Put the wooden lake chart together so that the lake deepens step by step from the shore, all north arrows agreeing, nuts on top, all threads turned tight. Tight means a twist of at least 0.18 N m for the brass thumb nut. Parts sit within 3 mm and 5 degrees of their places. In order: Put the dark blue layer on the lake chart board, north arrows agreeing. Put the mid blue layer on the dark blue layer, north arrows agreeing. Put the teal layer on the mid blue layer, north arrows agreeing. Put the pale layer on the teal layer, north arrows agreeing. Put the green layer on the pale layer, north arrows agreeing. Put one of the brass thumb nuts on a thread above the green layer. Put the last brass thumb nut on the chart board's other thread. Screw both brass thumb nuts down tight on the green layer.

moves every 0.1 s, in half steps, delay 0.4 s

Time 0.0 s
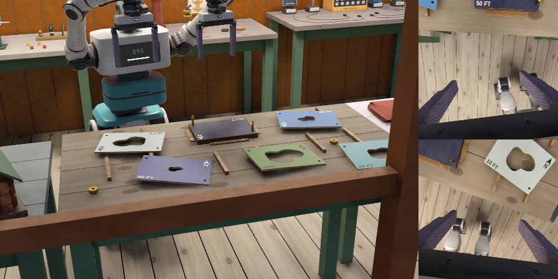C524 R429621700500600500410500457128e371575742 L501628747500600500410500457128e511578819

hold
B501500502
B504500509
B508500518
B513500527
R502500500 B517501535
L502500502 B520501543
B523501550
R502502502 B526501557
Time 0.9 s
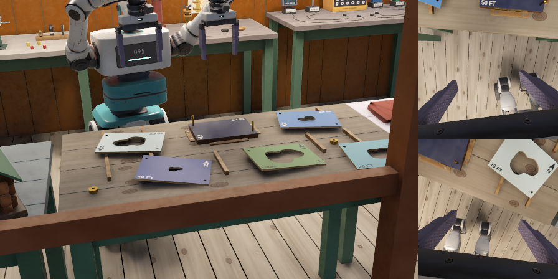C524 R435620699500600500411500454128e373575739 L505628749500600500411500454128e511578821

B530502563
B532502569
B534502573
L500500502 B535502577
B537503579
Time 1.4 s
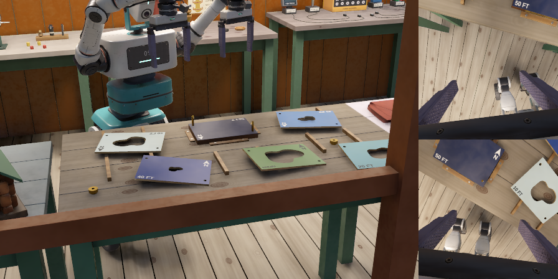C524 R464621697500600500421500438128e394575726 L524628759500600500421500439128e516578830

B538503581
B538503582
B537503582
R500498502 B537503580
B536503578
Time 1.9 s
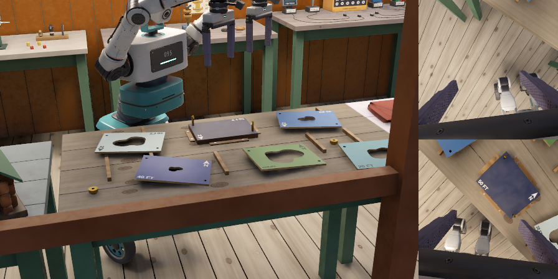C524 R508621704500600500442500419128e432575712 L548628780500600500442500419128e521579846

B535502575
B533502571
B531502566
B528502560
R500500498 L500500500 B525501553
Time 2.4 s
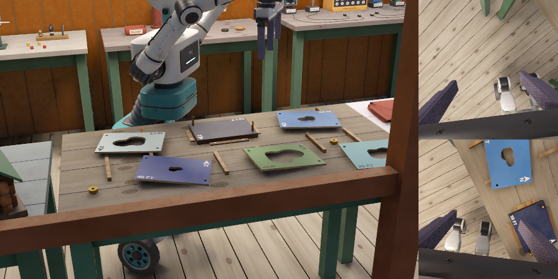C524 R551621725500600500469500405128e477576711 L566628810500600500469500405128e520579865

L500500498 B521501546
B518501539
B514500531
B510500522
B506500513
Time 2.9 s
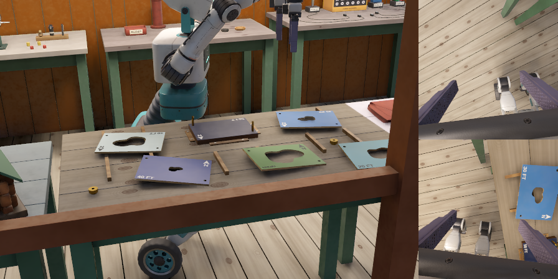C524 R578621749500600500492500400128e511576718 L574628835500600500492500400128e516579878

R498498498 L500500498
B501500496
B503500488
B506500480
R502502500 L502500500 B508500473
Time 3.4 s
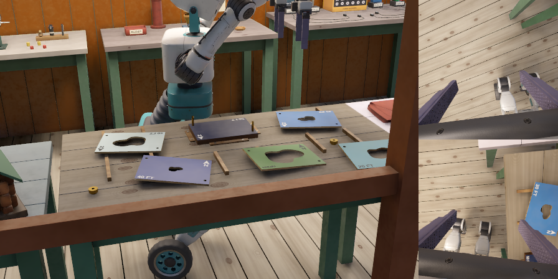C524 R587621760500600500501500400128e525576724 L575628845500600500501500400128e513579884

R502502498 L502500498 B510500466
R499500496 B512499458
B514499451
B515499445
B516499440
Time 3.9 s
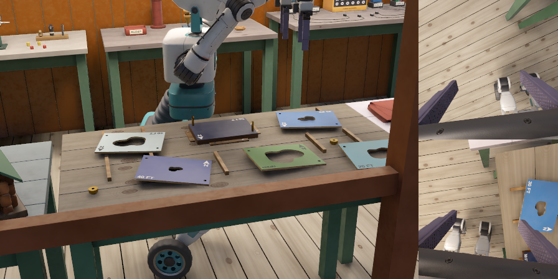C524 R587620751500600500494500400128e523575721 L581628837500600500494500400128e520579881

L500500498 B518499435
B519499430
B520499426
B521498422
R498500498 B522498420
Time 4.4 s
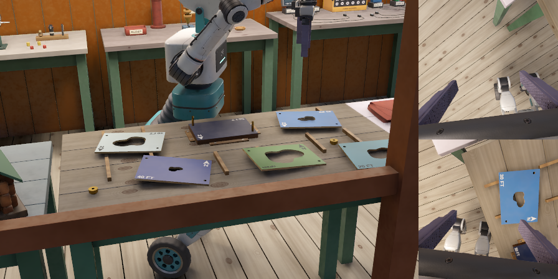C524 R585620725500600500474500404128e517575709 L597628811500600500474500404128e545579867

B523498418
B523499417
B523499417
B523498417
R500500500 B522498418
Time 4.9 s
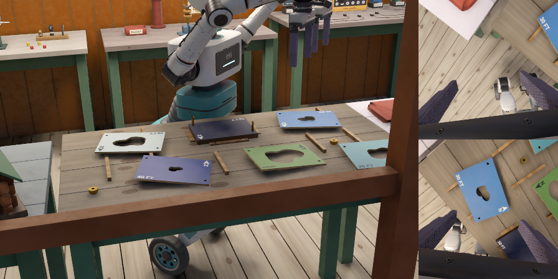C524 R574621691500600500447500415128e503575695 L609628769500600500447500415128e575578838

B522498420
B521499423
B520499427
B519499431
B518499435
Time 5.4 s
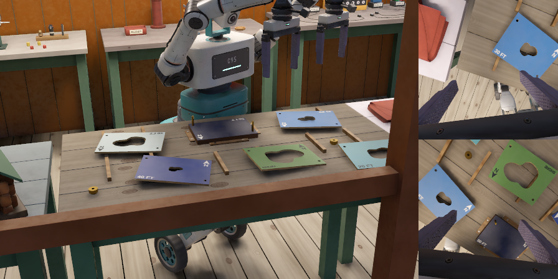C524 R551621659500600500423500436128e485575685 L609628722500600500423500436128e598578799

B517499440
B515499446
B513499452
R502500502 B511499459
L502498502 B509500466
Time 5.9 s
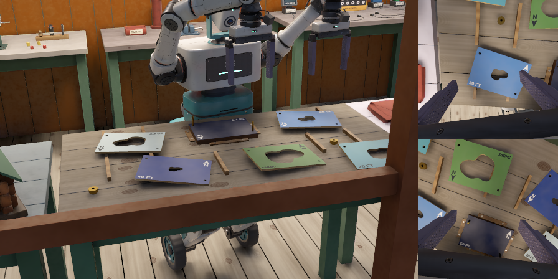C524 R524621639500600500409500458128e467575681 L597628684500600500409500458128e607578760

B507500474
B505500481
B503500489
R502500500 L500500502
hold
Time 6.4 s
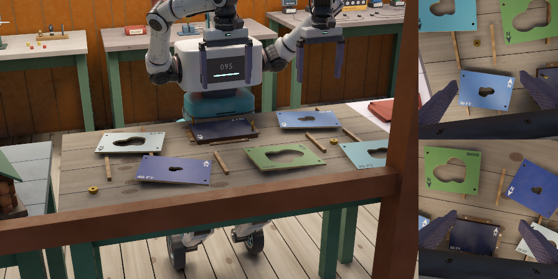C524 R506621630500600500404500473128e456575681 L586628664500600500404500473128e607578735

hold
hold
R496504499500514500460 L499512508500488500460
R491510495500530500460e486506492 L502528520500472500460e523510516
R486516492502550500460e477510484 L504548534500454500460e539522526
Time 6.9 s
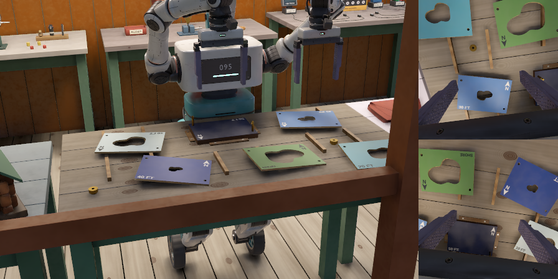C524 R504621629500600500403500476128e454575681 L584628661500600500403500476128e607579730

R482522491502568500500e475508486 L503564542500438500500e548530530
R480526489502580500460e474504492 L505574550500428502500e555542533
R478526490502584500474e472504493 L506578554500422502461e557550533
R478528490502586500500e468508490 L506580554500420502500e550550532
R478528488500586500500e468510490 L503580550500420500500e544552529
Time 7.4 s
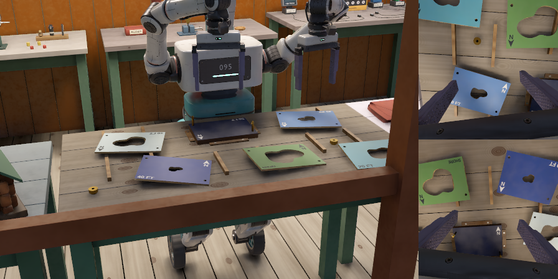C524 R501623628500600501400500504113e451576679 L584636666501600500412501452122e611581733

R478526488500586498500e468510491 L502578544502426500500e537548524
R478526488500586498500e466512492 L502572536502434502500e531546517
R476528488502586498500e468510491 L502554524500450502500e522534510
R478528488502586498500e468512491 L502534512500468500500
R478526488500586498500e470514491 L501518504500484500500
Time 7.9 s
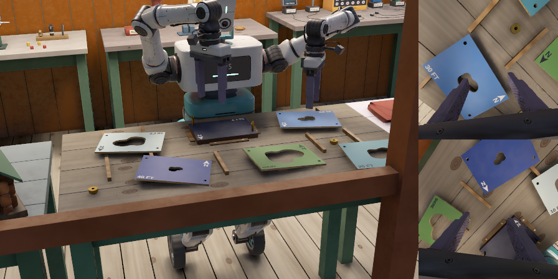C524 R495631625501600501433500574076e444578677 L585657680500600499466500406072e625593742

R478526488500586498500e470514493
R478526488500586498500e470514493
R478528488500586498500e472512493
R476528488500586500500e474514492
R475526486500586500500e479510496
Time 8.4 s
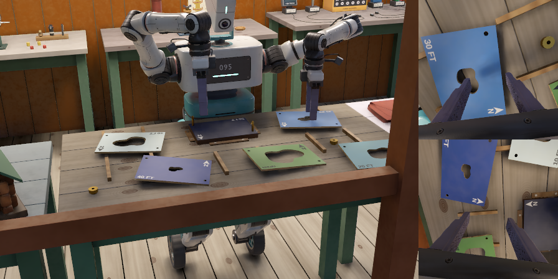C524 R489638622503600499507500600076e435582675 L586668684500600500499500400072e630601745

R477526486498586498500e479512496
R478526488498586498500e479516494
R476528488498586500500e483514495
R476528488498588500500e487514494
R478528488498588500500e489514494
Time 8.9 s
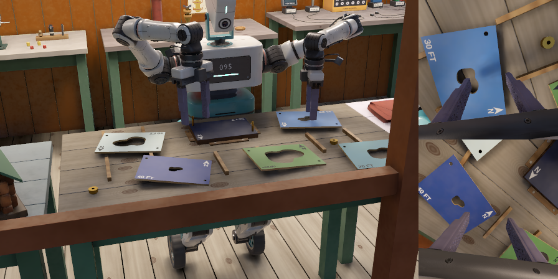C524 R483645618503600496577500564076e428585673 L586668684500600500499500400072e630601745

R478528488500586500500e488516492
R476528488498586500500e490514492
R478530490498586500500e492516491
R478530492498586500500e494516491
R478530492500586500500e498514490
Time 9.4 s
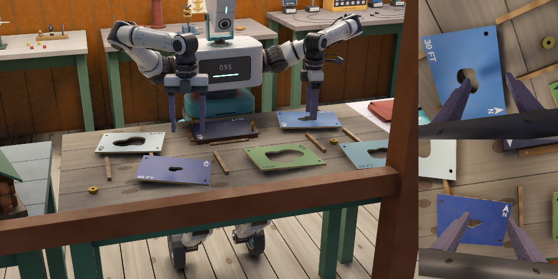C524 R476653615499600494599501487076e423589671 L586668684500600500499500400072e630601745

R480532491500586502500e498520488
R482532493498586502500
R485532495498580502500e500518490
R489528498500572502500e500522488
R494522499500554500500
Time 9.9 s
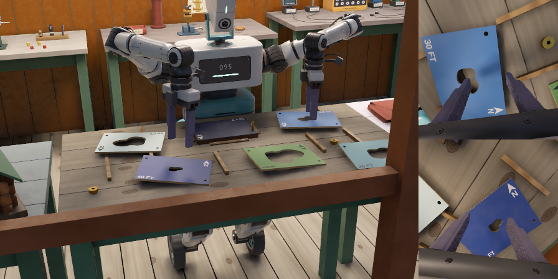C524 R471660613494600496566500425076e421593669 L586668684500600500499500400072e630601745

R498516500500536500500
R500506500500518500500
R500502500
hold
hold
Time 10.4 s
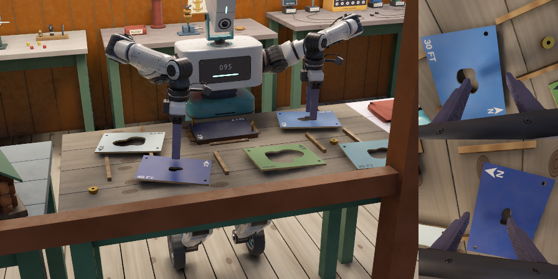C524 R467669611491600500500500400076e421598666 L586668684500600500499500400072e630601745

R500510500
R498524500
R496534501
R496536501
R496530501
R498520500
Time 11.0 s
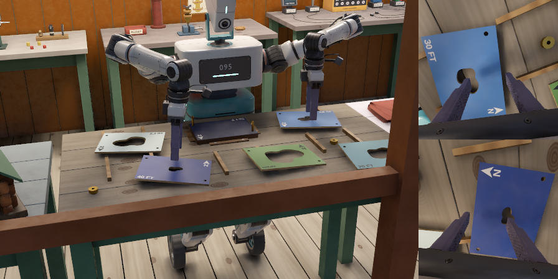C524 R467670611491600501495500400076e421598666 L586668684500600500499500400072e630601745

R500510500
hold
hold
hold
R500500500500500500487
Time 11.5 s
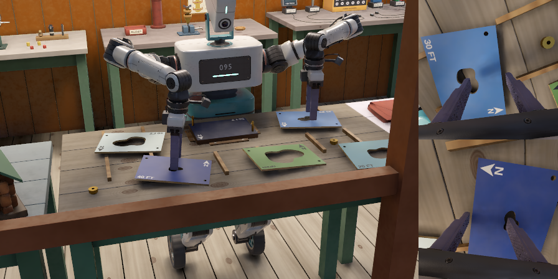C524 R466678612491600501495501400076e420601665 L586668684500600500499500400072e630601745

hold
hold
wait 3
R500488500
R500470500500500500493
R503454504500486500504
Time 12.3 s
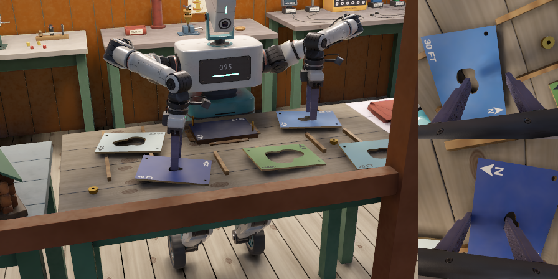C524 R466678612491600501495501400068e420602664 L586668684500600500499500400072e630601745

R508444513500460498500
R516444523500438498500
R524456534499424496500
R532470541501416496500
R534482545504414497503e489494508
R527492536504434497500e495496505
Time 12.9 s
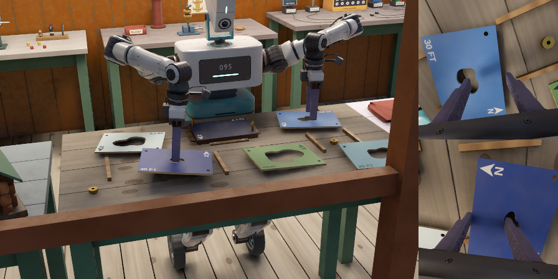C524 R467670613492600500509501400068e419599666 L586668684500600500499500400072e630601745

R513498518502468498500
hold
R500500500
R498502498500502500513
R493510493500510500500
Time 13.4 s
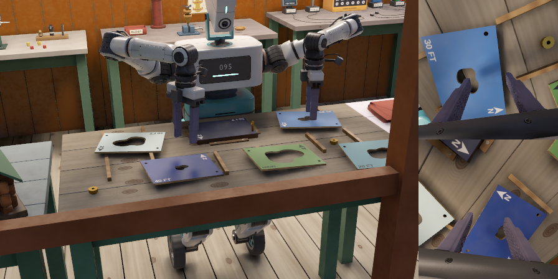C524 R475662623496600496572500431064e416597669 L586668684500600500499500400072e630601745

R487518484500520502500
R481528475498528502500
R476536470498536502500
R472542466498542500500
R474544468498542502500
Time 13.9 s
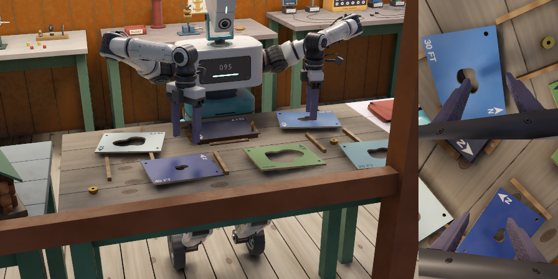C524 R474663623497600496573500431077e415597669 L586668684500600500499500400072e630601745

R482542479500532502500
R490534488500520500500
R495524495
R498514498
hold
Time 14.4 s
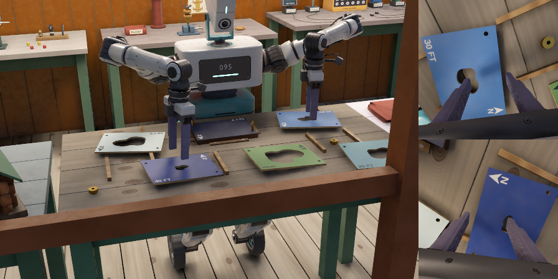C524 R468673615494600497546500411077e416601667 L586668684500600500499500400072e630601745

R500502500
hold
hold
R500500500500500500487
hold
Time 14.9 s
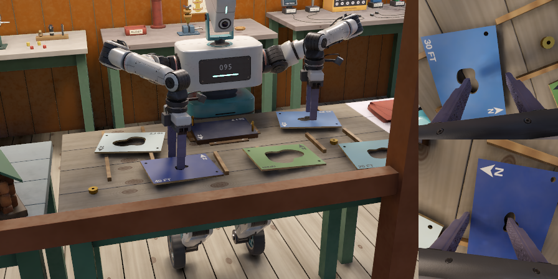C524 R467679613494600498538500407077e416603665 L586668684500600500499500400072e630601745

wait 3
R500498500500500500493
R500492500
R500476500
R503458504500492500500
R508444511500470500500
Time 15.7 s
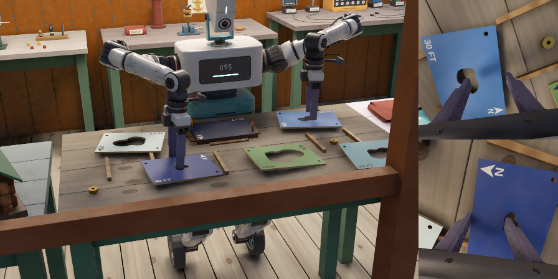C524 R467679613494600498538500407068e416603665 L586668684500600500499500400072e630601745

R516440520500448498500
R524450532502430498500e492482514
R532464541502420498500e494486511
R537478548504418497500
R540488552504418497500
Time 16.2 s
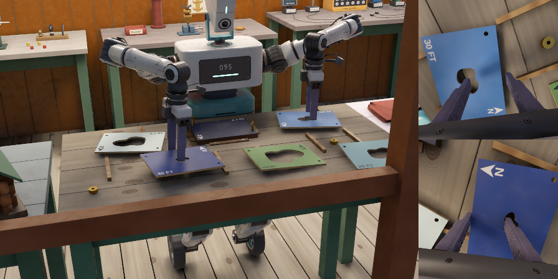C524 R467671614494600498547501412067e416601667 L586668684500600500499500400072e630601745

R540496554504418499500 L500500500
R540498554504418499500
R540500554506418499500
R540500554504418499500e513500494
R540500554502418500500e515496495
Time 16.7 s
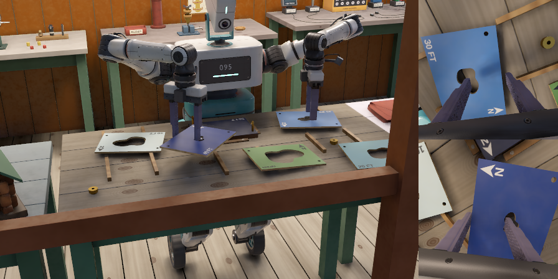C524 R476662626499600497594500465067e414598669 L586668684500600500499500400072e630601745

R540498556502416500500
R540500554502418500500
R540500554502418500500
R540500554500418500500
R542502553500418500500
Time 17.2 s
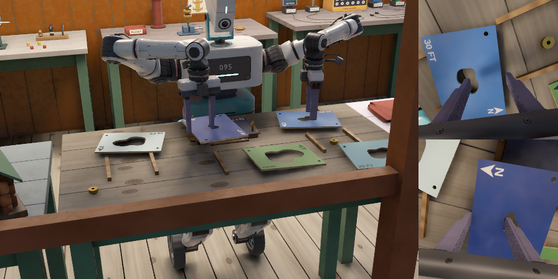C524 R487662640500600499591501541067e417599667 L586668684500600500499500400072e630601745

R540502554502418500500e531500490
R538504552502420500500e533500490
R535506547502426500500e533504490
R531508539502442500500
R523510528502466498500
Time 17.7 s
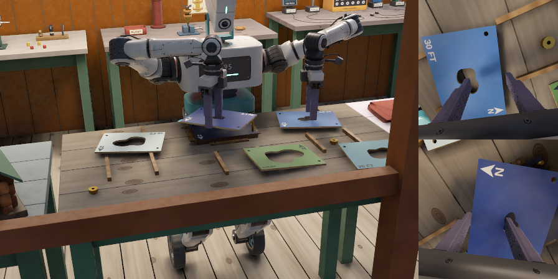C524 R498662655500600499535501593067e424600664 L586668684500600500499500400072e630601745

R514512520500486498500
hold
hold
hold
R500504500500500502500 L500512500
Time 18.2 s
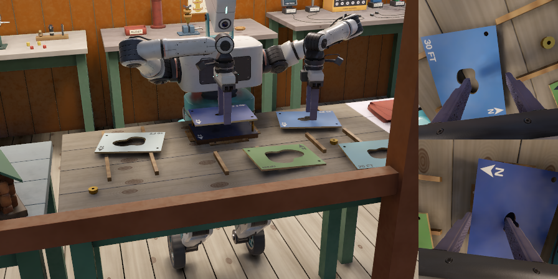C524 R507664666500600500478500597067e432601661 L586668684500600500499500400072e630601745

R500508500500498502500 L500524500
R500512500500498502500 L500532500
R498512500 L500536500
R500516500 L500530500e507520493
R500520500 L500520500e507520493
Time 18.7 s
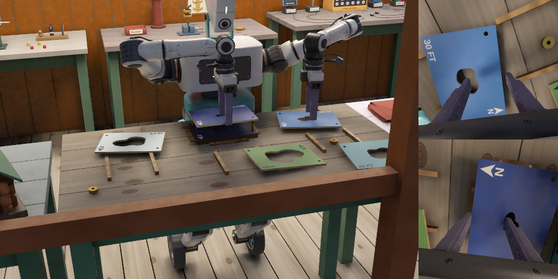C524 R508665668500600500476500597067e433601661 L586669684500600500499500400072e630601745

R500528500 Le503512495
R500534500 L500502500500500500500
R498534500500500502504
R498528500
R502514500
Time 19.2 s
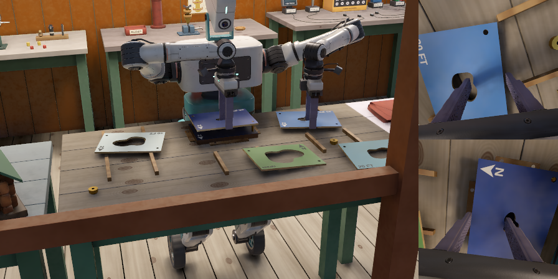C524 R508669668499600500475500597067e433603660 L586677684500600500499500400072e632605743

hold
hold
hold
hold
hold
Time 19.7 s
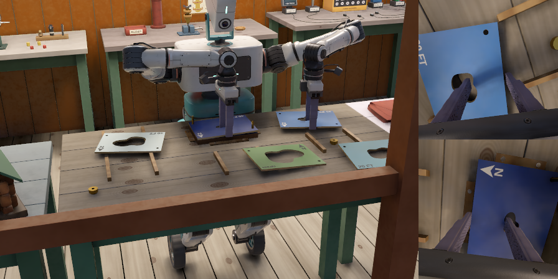C524 R507676668497600500475499597068e435605659 L586677684500600500499500400072e632606743

R500500500499500496510 L500500500500500500486
R500500500499500496506
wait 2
L500500500500500500494
hold
R500490500 L500490500
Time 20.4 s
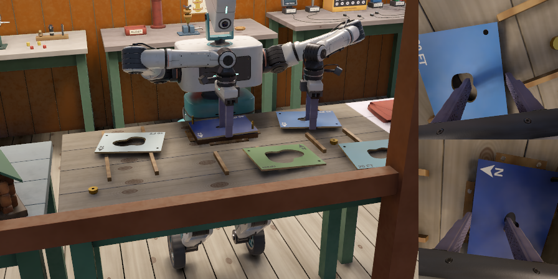C524 R507676668498600500475499597067e434606659 L586677684500600500499500400072e632606743

R500472498 L500474500
R482452493500502500500 L489452498500498500500
R456440483500506500500 L468432493500496500500
R426448473500508500500 L439434487502494500500
R404468464500510500500 L411456479502492500500e447438444
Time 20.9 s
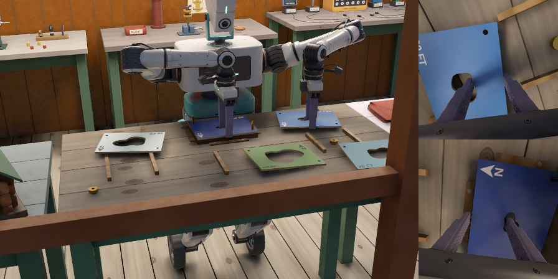C524 R507676668499600500475500597073e433606659 L586677684500600500499500400061e632606743

R391488460500510502500e400516534 L394480474500490500500e437440434
R387496459500510502500e401522538 L386492474498490500500e433450431
R389500459500510500500e408532541 L386500476500490502500e427460430
R389502459500510500500e415536546 L386502474500490502500e421466433
R387500459500510502500e425534548 L386500474500488502500e415472436
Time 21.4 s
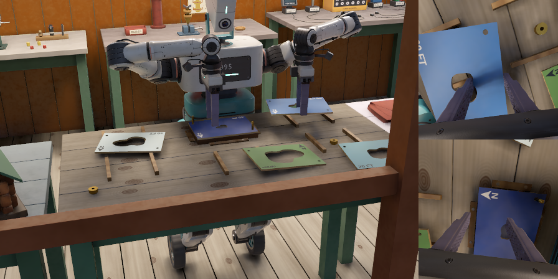C524 R493663662500600500481500598073e418604664 L574663681500600501504500400061e625595736

R389498459500510502500e435534548 L386500474498490502500e412478440
R389500459500508502500e443534547 L386502474498490502500e409484445
R389502457498508502500e451532545 L388502473498490502500e406490450
R393508460498510502500e459530542 L396504476500490502500e409498457
R402514465500510502500e466526539 L409508478500492502500
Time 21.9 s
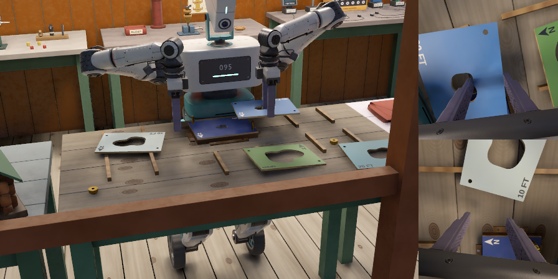C524 R463663651500600500490500600073e394612676 L543662675501600501514500401061e603584717

R424520471500508500500 L432510484498494502500
R452524482 L462512491
R478520492498502502500 L483510495
R493510497
hold
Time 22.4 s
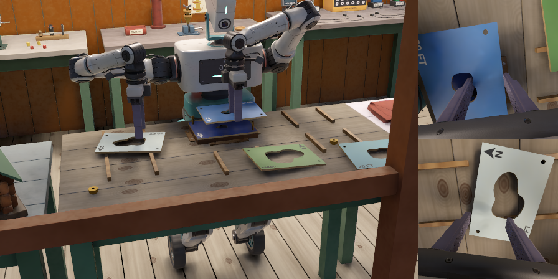C524 R433664641500600501499499600073e381621688 L514663668501600501523501403061e578582705

hold
hold
hold
L502504500
L502508500500500498500
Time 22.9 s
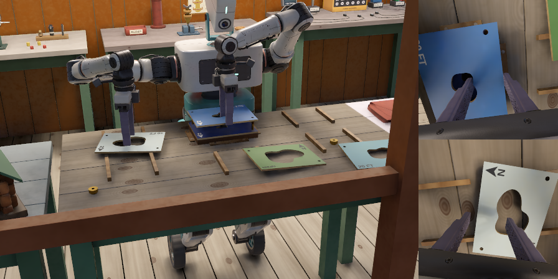C524 R427668638500600500501500600073e378624691 L508665667500600500524500403061e573583703

L500510500
L498510500
L500512500
L500516500
L500524500
L500530500
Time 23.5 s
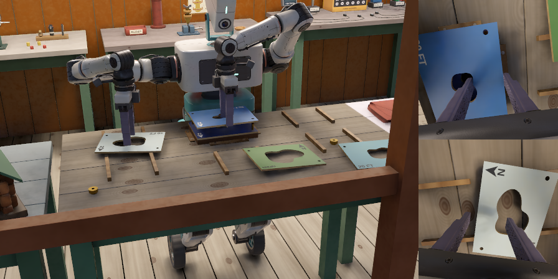C524 R427668638500600500501500600073e378624691 L508666667501600499524499403061e573583702

L500528500
L500520500
L500510500
hold
hold
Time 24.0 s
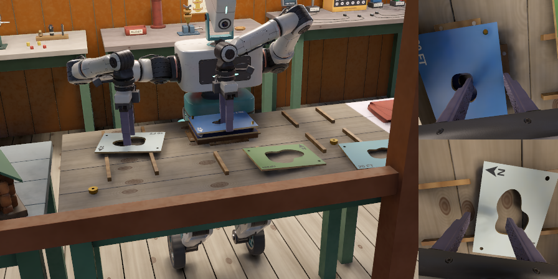C524 R427668638500600500501500600073e378624691 L508672667501600499524499403061e572585701

hold
L500500500500500500510
L500500500500500500506
hold
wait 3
L500490500
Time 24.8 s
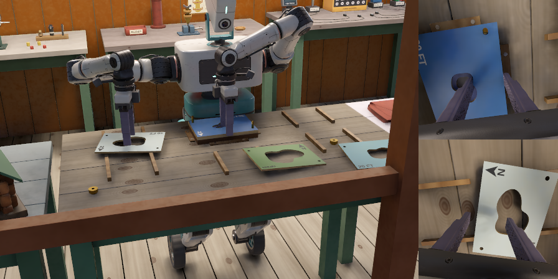C524 R427668638500600500501500600073e378624691 L508675667500600500524500403061e573586700

L502472500500496500500
L521456494500478500500
L550446487498452498500e525468536
L579454478498434498500e538466542
L599474472498424498500e548476540
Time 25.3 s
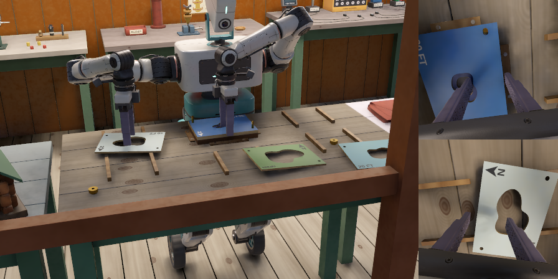C524 R427668638500600500501500600073e378624691 L508674667500600500524500403067e573586700

L610492470500420498500e551486534
L614498469500420498500e546492530
L614498469500422498500e539494528
L614500469499422496500e550512518
L614500468499420496500e562530505
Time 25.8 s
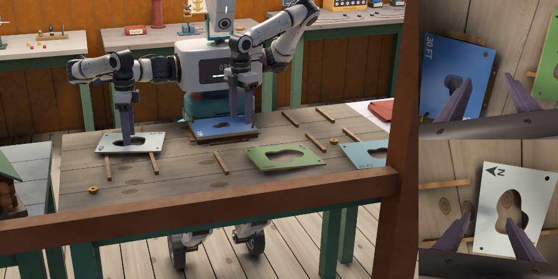C524 R427668638500600500501500600073e378624691 L524663662501600498565498424067e581579709

L614502469499420496500e563540501
L614500469499420496500e557542500
L612500470501420496500e548544498
L612500470501422496500e538540495
L612500470501422496500e532540494
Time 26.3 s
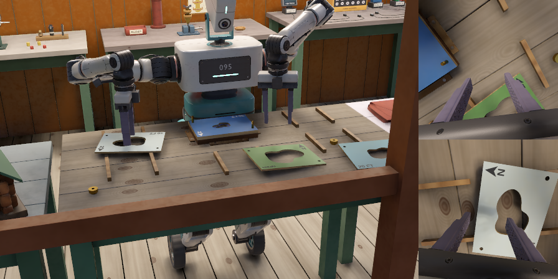C524 R427668638500600500501500600073e378624691 L555663654503600500599497489067e596581714

L612500470502420498500e523534490
L612502470502420498500e510528486
L612502470501422496500e506534479
L612502470502422498500
L603506472502426498500
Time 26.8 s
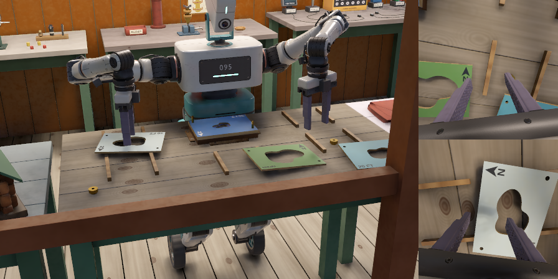C524 R427668638500600500501500600073e378624691 L586663645504600504580494560067e608593713

L587514474502436498500
L571518477502446498500
L550522483500460498500
L527524491500474498500
L509514494500488498500
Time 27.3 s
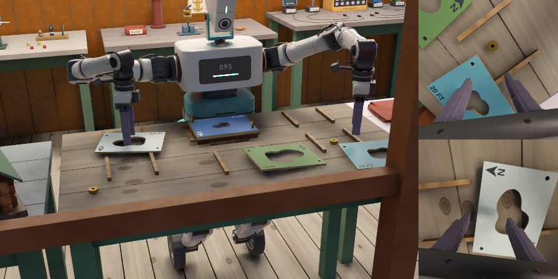C524 R427668638500600500501500600073e378624691 L616663637500600509518491598067e609603706

L501504496500496498500
L500500498
hold
hold
L500510500
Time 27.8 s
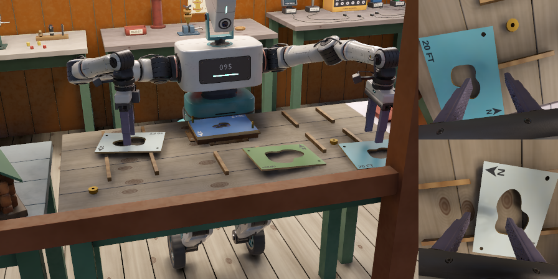C524 R427668638500600500501500600073e378624691 L627669634498600509485490598067e604612698

L500522502
L501534504
L498536502
L498530502e518512509
L498520502
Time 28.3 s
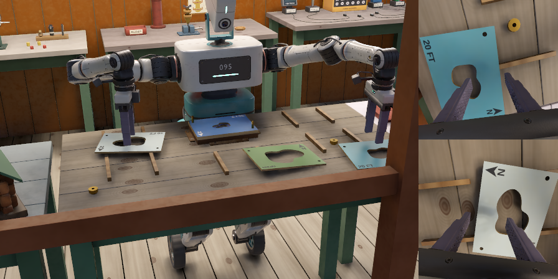C524 R427668638500600500501500600073e378624691 L627669634498600509484491598067e604612698

L500510500
hold
hold
hold
L500500500500500500485
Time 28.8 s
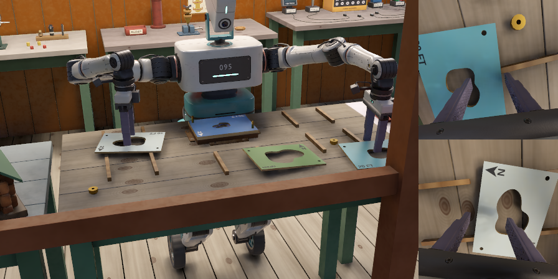C524 R427668638500600500501500600073e378624691 L627677635498600509484491598067e609614701

hold
hold
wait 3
L500500500500502500494
hold
L500496500500500500500
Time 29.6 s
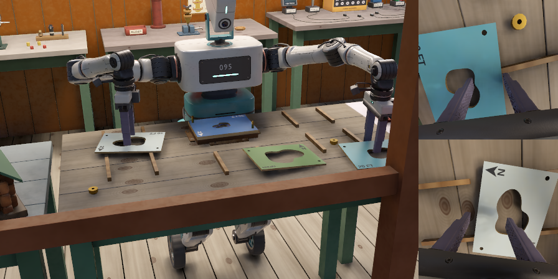C524 R427668638500600500501500600073e378624691 L627678635498600509484491598055e609614701

L500480500
L496460501500504500500
L477438506498524498500
L453428512496548499500
L429444521496564501500
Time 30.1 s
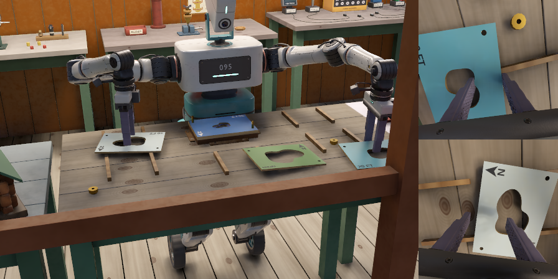C524 R427668638500600500501500600073e378624691 L627678635498600509485490598055e609614701

L409470524496572503500
L397488526496576503500
L387494528496580503500
L383500529497584505500
L382502531497586507500e502488512
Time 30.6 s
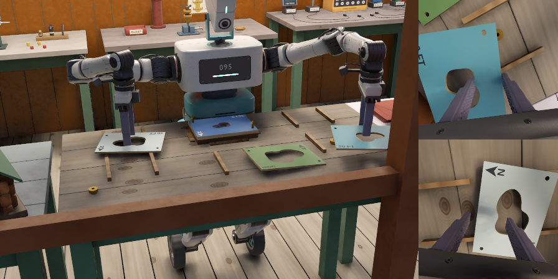C524 R427668638500600500501500600073e378624691 L618663637502600507516493598055e610604707

L382500531497586507500e494490503
L382500531497586507500e488494492
L381500529499584506500e480496481
L381500529501584504500e471496473
L381500529502586502500e463496466
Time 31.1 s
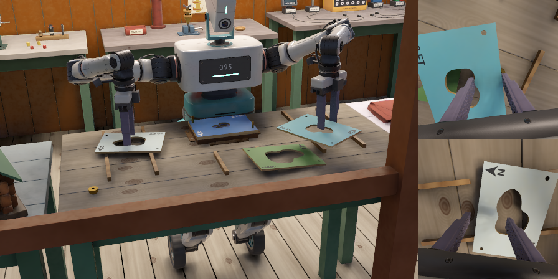C524 R427668638500600500501500600073e378624691 L588662645503600502580497560055e614599714

L382500531502586502500e457496463
L384500531500584502500e451498462
L384502531500584502500e444500461
L384500531500584502500
L384500531500584502500
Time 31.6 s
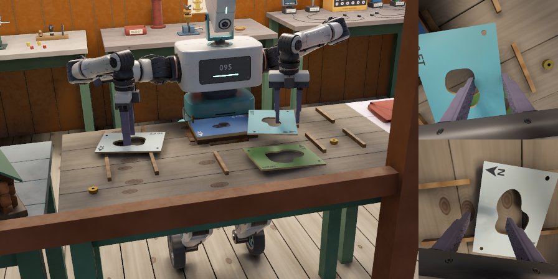C524 R427668638500600500501500600073e378624691 L556662654501600500598499483055e607597709

L393504527500578502500
L409508522500568502500
L434512518500544502500
L461514511500520502500
L484510503
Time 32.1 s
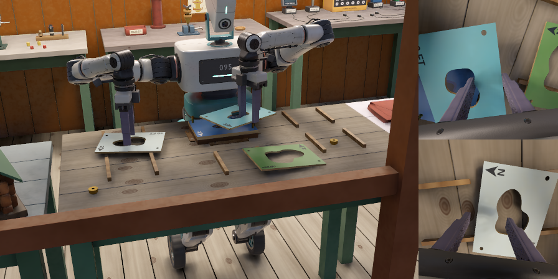C524 R427668638500600500501500600073e378624691 L524662662501600500556500417055e590597698

L496504501
hold
hold
R500510500 L500504500
R500522500 L500508498500498498500
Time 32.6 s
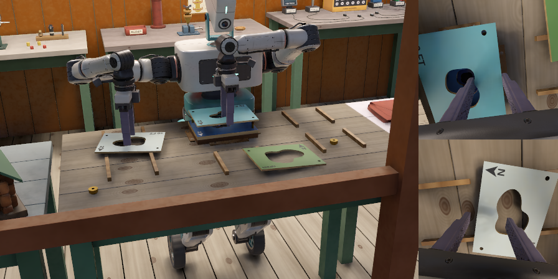C524 R427668638500600500501500600073e378624691 L509665666500600500523500403055e579599693

R500534498 L500512498
R500536498 L498514500
R500528500 L498520502
R500518502 L500524500
R500510500 L500524500
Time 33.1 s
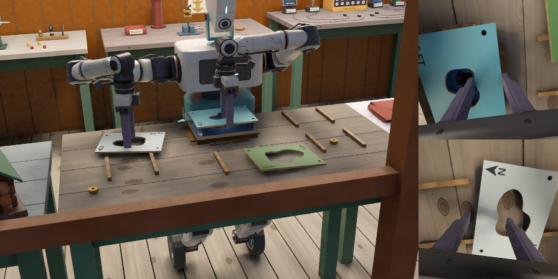C524 R427671638500600500501500600073e378625692 L509666666501600500524500403055e579599692

L500524500
hold
L500504500
hold
hold
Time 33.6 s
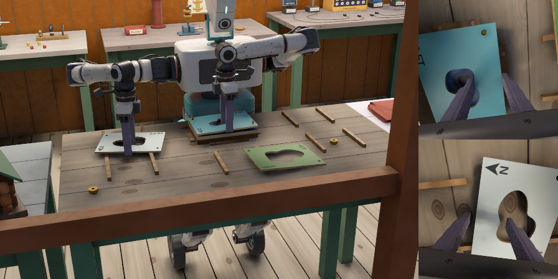C524 R427677638500600500501500600073e377626692 L509672666501600500524500403055e579602691

R500500500500500500472 L502500500500500498510
L502500500500500498506
hold
hold
hold
hold
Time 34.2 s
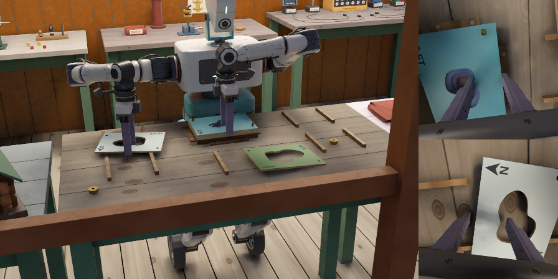C524 R427677638500600500501500600073e377626692 L509673666500600500524500403056e580603691

R500500500500500500494 L500492500500498500500
L500476500500496500500
R500490500 L505466495500478500500e498476513
R500470500 L514464489502450500500
R515448505500498500500 L525468481502430498500
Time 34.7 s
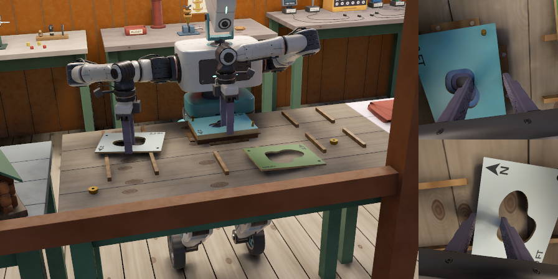C524 R427677638500600500501500600049e377626692 L509673666501600500525500403061e579602691

R541430513502496500500 L532476474502420498500
R571436522502492500500 L537484469502418498500
R597460531500490500500e539458458 L539488469500416500500
R613484539500490500500e545460455 L539494469500416500500
R617494542502490500500e552462452 L539498469502416500500
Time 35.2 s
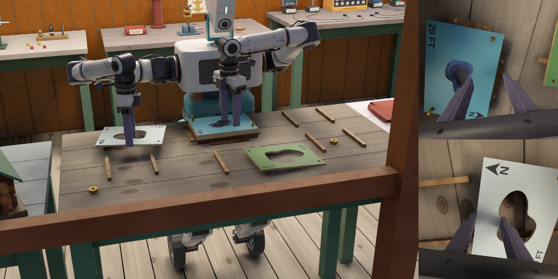C524 R429669639500600500500500600049e378625691 L513665663502600501561500421061e579597694

R619500540502490498500e562466448 L539500467502416498500
R619500540500490498500e568466449 L539500467502418500500
R619500542500488498500e579464451 L537498467502418500500
R619502542502488498500e587466454 L539500467502416500500
R619502540502490498500e594468459 L537500467502416500500
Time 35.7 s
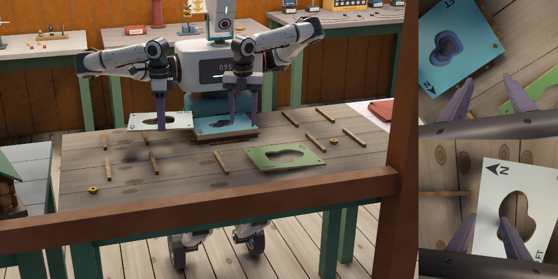C524 R453661647499600500492500600049e389615680 L522663655500600503598500480061e583594697

R619502540502490498500e601470464 L539502467500416502500
R612504537502490498500 L537502467500418502500
R599506533500492498500 L537504467502418500500
R574510526500494498500 L537506467502416500500
R546514516 L539510467500416502500
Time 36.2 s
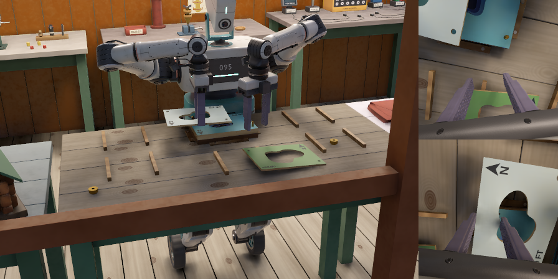C524 R488662659499600500481500598049e412605667 L533663645497600505579499562061e585592698

R523512506502498498500 L535514467498420502500e505494507
L530520472500426502500
L519520480500438500500
L510520490500456500500
L503514495500476500500
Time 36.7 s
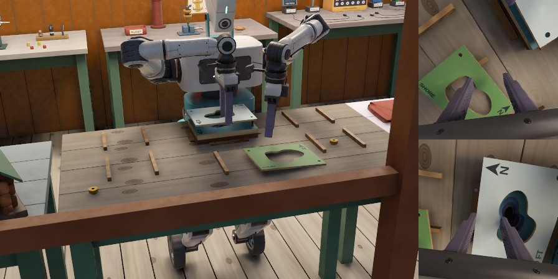C524 R509664666500600500476500597049e433601661 L544665636492600502512499599061e587592699

L502506500
hold
L500500500498500500500
L500500500
R500500502
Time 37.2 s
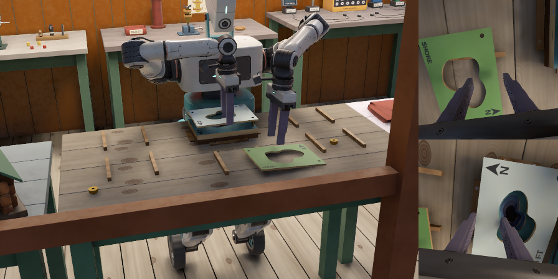C524 R509665666500600500476500597049e434602661 L547669633492600498469499595061e587592700

hold
R500502500 L498506500
R500506500 L498516500
R500510500 L498528500
R500512498 L498536498
R500514498 L496534501
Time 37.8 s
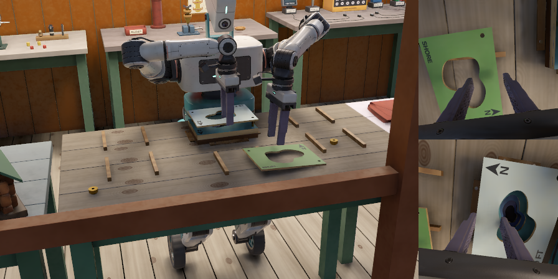C524 R509665666500600500476500597049e434602661 L547669633492600498469500595061e588591700

R500516500 L498524500
R500518502 L500514500
R500520500
R500516500
hold
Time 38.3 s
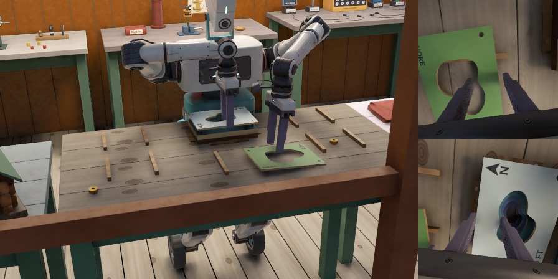C524 R509667666500600500476500597049e434603660 L547676633492600498469500595061e588594699

hold
hold
R500500500500500500510 L500500500502500500478
R500500500500500500506
L498500500500500500500
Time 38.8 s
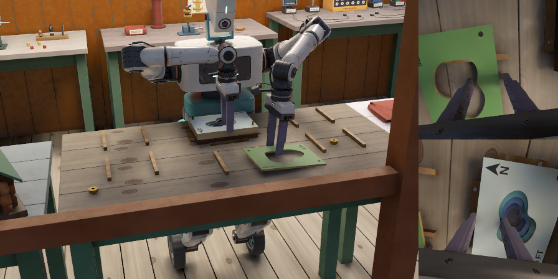C524 R509672666500600500476500597049e434605659 L547678633492600498469500595061e588594698

hold
hold
hold
R498490498500502500500 L502488500500500500494
R495470497500504500500 L502470500
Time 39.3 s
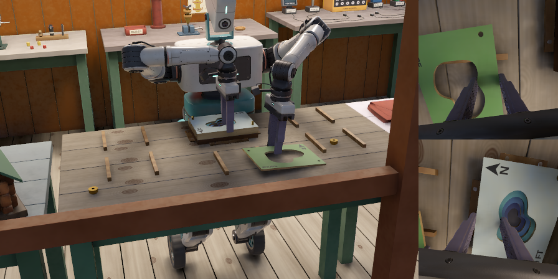C524 R509672666500600500476500597057e434605659 L546678633492600498469499595044e588594698

R478460480500516498500 L496454503500514498500
R449462454501532496500e438490517 L491448506500542498500
R427472432501544494500e416502521 L482452511499564496500
R415486420501550492500e411514524 L477460518499578496500
R412496416499550492500 L472470525499586494500
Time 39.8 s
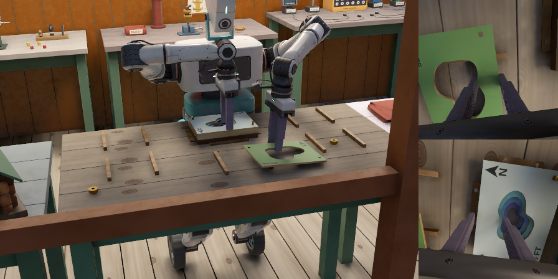C524 R508667665500600500478500598055e434604660 L547674633492600498470499596044e588594699

R410500415499552494500 L468480528497588496500
R410502415497552494500 L467488530497588496500
R410500415497552494500 L465492531497586496500
R410500415495552495500 L463494531497586496500e494494503
R410500415495550495500 L463498533496586499500
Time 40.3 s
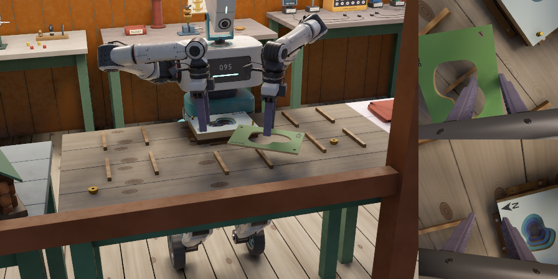C524 R487662645507600499521499598055e413605666 L541663637496600502536499593044e585592699

R409498413493550495500 L463498531496588501500
R409500413493552497500e478506516 L463500531498588500500
R409500413493552497500e486502513 L463500531500586500500
R409498413491552497500 L463500533500586500500
R407500413491552497500 L465500533500586502500
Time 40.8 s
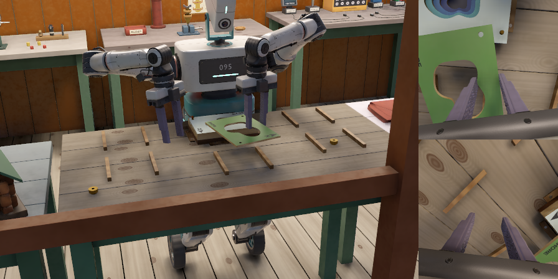C524 R462663622511599492565499576055e398612673 L531662646500600500593500537044e584591699

R407500413491552497500 L465502531500588502500
R407500413492552499500 L463502531500588502500e490508490
R409502411490550500500 L463502531500586500500
R412510416490550500500 L465504531500584500500
R417524423490548502500 L468506528502578500500
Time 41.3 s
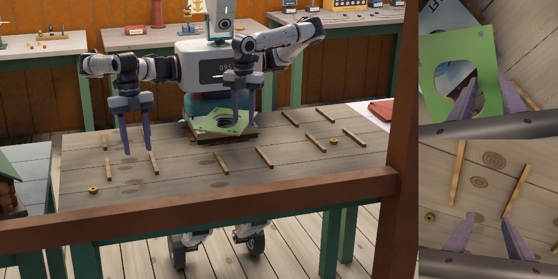C524 R439663601509598482591499541055e394614675 L522662654500600500593500464044e584594697

R439532440492538503500 L472508523502560502500
R467534463494526503500 L477512520500534502500
R489526484496516501500 L486510513500512500500
R499512494 L495504505
hold
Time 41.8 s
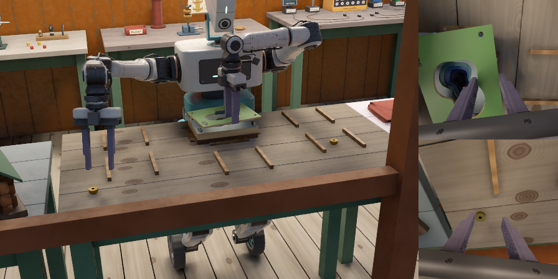C524 R412666578498596473600499491055e401615669 L512663663500600500534500406044e581597694

R502500500 L500500500500500502500
hold
hold
R501510496 L500504500500500498500
R501522492 L500508500
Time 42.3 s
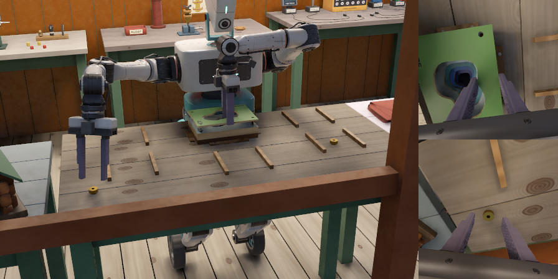C524 R410671574495596472598500481055e403618667 L510665665500600500525500403044e579598693

R500532490 L500510500
R500534490498500500500 L500510500500502500500
R501528492 L500510500
R499518494 L500512500500500500500
R499508496 L500514500
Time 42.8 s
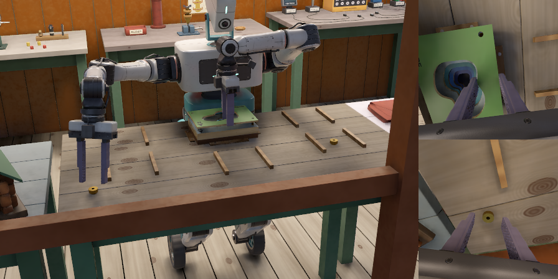C524 R409674573495596472598500481055e403619666 L510666665500600500524500403044e579599693

L500514500
R500500500 L500508500
hold
hold
hold
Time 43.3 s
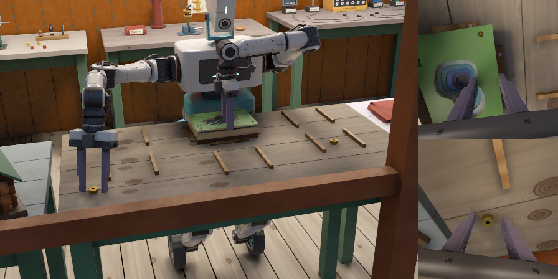C524 R409679572495596471598500481055e404621666 L509669665500600499524499403044e579600692

R500500500500500500466 L500500500500500500510
L500500500500500500506
hold
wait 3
R500500500500500500492
hold
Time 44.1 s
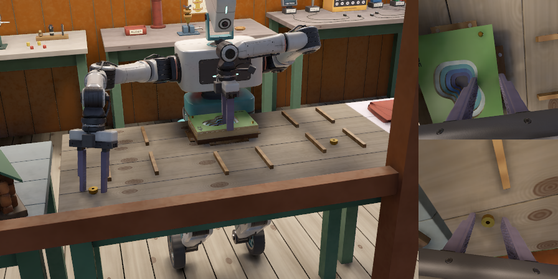C524 R409679572495596471598500481042e404621666 L509670665501600499524499403050e580601692

R500490500 L502492500500498500500
R500472500500500500504 L506474499500496500500
R505444505500488500500 L527464491500482500500
R515420514500468500500 L561468479500458500500
R530414533500450500500e483462519 L588476468500440500500
R551428558500436502500 L601486462500432500500e561488532
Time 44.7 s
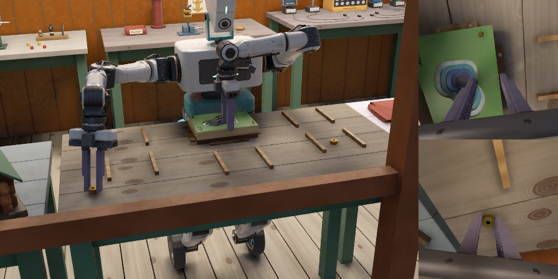C524 R409678572495596471598500481026e404621666 L510669665501600499525499403050e580600692

R565452580500430500500 L607494461500430500500e559494532
R573478593502428500500 L609498460500428500500e554500531
R576496598502426500500 L609498460500428500500e548502528
R579500600504426499500 L608498458500428500500
R579500602504426497500 L608498458500428498500
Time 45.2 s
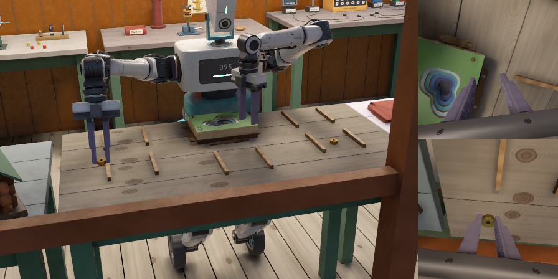C524 R418659581506595470597501522026e400614670 L530662657500600499566499425050e591597698

R579502602502426498500 L609498460500430498500
R577502602502428500500 L607496461500430498500
R577502602504428499500 L607498461500428500500
R577502602504426499500 L608500458500428500500
R575502602502426500500 L608498458500430498500
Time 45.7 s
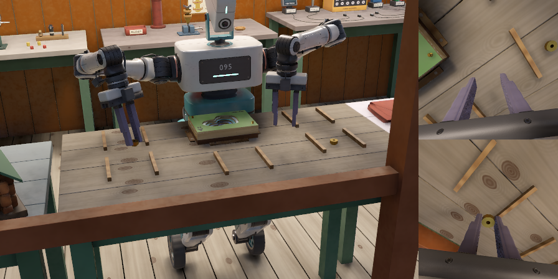C524 R439657607523595481561501579026e388616681 L559662646500600500599500484050e604598705

R573500603502426500500e512490490 L603498461500432498500
R573500603502426500500e520484484 L595498465500436498500
R573502603504428499500e528486475 L578498470500448498500
R573502601504428499500e533484470 L553500478500466498500
R565506594502432500500 L530500487498482498500
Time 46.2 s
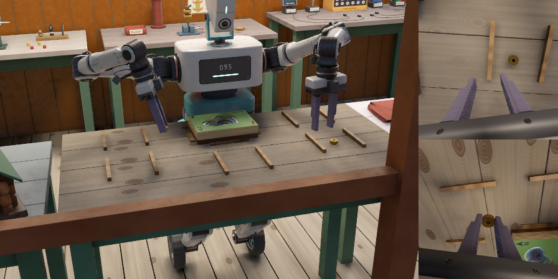C524 R459657635529596500497501600026e386618682 L589661635500600501587500549050e608601707

R557508583502440500500 L511500494498492498500
R543510561502458498500
R527512536502480498500
R513512518
hold
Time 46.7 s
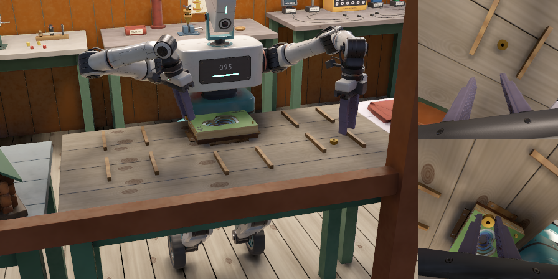C524 R477658661522596518436500577026e394613676 L604661629500600500564500577050e606604703

R502502500500500500500 L500500500
hold
R500500500
B496500500
B483500500
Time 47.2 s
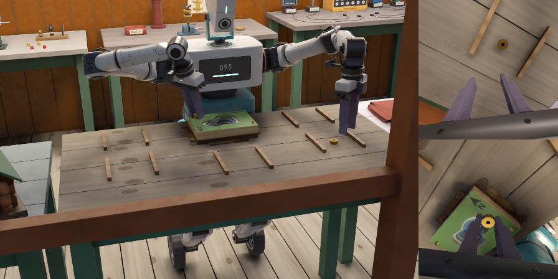C524 R483660668520596522426500567026e398613672 L604661629500600500564500577050e606604703

B468500500
B458500500
B459500500
B469500500
B485500500
hold
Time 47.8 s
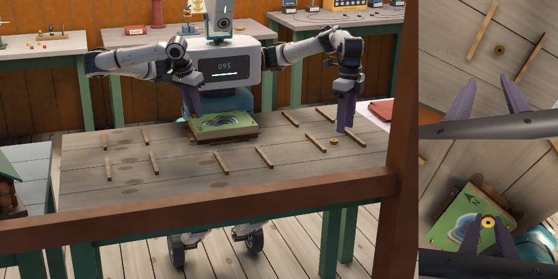C524 R482661672520596522426500567026e397613678 L603661633500600500564500577050e604604710

hold
hold
hold
hold
hold
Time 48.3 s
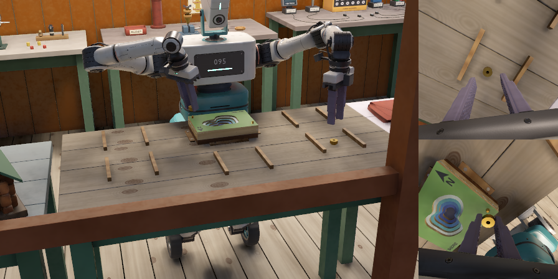C524 R478660688520596521426500567026e394613692 L599660649500600500564500577050e601604723

R500504500 L500514500
R498508500 L500528500
R498512500 L500548500
R500512500 L500560500
R500510500 L500564502
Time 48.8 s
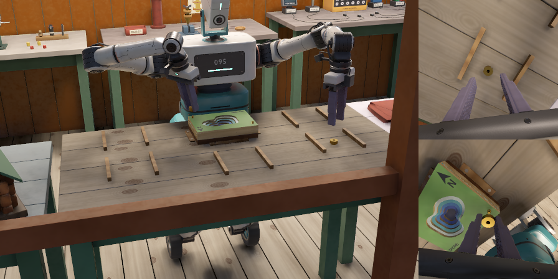C524 R478660687520596522426500567026e394613691 L599661648500600500564500577050e601604723

R498510500 L500558502
R498510500 L500542500
R500510500 L500526498
R500510500 L500510500
R500510500
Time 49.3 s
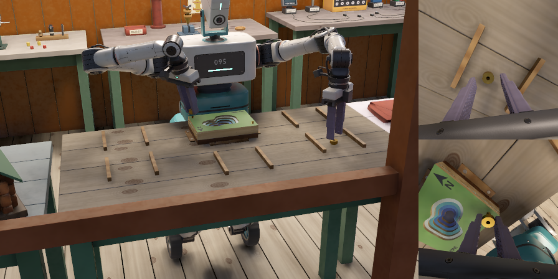C524 R478663687520596522426500567026e393614691 L599675648500600500564500577050e605608723

L500500500
hold
hold
hold
R500502500
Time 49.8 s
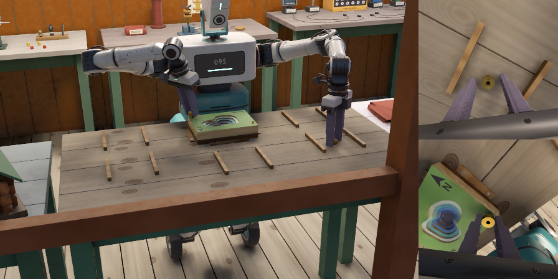C524 R478665687520596521426500567026e393615691 L599680648500600500564500577050e606611723

R500494500
hold
R502492500
R502496500
R500504500
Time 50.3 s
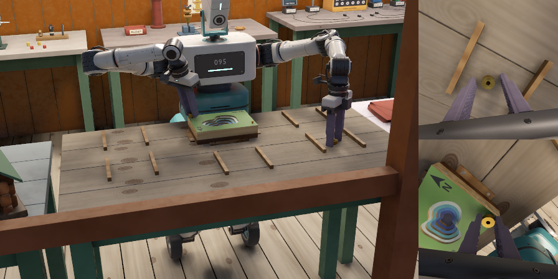C524 R478666687520596522426500567026e393615691 L599680648500600500564500577050e606611723

R500508500
R500506500
hold
R500502500
hold
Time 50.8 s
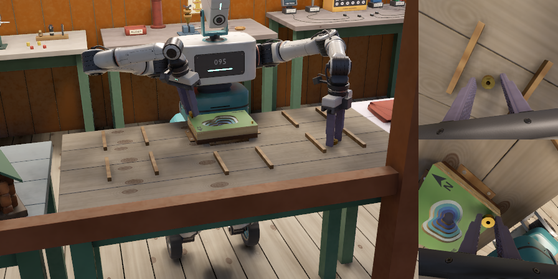C524 R478665687520596522426500567026e393615691 L599680648500600500564500577050e606611723

hold
R500502500500500500512 L500500500500500500471
hold
hold
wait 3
R500498500496484499500 L500490500
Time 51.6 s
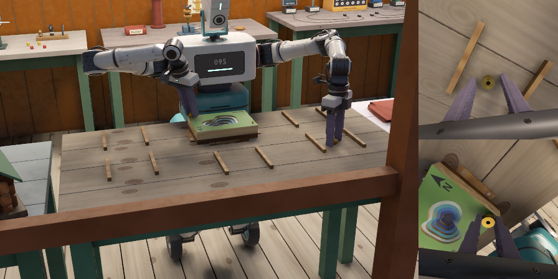C524 R478666687520596522426500567026e393616691 L599680648500600500564500577050e606611723

R500498500487460496500 L500476500500500500493
R500500500481436495500e513496492 L494452501500496500500
R500502500475416494500 L485430505500488500500
R498502500473404495500 L462424513500480500500
R498500500475402498500e520498486 L431438522500474500500
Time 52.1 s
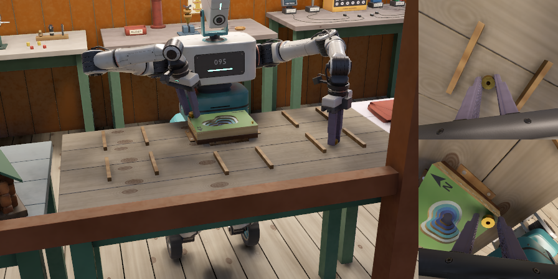C524 R478666687520596522425500566038e393616691 L599680648500600500564500577026e606611723

R500500500478402502500 L410460528502470500500
R500500500480400504500 L398482532502468502500e485464509
R500502500483400505500 L394496533500468502500e483466507
R498502500485400507500 L395500535500468500500
R500500500489408506500e518502489 L395500535500468502500
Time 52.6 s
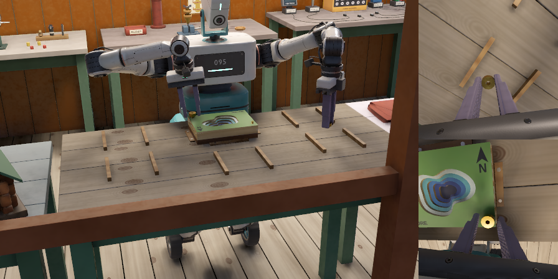C524 R478666687510599511401511491038e398616687 L591663651500600499553500585026e604603725

R500500500494424503500 L394500533500468502500
R500500498498450500500 L394500533502468502500
R500500500500478500500 L394500533502470502500
R500500500 L404504529500472502500
L419508527500474500500
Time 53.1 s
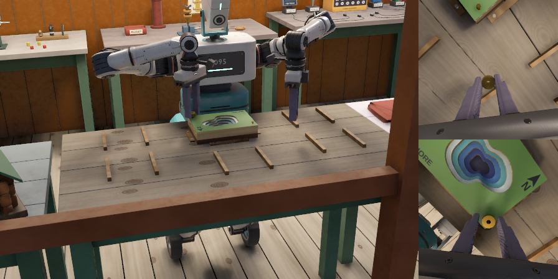C524 R478667687500600501448501415038e404616683 L563661660501600499526500597026e598594727

L442510518500482500500
L465512510
L485510505
L494506501500500502500
hold
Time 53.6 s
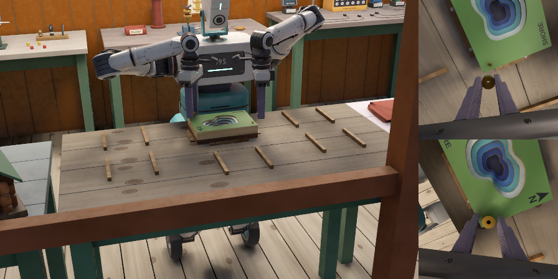C524 R478667687500600500469500405038e405617683 L536662669501600500499500600026e587588724

hold
hold
hold
L500502500
L500506500
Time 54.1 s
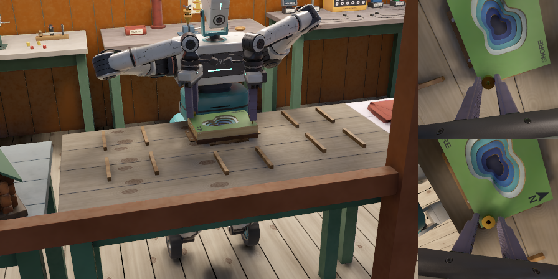C524 R478667687500600500468500405038e405617683 L531664670500600500495500600026e584588723

L500510500
L500510500
L500510500
L500508500
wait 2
R500500500500500500483
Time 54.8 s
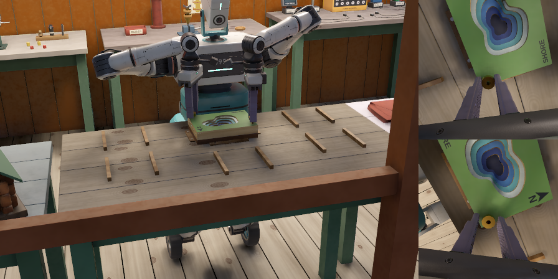C524 R478667687500600500468500405038e405617683 L531666670500600500495500600026e585589722

hold
hold
hold
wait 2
R500500500500508500494 L500502500500508500500
R500500500500548500500 L500502500500550500500
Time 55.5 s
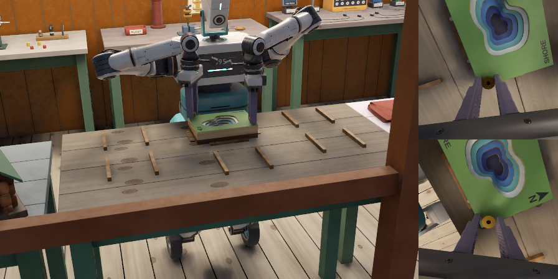C524 R478667687500600500468500405025e405617683 L531667670500600500495500600026e585589722

R500500500500590500500e494478509 L500502500500594500500
R500500500500610500500 L500502500500616500500
R500500500500614500500 L500502500500620500500
R500500498500616500500 L500502500500620500500e512524490
R500500498500616498500 L500502500500620500500
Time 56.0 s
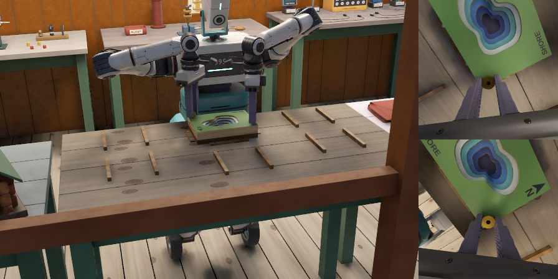C524 R478667687500600500446500416025e405616683 L531667670500600500520500598026e585590722

R500500498500616498500e494476513 L500502498500620500500
R500500500500614500500 L500502498500620500500
R500500500500614500500 L500502500500620500500
R500500500500616498500e496478513 L500502500500620500500
R500500500500616498500 L500502500500620500500
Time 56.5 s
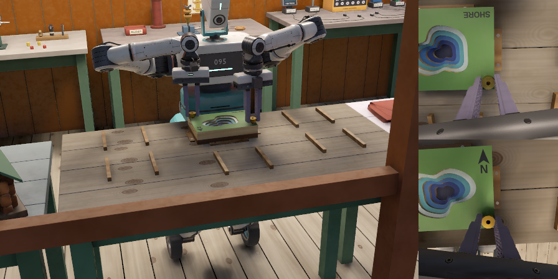C524 R478667687500600500400500507025e403611685 L531667671500600500597500525026e589597719

R500500500500614500500 L500502500500620500500e505518495
R500500500500614500500e499474514 L500502500500620500500
R500500500500616500500 L500502500500620500500
R500500500500616500500 L500502500500620500500
R500500500500616500500e501476516 L500502500500620500500
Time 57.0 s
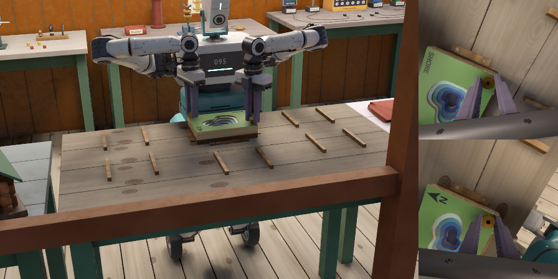C524 R478667687500600500459500591025e403605688 L531667670500600500564500423026e591604716

R500500500500614500500 L500502502500620500500
R500500500500614500500 L500502502500620500500
R500500500500616500500e503472518 L500502500500620500500e503514495
R500500500500616500500 L500502500500620500500
R500500500500614500500 L500502500500620500500
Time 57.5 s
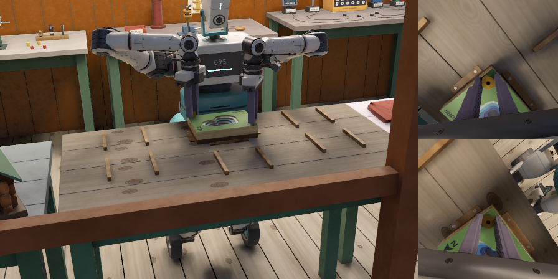C524 R478667687500600500561500579025e403598692 L531667670500600500459500409026e592610714

R500500500500614500500e506470521 L500502500500620500500
R500500500500616500500 L500502500500620500500
R500500500500616500500 L502502502500612500500
R500500500500614500500e510468525 L502502502500570500500
R500500500500606500500
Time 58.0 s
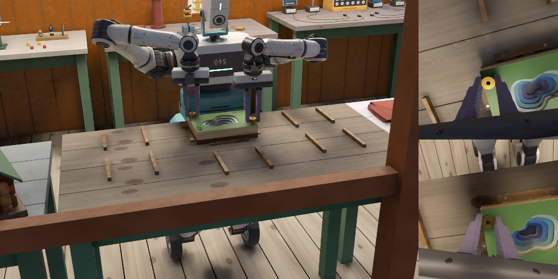C524 R477667687500600500599500484025e403591697 L531667670500600500400500498026e592614712

R500500500500568500500 L502502500500504500500
hold
R500500500500504500500
hold
hold
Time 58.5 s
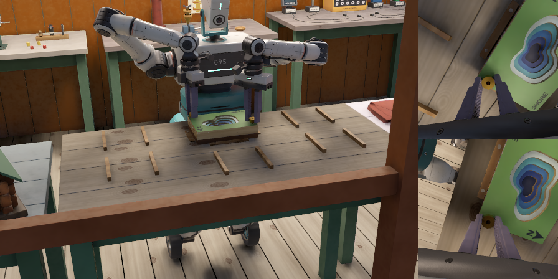C524 R477667687500600500539500408025e406583703 L531667670500600500419500559026e592617711

R500500500500500500510 L502502500500498500510
R500500500500500500507 L502502500500498500506
hold
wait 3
R500500500500492500500 L498500500500492500500
R500500500500450500500 L498500500500452500500e501488504
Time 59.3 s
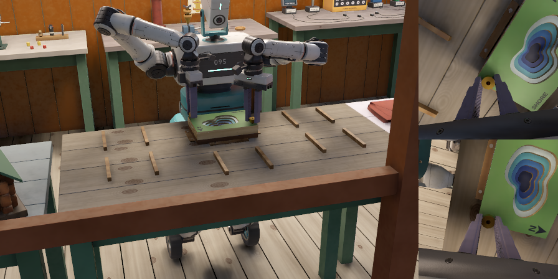C524 R477667687500600500534500406029e406582704 L531667670500600500419500559026e592617711

R500500500500406500500 L500500500500408500500
R500500500500388500500 L500498500500386500500
R500500500500384500500e492528479 L500498500500382500500
R500500500500382500500 L500500500500382502500
R500500500500382500500 L500500500500382502500
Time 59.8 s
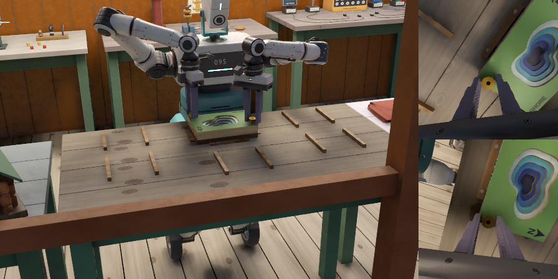C524 R478667687500600500549500413032e406583702 L532667670500600500411500546032e592616712

R500500500500382500500e496526480 L500500500500382500500e499480506
R500500500500382500500 L500500500500382500500
R500500500500384500500 L498500500500384500500
R500502498500384500500e497526484 L500500500500384500500
R500500500500382500500 L500498500500382500500
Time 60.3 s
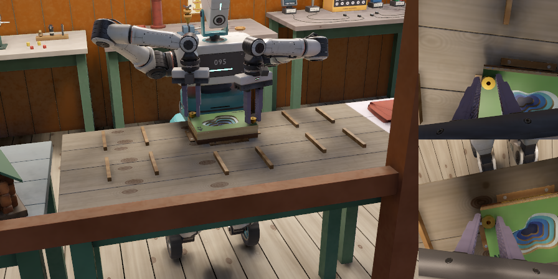C524 R477667687500600500600500502032e403592696 L532667670500600500418500443032e592613713

R500500500500382500500 L500500502500382500500e497478509
R500500500500382500500 L500500500500382500500
R500500500500384500500e500520490 L500500500500382500500
R500500500500384500500 L500500500500382502500
R500500500500382500500 L500500500498382500500
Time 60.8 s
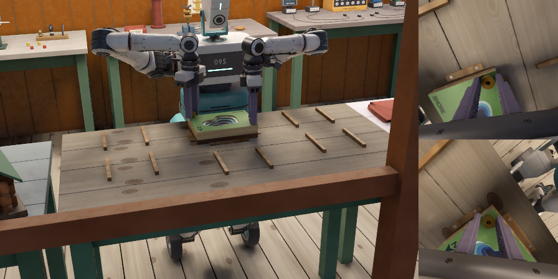C524 R477667687500600500544500590032e403599691 L532667670500600500514500401032e592608714

R500500500500382500500e502520487 L500500500500382500500e494472511
R500500500500382502500 L498500500500384500500
R500502500500382502500 L500500500500384500500
R500502500500382500500e503520491 L500500500500382500500
R500500500500384500500 L500500500500382500500
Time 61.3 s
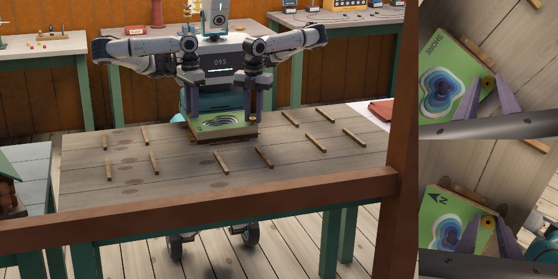C524 R478667687500600500440500580032e402606688 L532667670500600500595500468032e591602717

R500498500500384500500 L500498500500382500500
R500500500500382500500e505518491 L500500500500382500500e482468513
R500502500500382500500 L500500500500382500500
R500500500498382500500 L500500500500384500500
R500500500498390500500e507516493 L500500500500392500500
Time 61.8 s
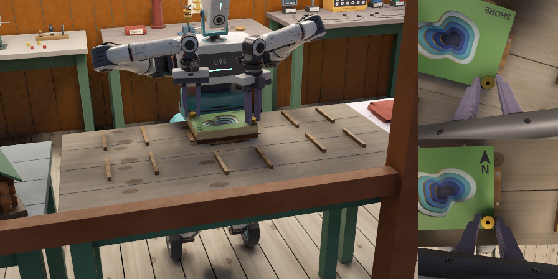C524 R477667687500600500402500482032e403611685 L532667671500600500572500570032e589595719

R500500500500432500500 L500500500500432500500
R500500500500476500500 L498498500500474500500
L500500500
hold
R500500500500500500489 L500500500500502500489
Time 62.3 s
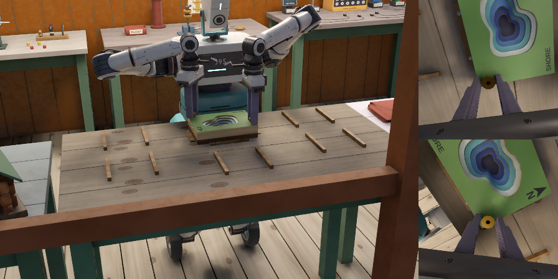C524 R478667687500600500469500405032e404617683 L532667670500600500473500596032e584587723

L500500500
hold
hold
hold
hold
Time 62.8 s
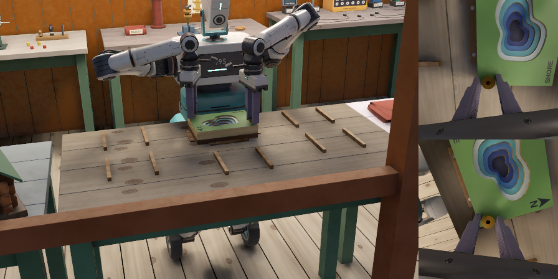C524 R478667687500600500480500402032e404617683 L532667670500600500462500592032e583587723

R500500500500508500500 L500500500500508500500
R500500500500550500494 L500500500500550500495
R500500500500594500500e497482507 L500500500500594500500
R500500500500614500500 L500500500500614500500
R500500500500618500500e496474511 L500500500500618500500
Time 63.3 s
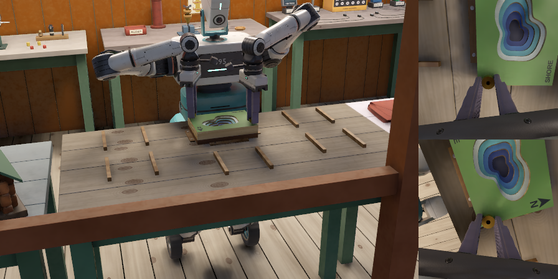C524 R478667687500600500480500402025e404617683 L532667670500600500462500593024e583587723

R500500500500618500500 L500500500500618500500
R500500500500620500500 L500500500500618500500
R500500500502620500500e496480511 L500500500500618500500e510522490
R500500500500618500500 L500500500500618500500
R500500500500618500500 L500500500500620500500
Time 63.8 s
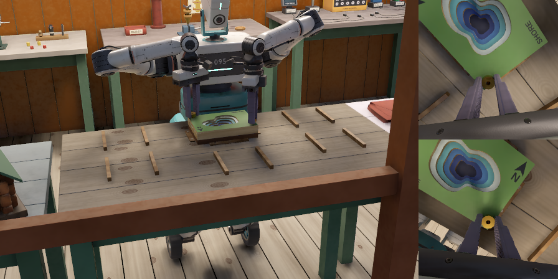C524 R478667687500600500416500446025e404613684 L532667670500600500540500592024e587593721

R500500500500618498500e494478513 L500500500500620500500
R500500500500620498500 L500500500500618500500
R500500500500620500500 L500500500500618500500
R500500500500618500500e499474514 L500500500500618500500
R500500500500618500500 L500500500500618500500e503516495
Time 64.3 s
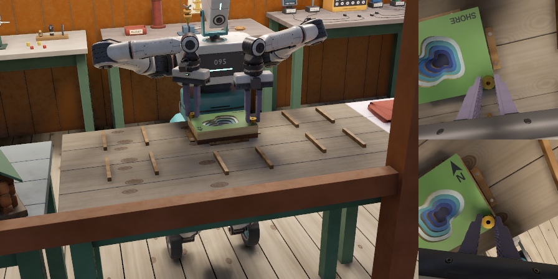C524 R478667687500600500414500552025e403608687 L532667670500600500600500505024e590600718

R500500500500618500500 L500500500500618500500
R500500500500618500500 L500500500500620500500
R500500500500618500500e501474516 L500500500500620500500
R500500500500620500500 L500500500500618500500
R500500500500620500500 L500500500500618500500
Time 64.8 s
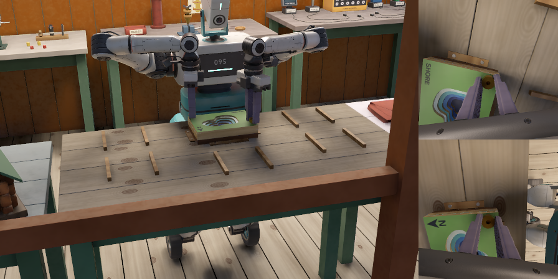C524 R478667687500600500509500600025e403601690 L532667670500600500549500413024e592606715

R500500500500618500500e503470518 L500500500500620500500e504512497
R500500500500618500500 L500500500500620500500
R500500500500618500500 L500500500500618500500
R500500500500618500500e508470523 L500500500500618500500
R500500500500618500500 L500500500500618500500
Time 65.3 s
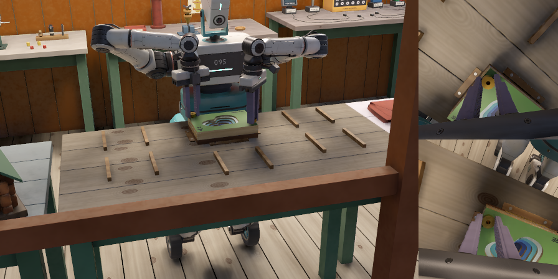C524 R478667687500600500593500536025e403595694 L532667670500600500443500418024e592612713

R500500500500620500500 L500500500500618500500
R500500500500612500500 L500500500500612500500
R500500500500570500500e509476519 L500500500500570500500
L500500500500526500500
hold
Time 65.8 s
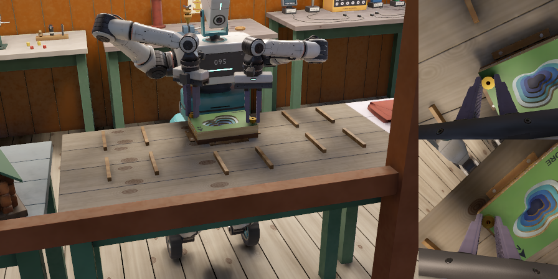C524 R478667687500600500574500433025e405586700 L532667670500600500401500514024e592616712

R500500500500500500500
hold
R500500500500500500510 L500500500500498500510
R500500500500500500507 L500500500500500500508
hold
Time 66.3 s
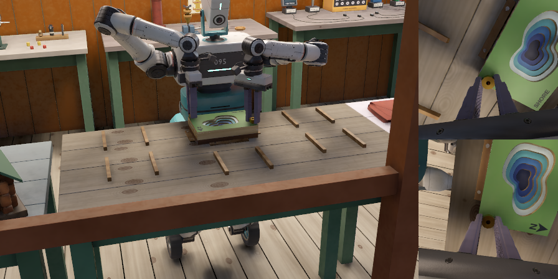C524 R478667687500600500529500404025e406582704 L532667670500600500422500563024e592618711

hold
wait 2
R500500500500492500500 L500500500500490502500
R500500500500450500500 L500500500500450502500e503490504
R500500500500406500500 L500500500500406500500
R498500500500386500500 L500500500500386500500
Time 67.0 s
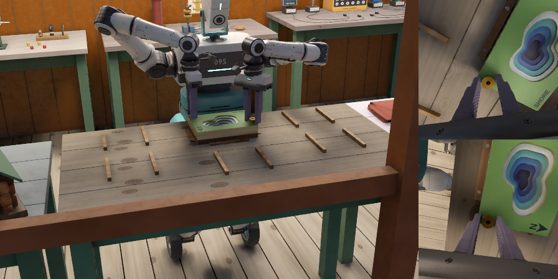C524 R478667687500600500529500404032e406582704 L532667670500600500422500563032e592618711

R500500500500382500500 L500500500500382500500
R500500500500382500500e495528481 L502500500500382500500
R500500500500382500500 L500500500500382500500e499480506
R500500500500382500500 L500500502500380502500
R500500500500382500500 L500500500500380502500
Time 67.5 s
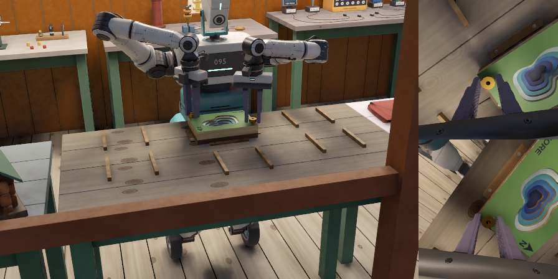C524 R477667687500600500577500436032e404587700 L531667670500600500400500510032e592616712

R500500500500382500500e495526485 L500500500500382500500
R500502500500382500500 L498500500502382500500
R500502500500382500500 L498500500500382500500e497478507
R500500500500382500500 L500500500500382500500
R500500500500382500500e498522488 L500500500500382500500
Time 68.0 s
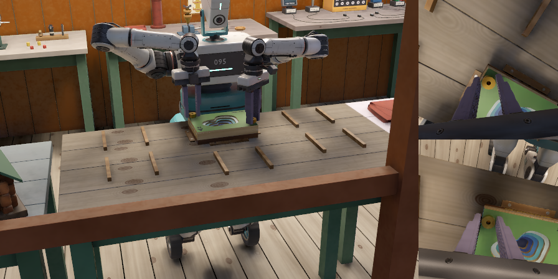C524 R478667687500600500591500540032e403595694 L532668671500600500447500415032e593611714

R500500500500382500500 L500500500500380500500
R500500500500382500500 L500500500500380500500
R500500500500382500500e502522489 L500498500498382500500e496474511
R500500500500382500500 L500500500500382500500
R500500500500382500500 L500500500500382500500
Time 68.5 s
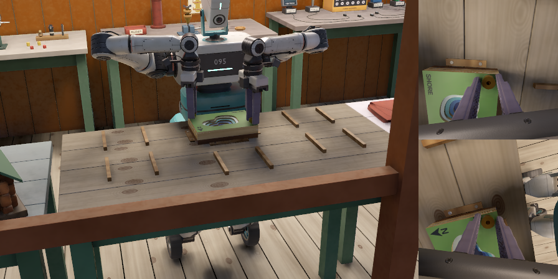C524 R478667687500600500505500600032e402602690 L531668671500600500552500415032e591606715

R500500500500382502500e504518489 L500500500500382500500
R500500500500382502500 L500500500500382500500e490470512
R500500500500380500500 L500500500500382500500
R500502500500380500500 L500500500500380500500
R500502500500382500500e505520491 L500500500500380500500
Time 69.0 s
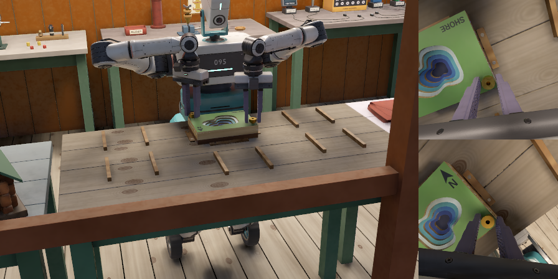C524 R477667687501600500413501549032e403609687 L532668670500600500600500509032e590600717

R500500500500382500500 L500498500500382500500
R500500500500382500500 L500498500500382500500
R500500500498390500500e507516493 L500500500500390500500
R500500500498430500500 L500500500500430500500
hold
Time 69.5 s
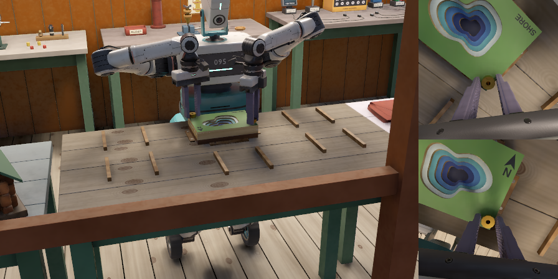C524 R477667687500600500417500444032e404614684 L532668670500600500535500594032e587593721

L500500500
hold
R500500500500500500489 L500500500500500500489
hold
hold
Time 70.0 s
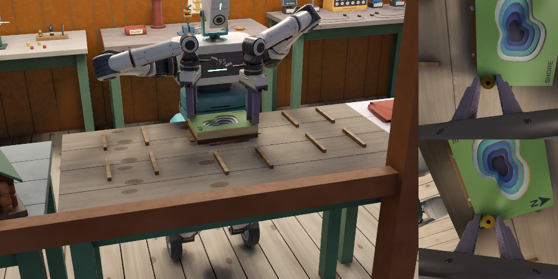C524 R477667687500600500479500402032e404618683 L532667670500600500462500592032e584588723

hold
hold
L500500500500500500492
hold
hold
R500500500500508500500 L500500500500508500504
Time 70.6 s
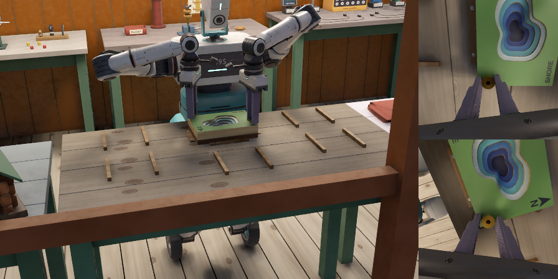C524 R477667687500600500478500402032e404618683 L532667670500600500462500592026e584588723

R500500500500550500492 L500502500500550500500
R500500500500594500500e497482507 L500502500500594500500
R500500500500614500500 L500502500500614500500
R500500500500618500500e496476511 L500502500500618500500e514524489
R500500500500618500500 L500502500500620500500
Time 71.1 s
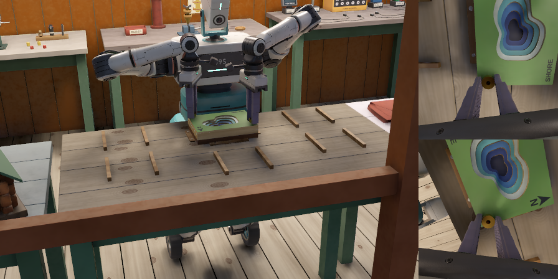C524 R477667687500600500472500404026e404618683 L532667670500600500468500595026e584588723

R500500500500618500500 L500502500500620500500
R500500498500620500500e494480509 L500502500500618500500
R500500498500620498500 L500502500500618500500
R500500500500618498500e494476513 L500502500500618500500
R500500500500618498500 L500502500500620500500
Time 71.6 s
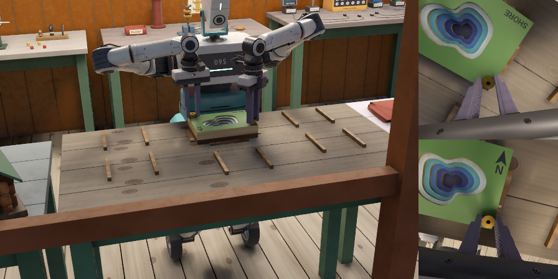C524 R478667687500600500402500478026e404612685 L532667671500600500568500573026e588595720

R500500500500618498500e494478513 L500502500500620500500
R500500500500620498500 L500502500500618500500
R500500500500620498500e497476515 L500502500500618500500e505518495
R500500500500618498500 L502502500500618500500
R498500500498618500500 L502502500500618500500
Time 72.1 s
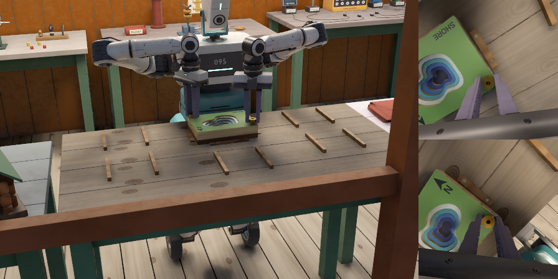C524 R478667687499600500429500570026e403607687 L531667671500600500598500482026e591602717

R498500500498618500500e499474516 L500502500500618500500
R498500500500618500500 L502502500500620500500
R498500502500618500500 L502502500500620500500
R500500502500618500500e503470518 L502502500500618500500e504514497
R500500502500620500500 L502502500500618500500
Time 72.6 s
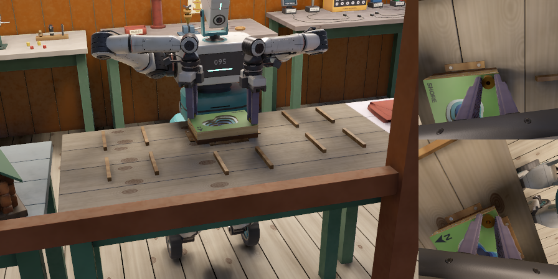C524 R478667687500600500542500591026e403601691 L531668671500600500518500402026e592608715

R500500502500620500500 L502502500500618500500
R500500500500618500500e506470521 L500502500500618500500
R500500500500618500500 L500502500500620500500
R500500500500618500500 L500502500500620500500
R500500500500618500500e512466524 L500502500500618500500
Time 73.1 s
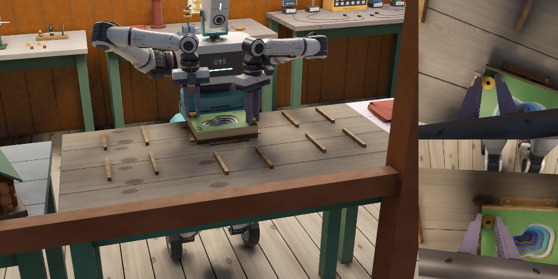C524 R478667687500600500600500502026e403593695 L531668670500600500419500441026e592612713

R500500500500610500500 L500502500500610500500
R500500500500570500500 L500502500500570500500
R500500500500526500500 L500502500500526500500
hold
hold
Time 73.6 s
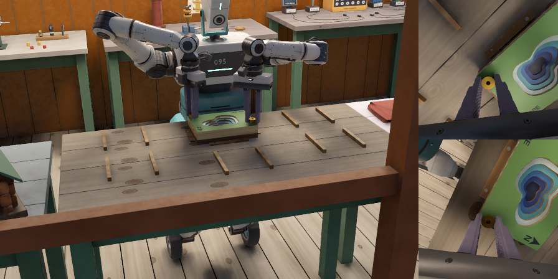C524 R477667687500600500547500412026e405585701 L531668670500600500411500545026e592617711

R500500500500500500510 L502502500500498500510
R500500500500500500506 L502502500500498500506
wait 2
L498500500
hold
R500500500500492500500 L500498500500492500500
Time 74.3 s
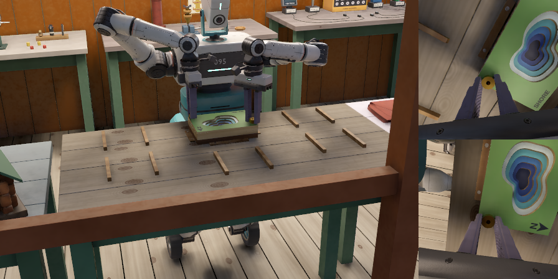C524 R477667687500600500528500404026e406582703 L531668670500600500422500563026e592618711

R500500500500450500500 L500498500500452500500e501488504
R500500500500406500500 L500500500500406500500
R500500498500386500500 L500500500500386500500
R502500498500382500500e494528477 L500500500500382502500
R502500500500380500500 L500500500500380500500
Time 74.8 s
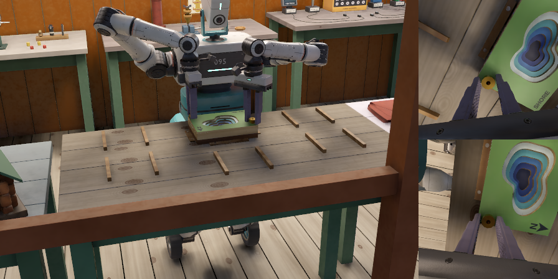C524 R477667687500600500530500405032e406583703 L532668670500600500421500561032e592618711

R500500500500380500500 L500500500500380500500
R498502500500382500500e495528483 L500500500500382500500e501482506
R500500500500382500500 L500500500500382500500
R500500500500382500500 L500500500500382500500
R500500500500382500500e498524486 L500500500500382502500
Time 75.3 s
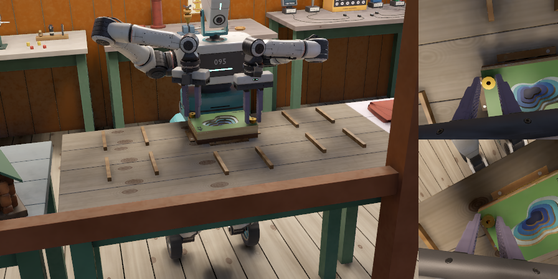C524 R478667687500600500597500474032e404591697 L532668670500600500406500466032e592614712

R500500500500382500500 L500500500500382500500
R500500500500382500500 L500500500500380500500e497476509
R500500500500382500500 L500500500500380500500
R500500500500382500500e500522488 L500500500500382500500
R500500500500380500500 L500500500500382500500
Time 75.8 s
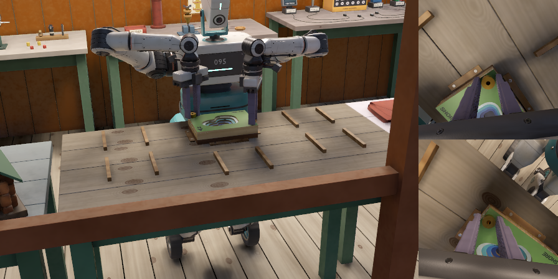C524 R477667687500600500566500575032e403598692 L532668670500600500488500401032e592610714

R500500500500380500500e502520489 L500498500500382500500
R500502500500382500500 L500500500500382500500
R500502500500382500500 L500500500498382500500e494472511
R500500500500382500500 L500500500500382500500
R500500500498382500500e505518491 L500500500500382500500
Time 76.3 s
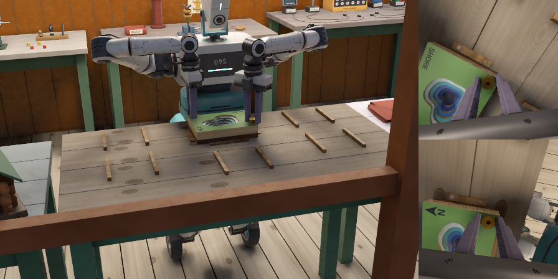C524 R478667687500600500462500592032e402605688 L532668670500600500584500446032e591604716

R500500500498382502500 L500500500500380500500
R500500502500380502500e506516491 L498500502500380500500
R500500500500380500500 L498500500500382500500
R500500500500382500500 L500500500500382500500
R500500500500382500500e506518491 L500498500500382500500e482468513
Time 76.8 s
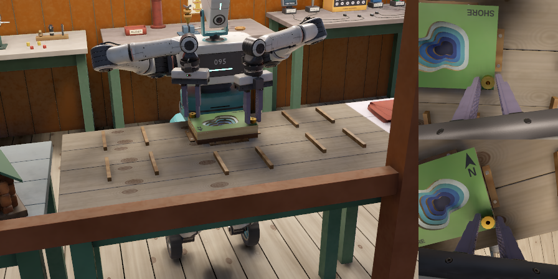C524 R477667687501600500400501507032e403611686 L532668670500600500586500551032e590598718

R500500500500390502500 L500500500500390500500
R500500500500430500500 L500500500500430500500
hold
hold
hold
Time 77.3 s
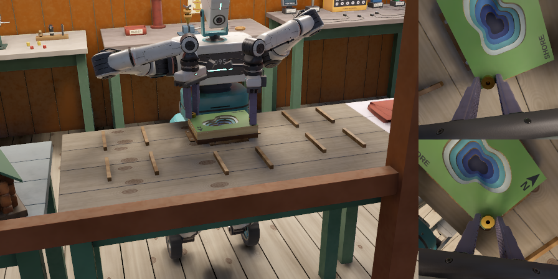C524 R478667687500600500450500414032e404616683 L532668671500600500492500600032e586590722

R498500500498500500489 L500500500500500500489
hold
R500500500
hold
hold
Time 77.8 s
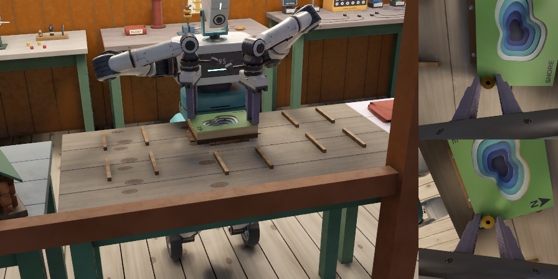C524 R478667687500600500478500402032e405618682 L532668671500600500462500593032e584588723

hold
R500500500500526500500 L500500500500526500500
R500500500500574500493e497484507 L500500500500574500493
R500500500502608500504 L500500500500608500500
R500500500502618500500 L500500500500618500504
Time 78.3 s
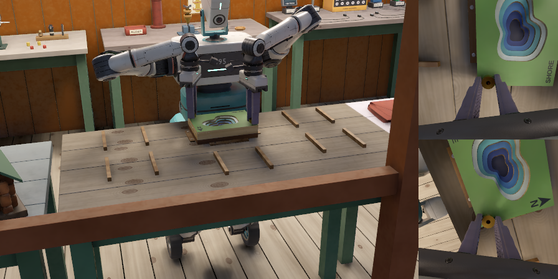C524 R477667687500600500478500402025e405618682 L532668671500600500462500593026e584588723

R500500500500618500500e495478509 L500500500500618500500
R500500500500618500500 L500500500500618500500e510522490
R500500498500618500500 L500500500500618500500
R500500498500618498500e494478511 L500500500500618500500
R500500500500620498500 L500500500500618500500
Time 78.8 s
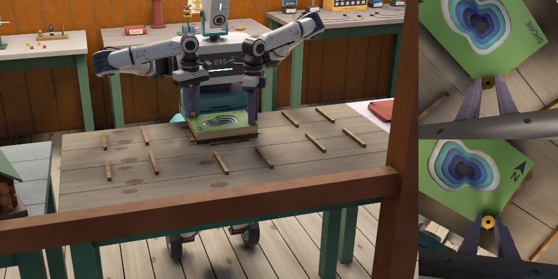C524 R477667687500600500415500448025e404615684 L532668670500600500541500591026e588593720

R500500500500620498500 L500500500500620500500
R500500500500618500500e496478513 L500500500500620500500
R500500500500618500500 L500500500500618500500
R500500500500618500500 L500500500500618500500e503518493
R498500500500618500500 L500500500500618500500
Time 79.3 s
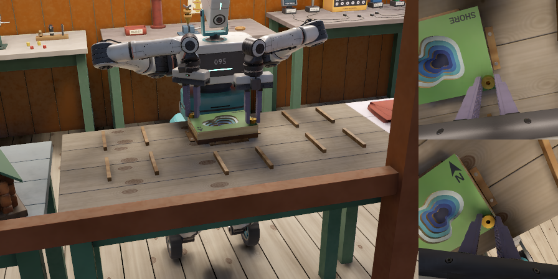C524 R478667687500600500415500553025e403608686 L532668670500600500600500505026e590600717

R498500500500620500500e499474514 L500500500500618500500
R498500502500620500500 L502500500500618500500
R498500502500618500500 L502500500500620500500
R498500502500618500500e501474516 L502500500498620500500
R498500500500618500500 L502500500498618500500
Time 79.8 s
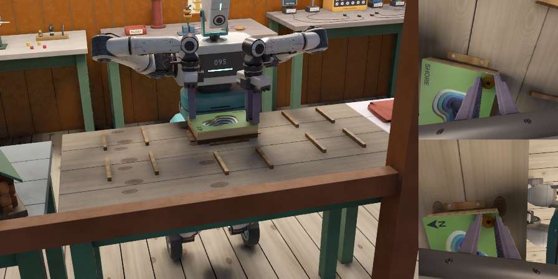C524 R478668687500600500499500600025e403603689 L531668670500600500558500418026e592606715

R498500500500618500500 L502500500500618500500
R498500502500618500500e505470519 L502500500500618500500e502512498
R500500502500620500500 L502500500498618500500
R500500502500620500500 L502500500498620500500
R500500500500618500500e508468523 L500500500500620500500
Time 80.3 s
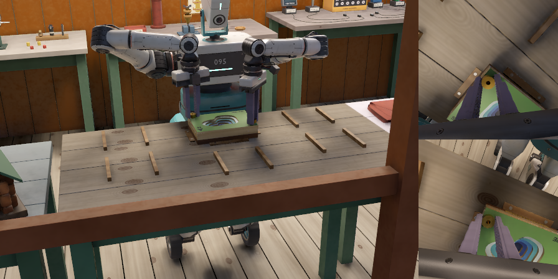C524 R478668687500600500594500535025e403596693 L531668671500600500443500418026e592612713

R498500500500618500500 L500500500500618500500
R500500500500618500500 L500500500500618500500
R500500500500592500500 L500500500500592500500
R500500500500546500500 L500500500500546500500
hold
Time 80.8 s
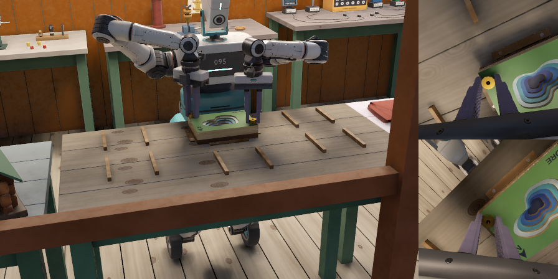C524 R478668687500600500573500432025e404588699 L532668671500600500401500515026e592616712

hold
R500500500500498500510 L500500500500500500510
R500500500500498500507 L500500500500500500506
R500500500500500500500
hold
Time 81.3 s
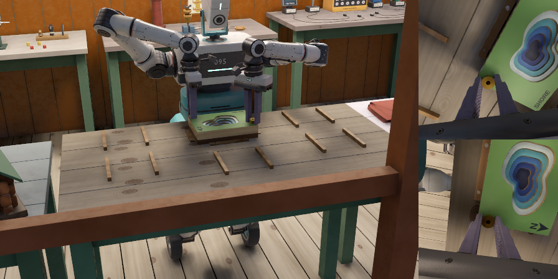C524 R478668687500600500528500404025e406583702 L532668671500600500422500563026e592618711

hold
hold
R500500500500492500500 L500500500500492500500
R500500500500454500500 L500500500500452500500
R500500500500414500500e493520485 L500500500500410500500e501484506
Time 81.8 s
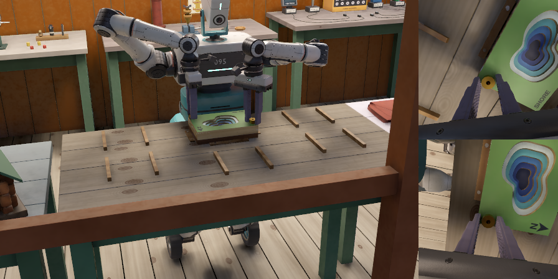C524 R478668687500600500528500404032e406583702 L532668671500600500422500563032e592618711

R500500498500394500500 L500500500500392500500
R500500500500390500500 L500500500500388500500
R500502500500390500500 L500500500500386500500
R498502500500390500500e495524483 L500500500500386500500
R500500500500390500500 L500500500500386502500
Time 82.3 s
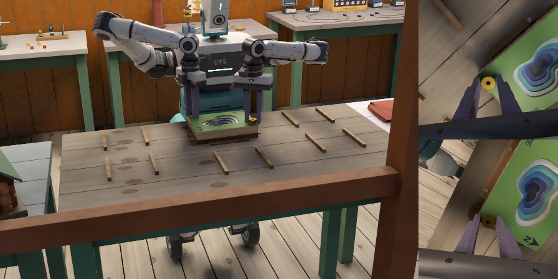C524 R478668687500600500566500425032e405586701 L532668670500600500403500523032e592617712

R500500500500390500500 L500500500500386502500
R500500500500390500500 L500500500500388500500e499482506
R500500500500390500500 L498500500500388500500
R500500500500390500500e498520488 L498498500500386500500
R500500500500390500500 L500500500500386500500
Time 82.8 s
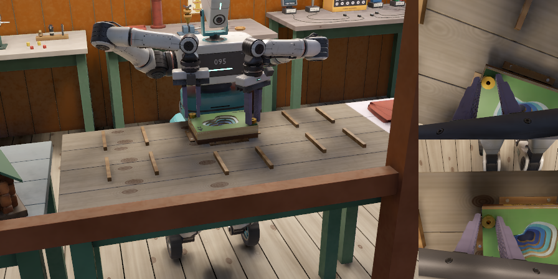C524 R478668687500600500598500518032e403593695 L532668671500600500433500426032e593613713

R500500500500390500500 L500500500500388500500
R500500500500390500500e500520488 L500500500500388500500e497478509
R500500500500390500500 L500500500500386500500
R500500500500398500500 L500500500500394500500
R500502500500436500500 L500500500500434500500
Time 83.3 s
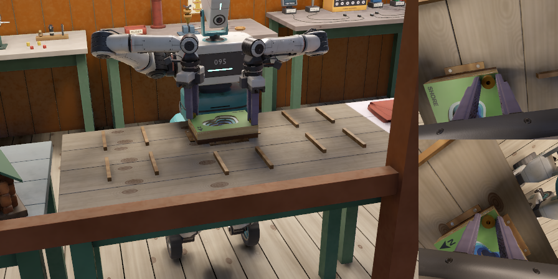C524 R478668687500600500535500594032e403600691 L532668671500600500531500405032e592609714

R500500500500476500500 L502500500500476500500
hold
L500500500
R500500500500502500489 L500500500500500500489
hold
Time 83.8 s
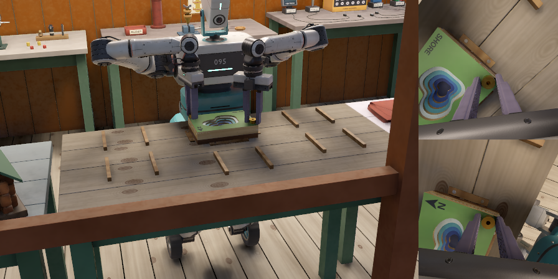C524 R477668687500600500457500590032e402606688 L532668671500600500591500459032e591604716

R500500500500500500500 L500500500
hold
hold
hold
R500500500500508500500 L500500500500508500500
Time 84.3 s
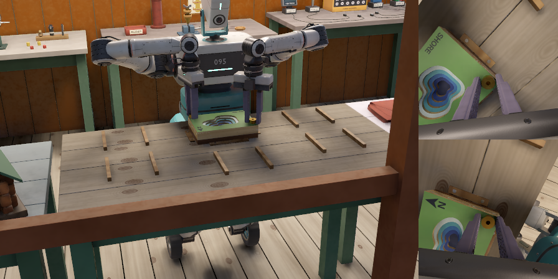C524 R477668687500600500457500590032e402606688 L532668671500600500591500459032e591604716

R500500500500544500495e499486508 L500500500500548500495
R500500500500582500500 L500500500500590500500
R500500500500602500500 L500500500500608500500e503514495
R500500500500606500500 L500500500500612500500
R500500500500606500500e500476512 L500500500500612500500
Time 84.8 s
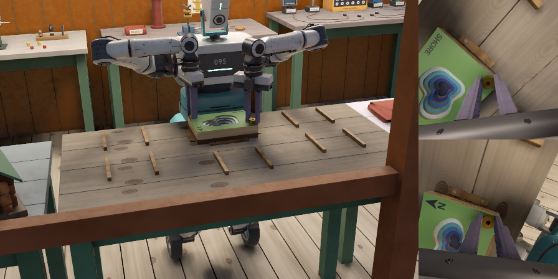C524 R477668687500600500462500593024e402606688 L532668671500600500588500453024e591604716

R500500498500606500500 L500500500500612500500
R500500498500606500500 L500500500500612500500
R500500500500606500500e501476516 L500500500500612500500
R500500500500606500500 L500500500500614500500
R500500500500606500500 L500500500500614500500
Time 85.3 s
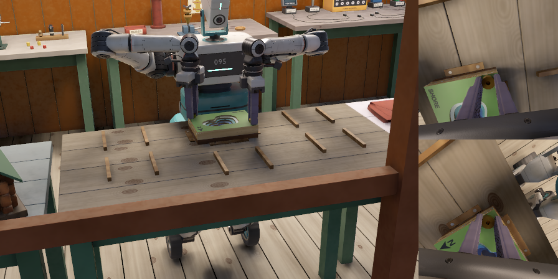C524 R477668687500600500553500585024e403600691 L532668671500600500507500400024e592609714

R500500500500604500500e503474518 L500500500500612500500e502510498
R500500500500602500500 L500500500500610500500
R500500500500592498500 L500500500500598500500
R498500500500580498500 L500500500500586500500
R498500500500570500500 L500500500500574500500
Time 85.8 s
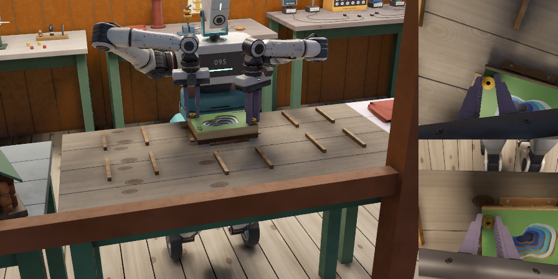C524 R478668687500600500600500502024e403594695 L532668671500600500417500445024e592614713

R498500500500562500500e504480513 L500500500500566500500
R498500498500556500500 L500500502500560500500
R498500498498548500500 L502500502500554500500
R498500498498530500500 L502500502500534500500
hold
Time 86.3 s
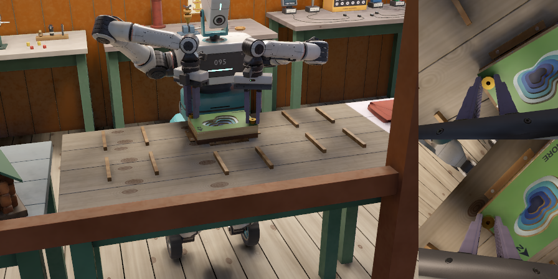C524 R478668687500600500573500432024e404588699 L531668670500600500402500522024e592617712

L502500502502506498500
R498500498500504502500
hold
hold
R498500498500526500500
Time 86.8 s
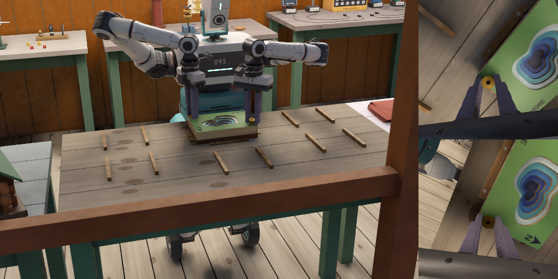C524 R478668687501600500552500415024e405585701 L531668670499600499413500549025e593618711

R498500498500548500500
R498500498500556502500
R498500498500552502500
R500500498498534500500
R500500498498514500500 L501500504
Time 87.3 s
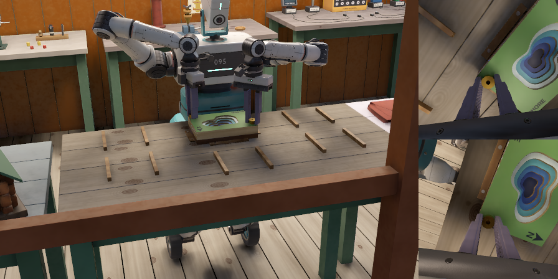C524 R478668687501600500541500409024e405585701 L531668670500600500413500550025e592618711

hold
hold
R502500498500502500521 L501500504500502500521
hold
hold
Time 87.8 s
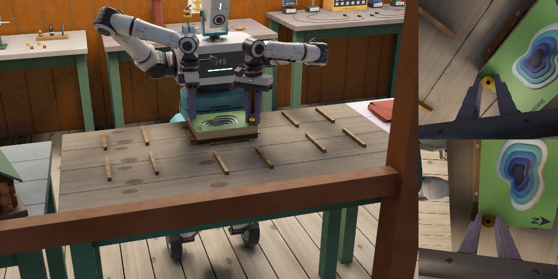C524 R477668687500600500514500401025e406582703 L532668670500600500413500550025e592618711

hold
L500500500
hold
R500492500 L500492500
R500478500500502500500 L500480500500498500500
R500470500500510500500 L500470500500492500500
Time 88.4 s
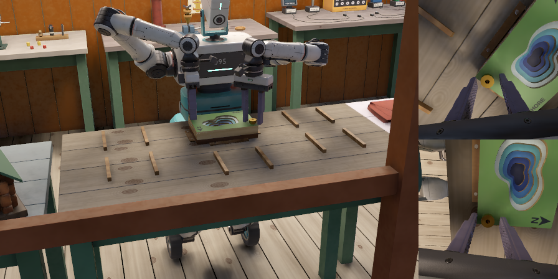C524 R478668687500600500514500401046e406582703 L532668671500600500414500551046e593618711

R500472500500522500500e502484520 L500466500500482500500e493470505
R500472500500530500500 L498466500500474500500e492458510
R500472500500534500500 L498464500500468500500e494460511
R500472502500534500500e513464540 L500462500500466500500e492460510
R500472502500534500500e530444564 L502462500500468500500e490456514
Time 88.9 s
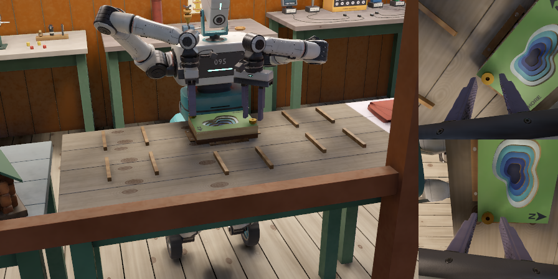C524 R478664687500600500510500401046e406581704 L532664671500600500413500549046e592616712

R500470500500536500500e538440575 L500464500500470500500e490460514
R500470500500536500500e542446574 L500468500500472500500
R500476498500530500500e537464558 L500474500500476500500
R502486498500516500500e521484529 L500482500500484500500
R500496498 L500490500500492500500
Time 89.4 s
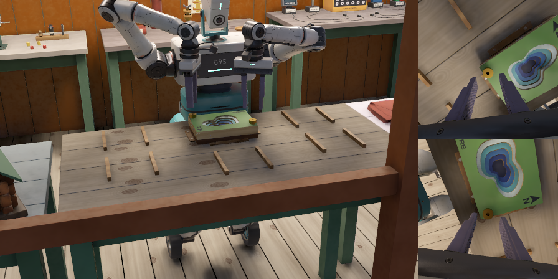C524 R478656687500600500476500403046e409573715 L532653671500600500402500520046e590605715

L500496498
hold
L500500500500500500500
hold
hold
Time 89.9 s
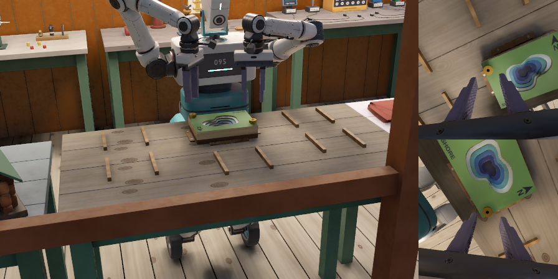C524 R478651687500600500459500409046e417565726 L532648671500600500400500504046e588600716

hold
hold
hold
hold
hold
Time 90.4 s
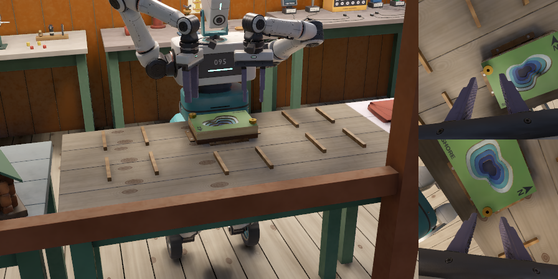C524 R478651687500600500460500408046e416565726 L532648671500600500400500503046e588600716

hold
hold
hold
hold
hold
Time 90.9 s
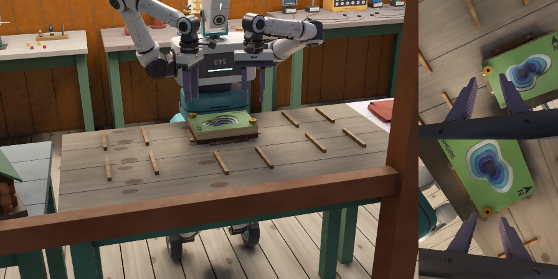C524 R478651687500600500460500408046e416565726 L532648671500600500400500504046e588600716

done
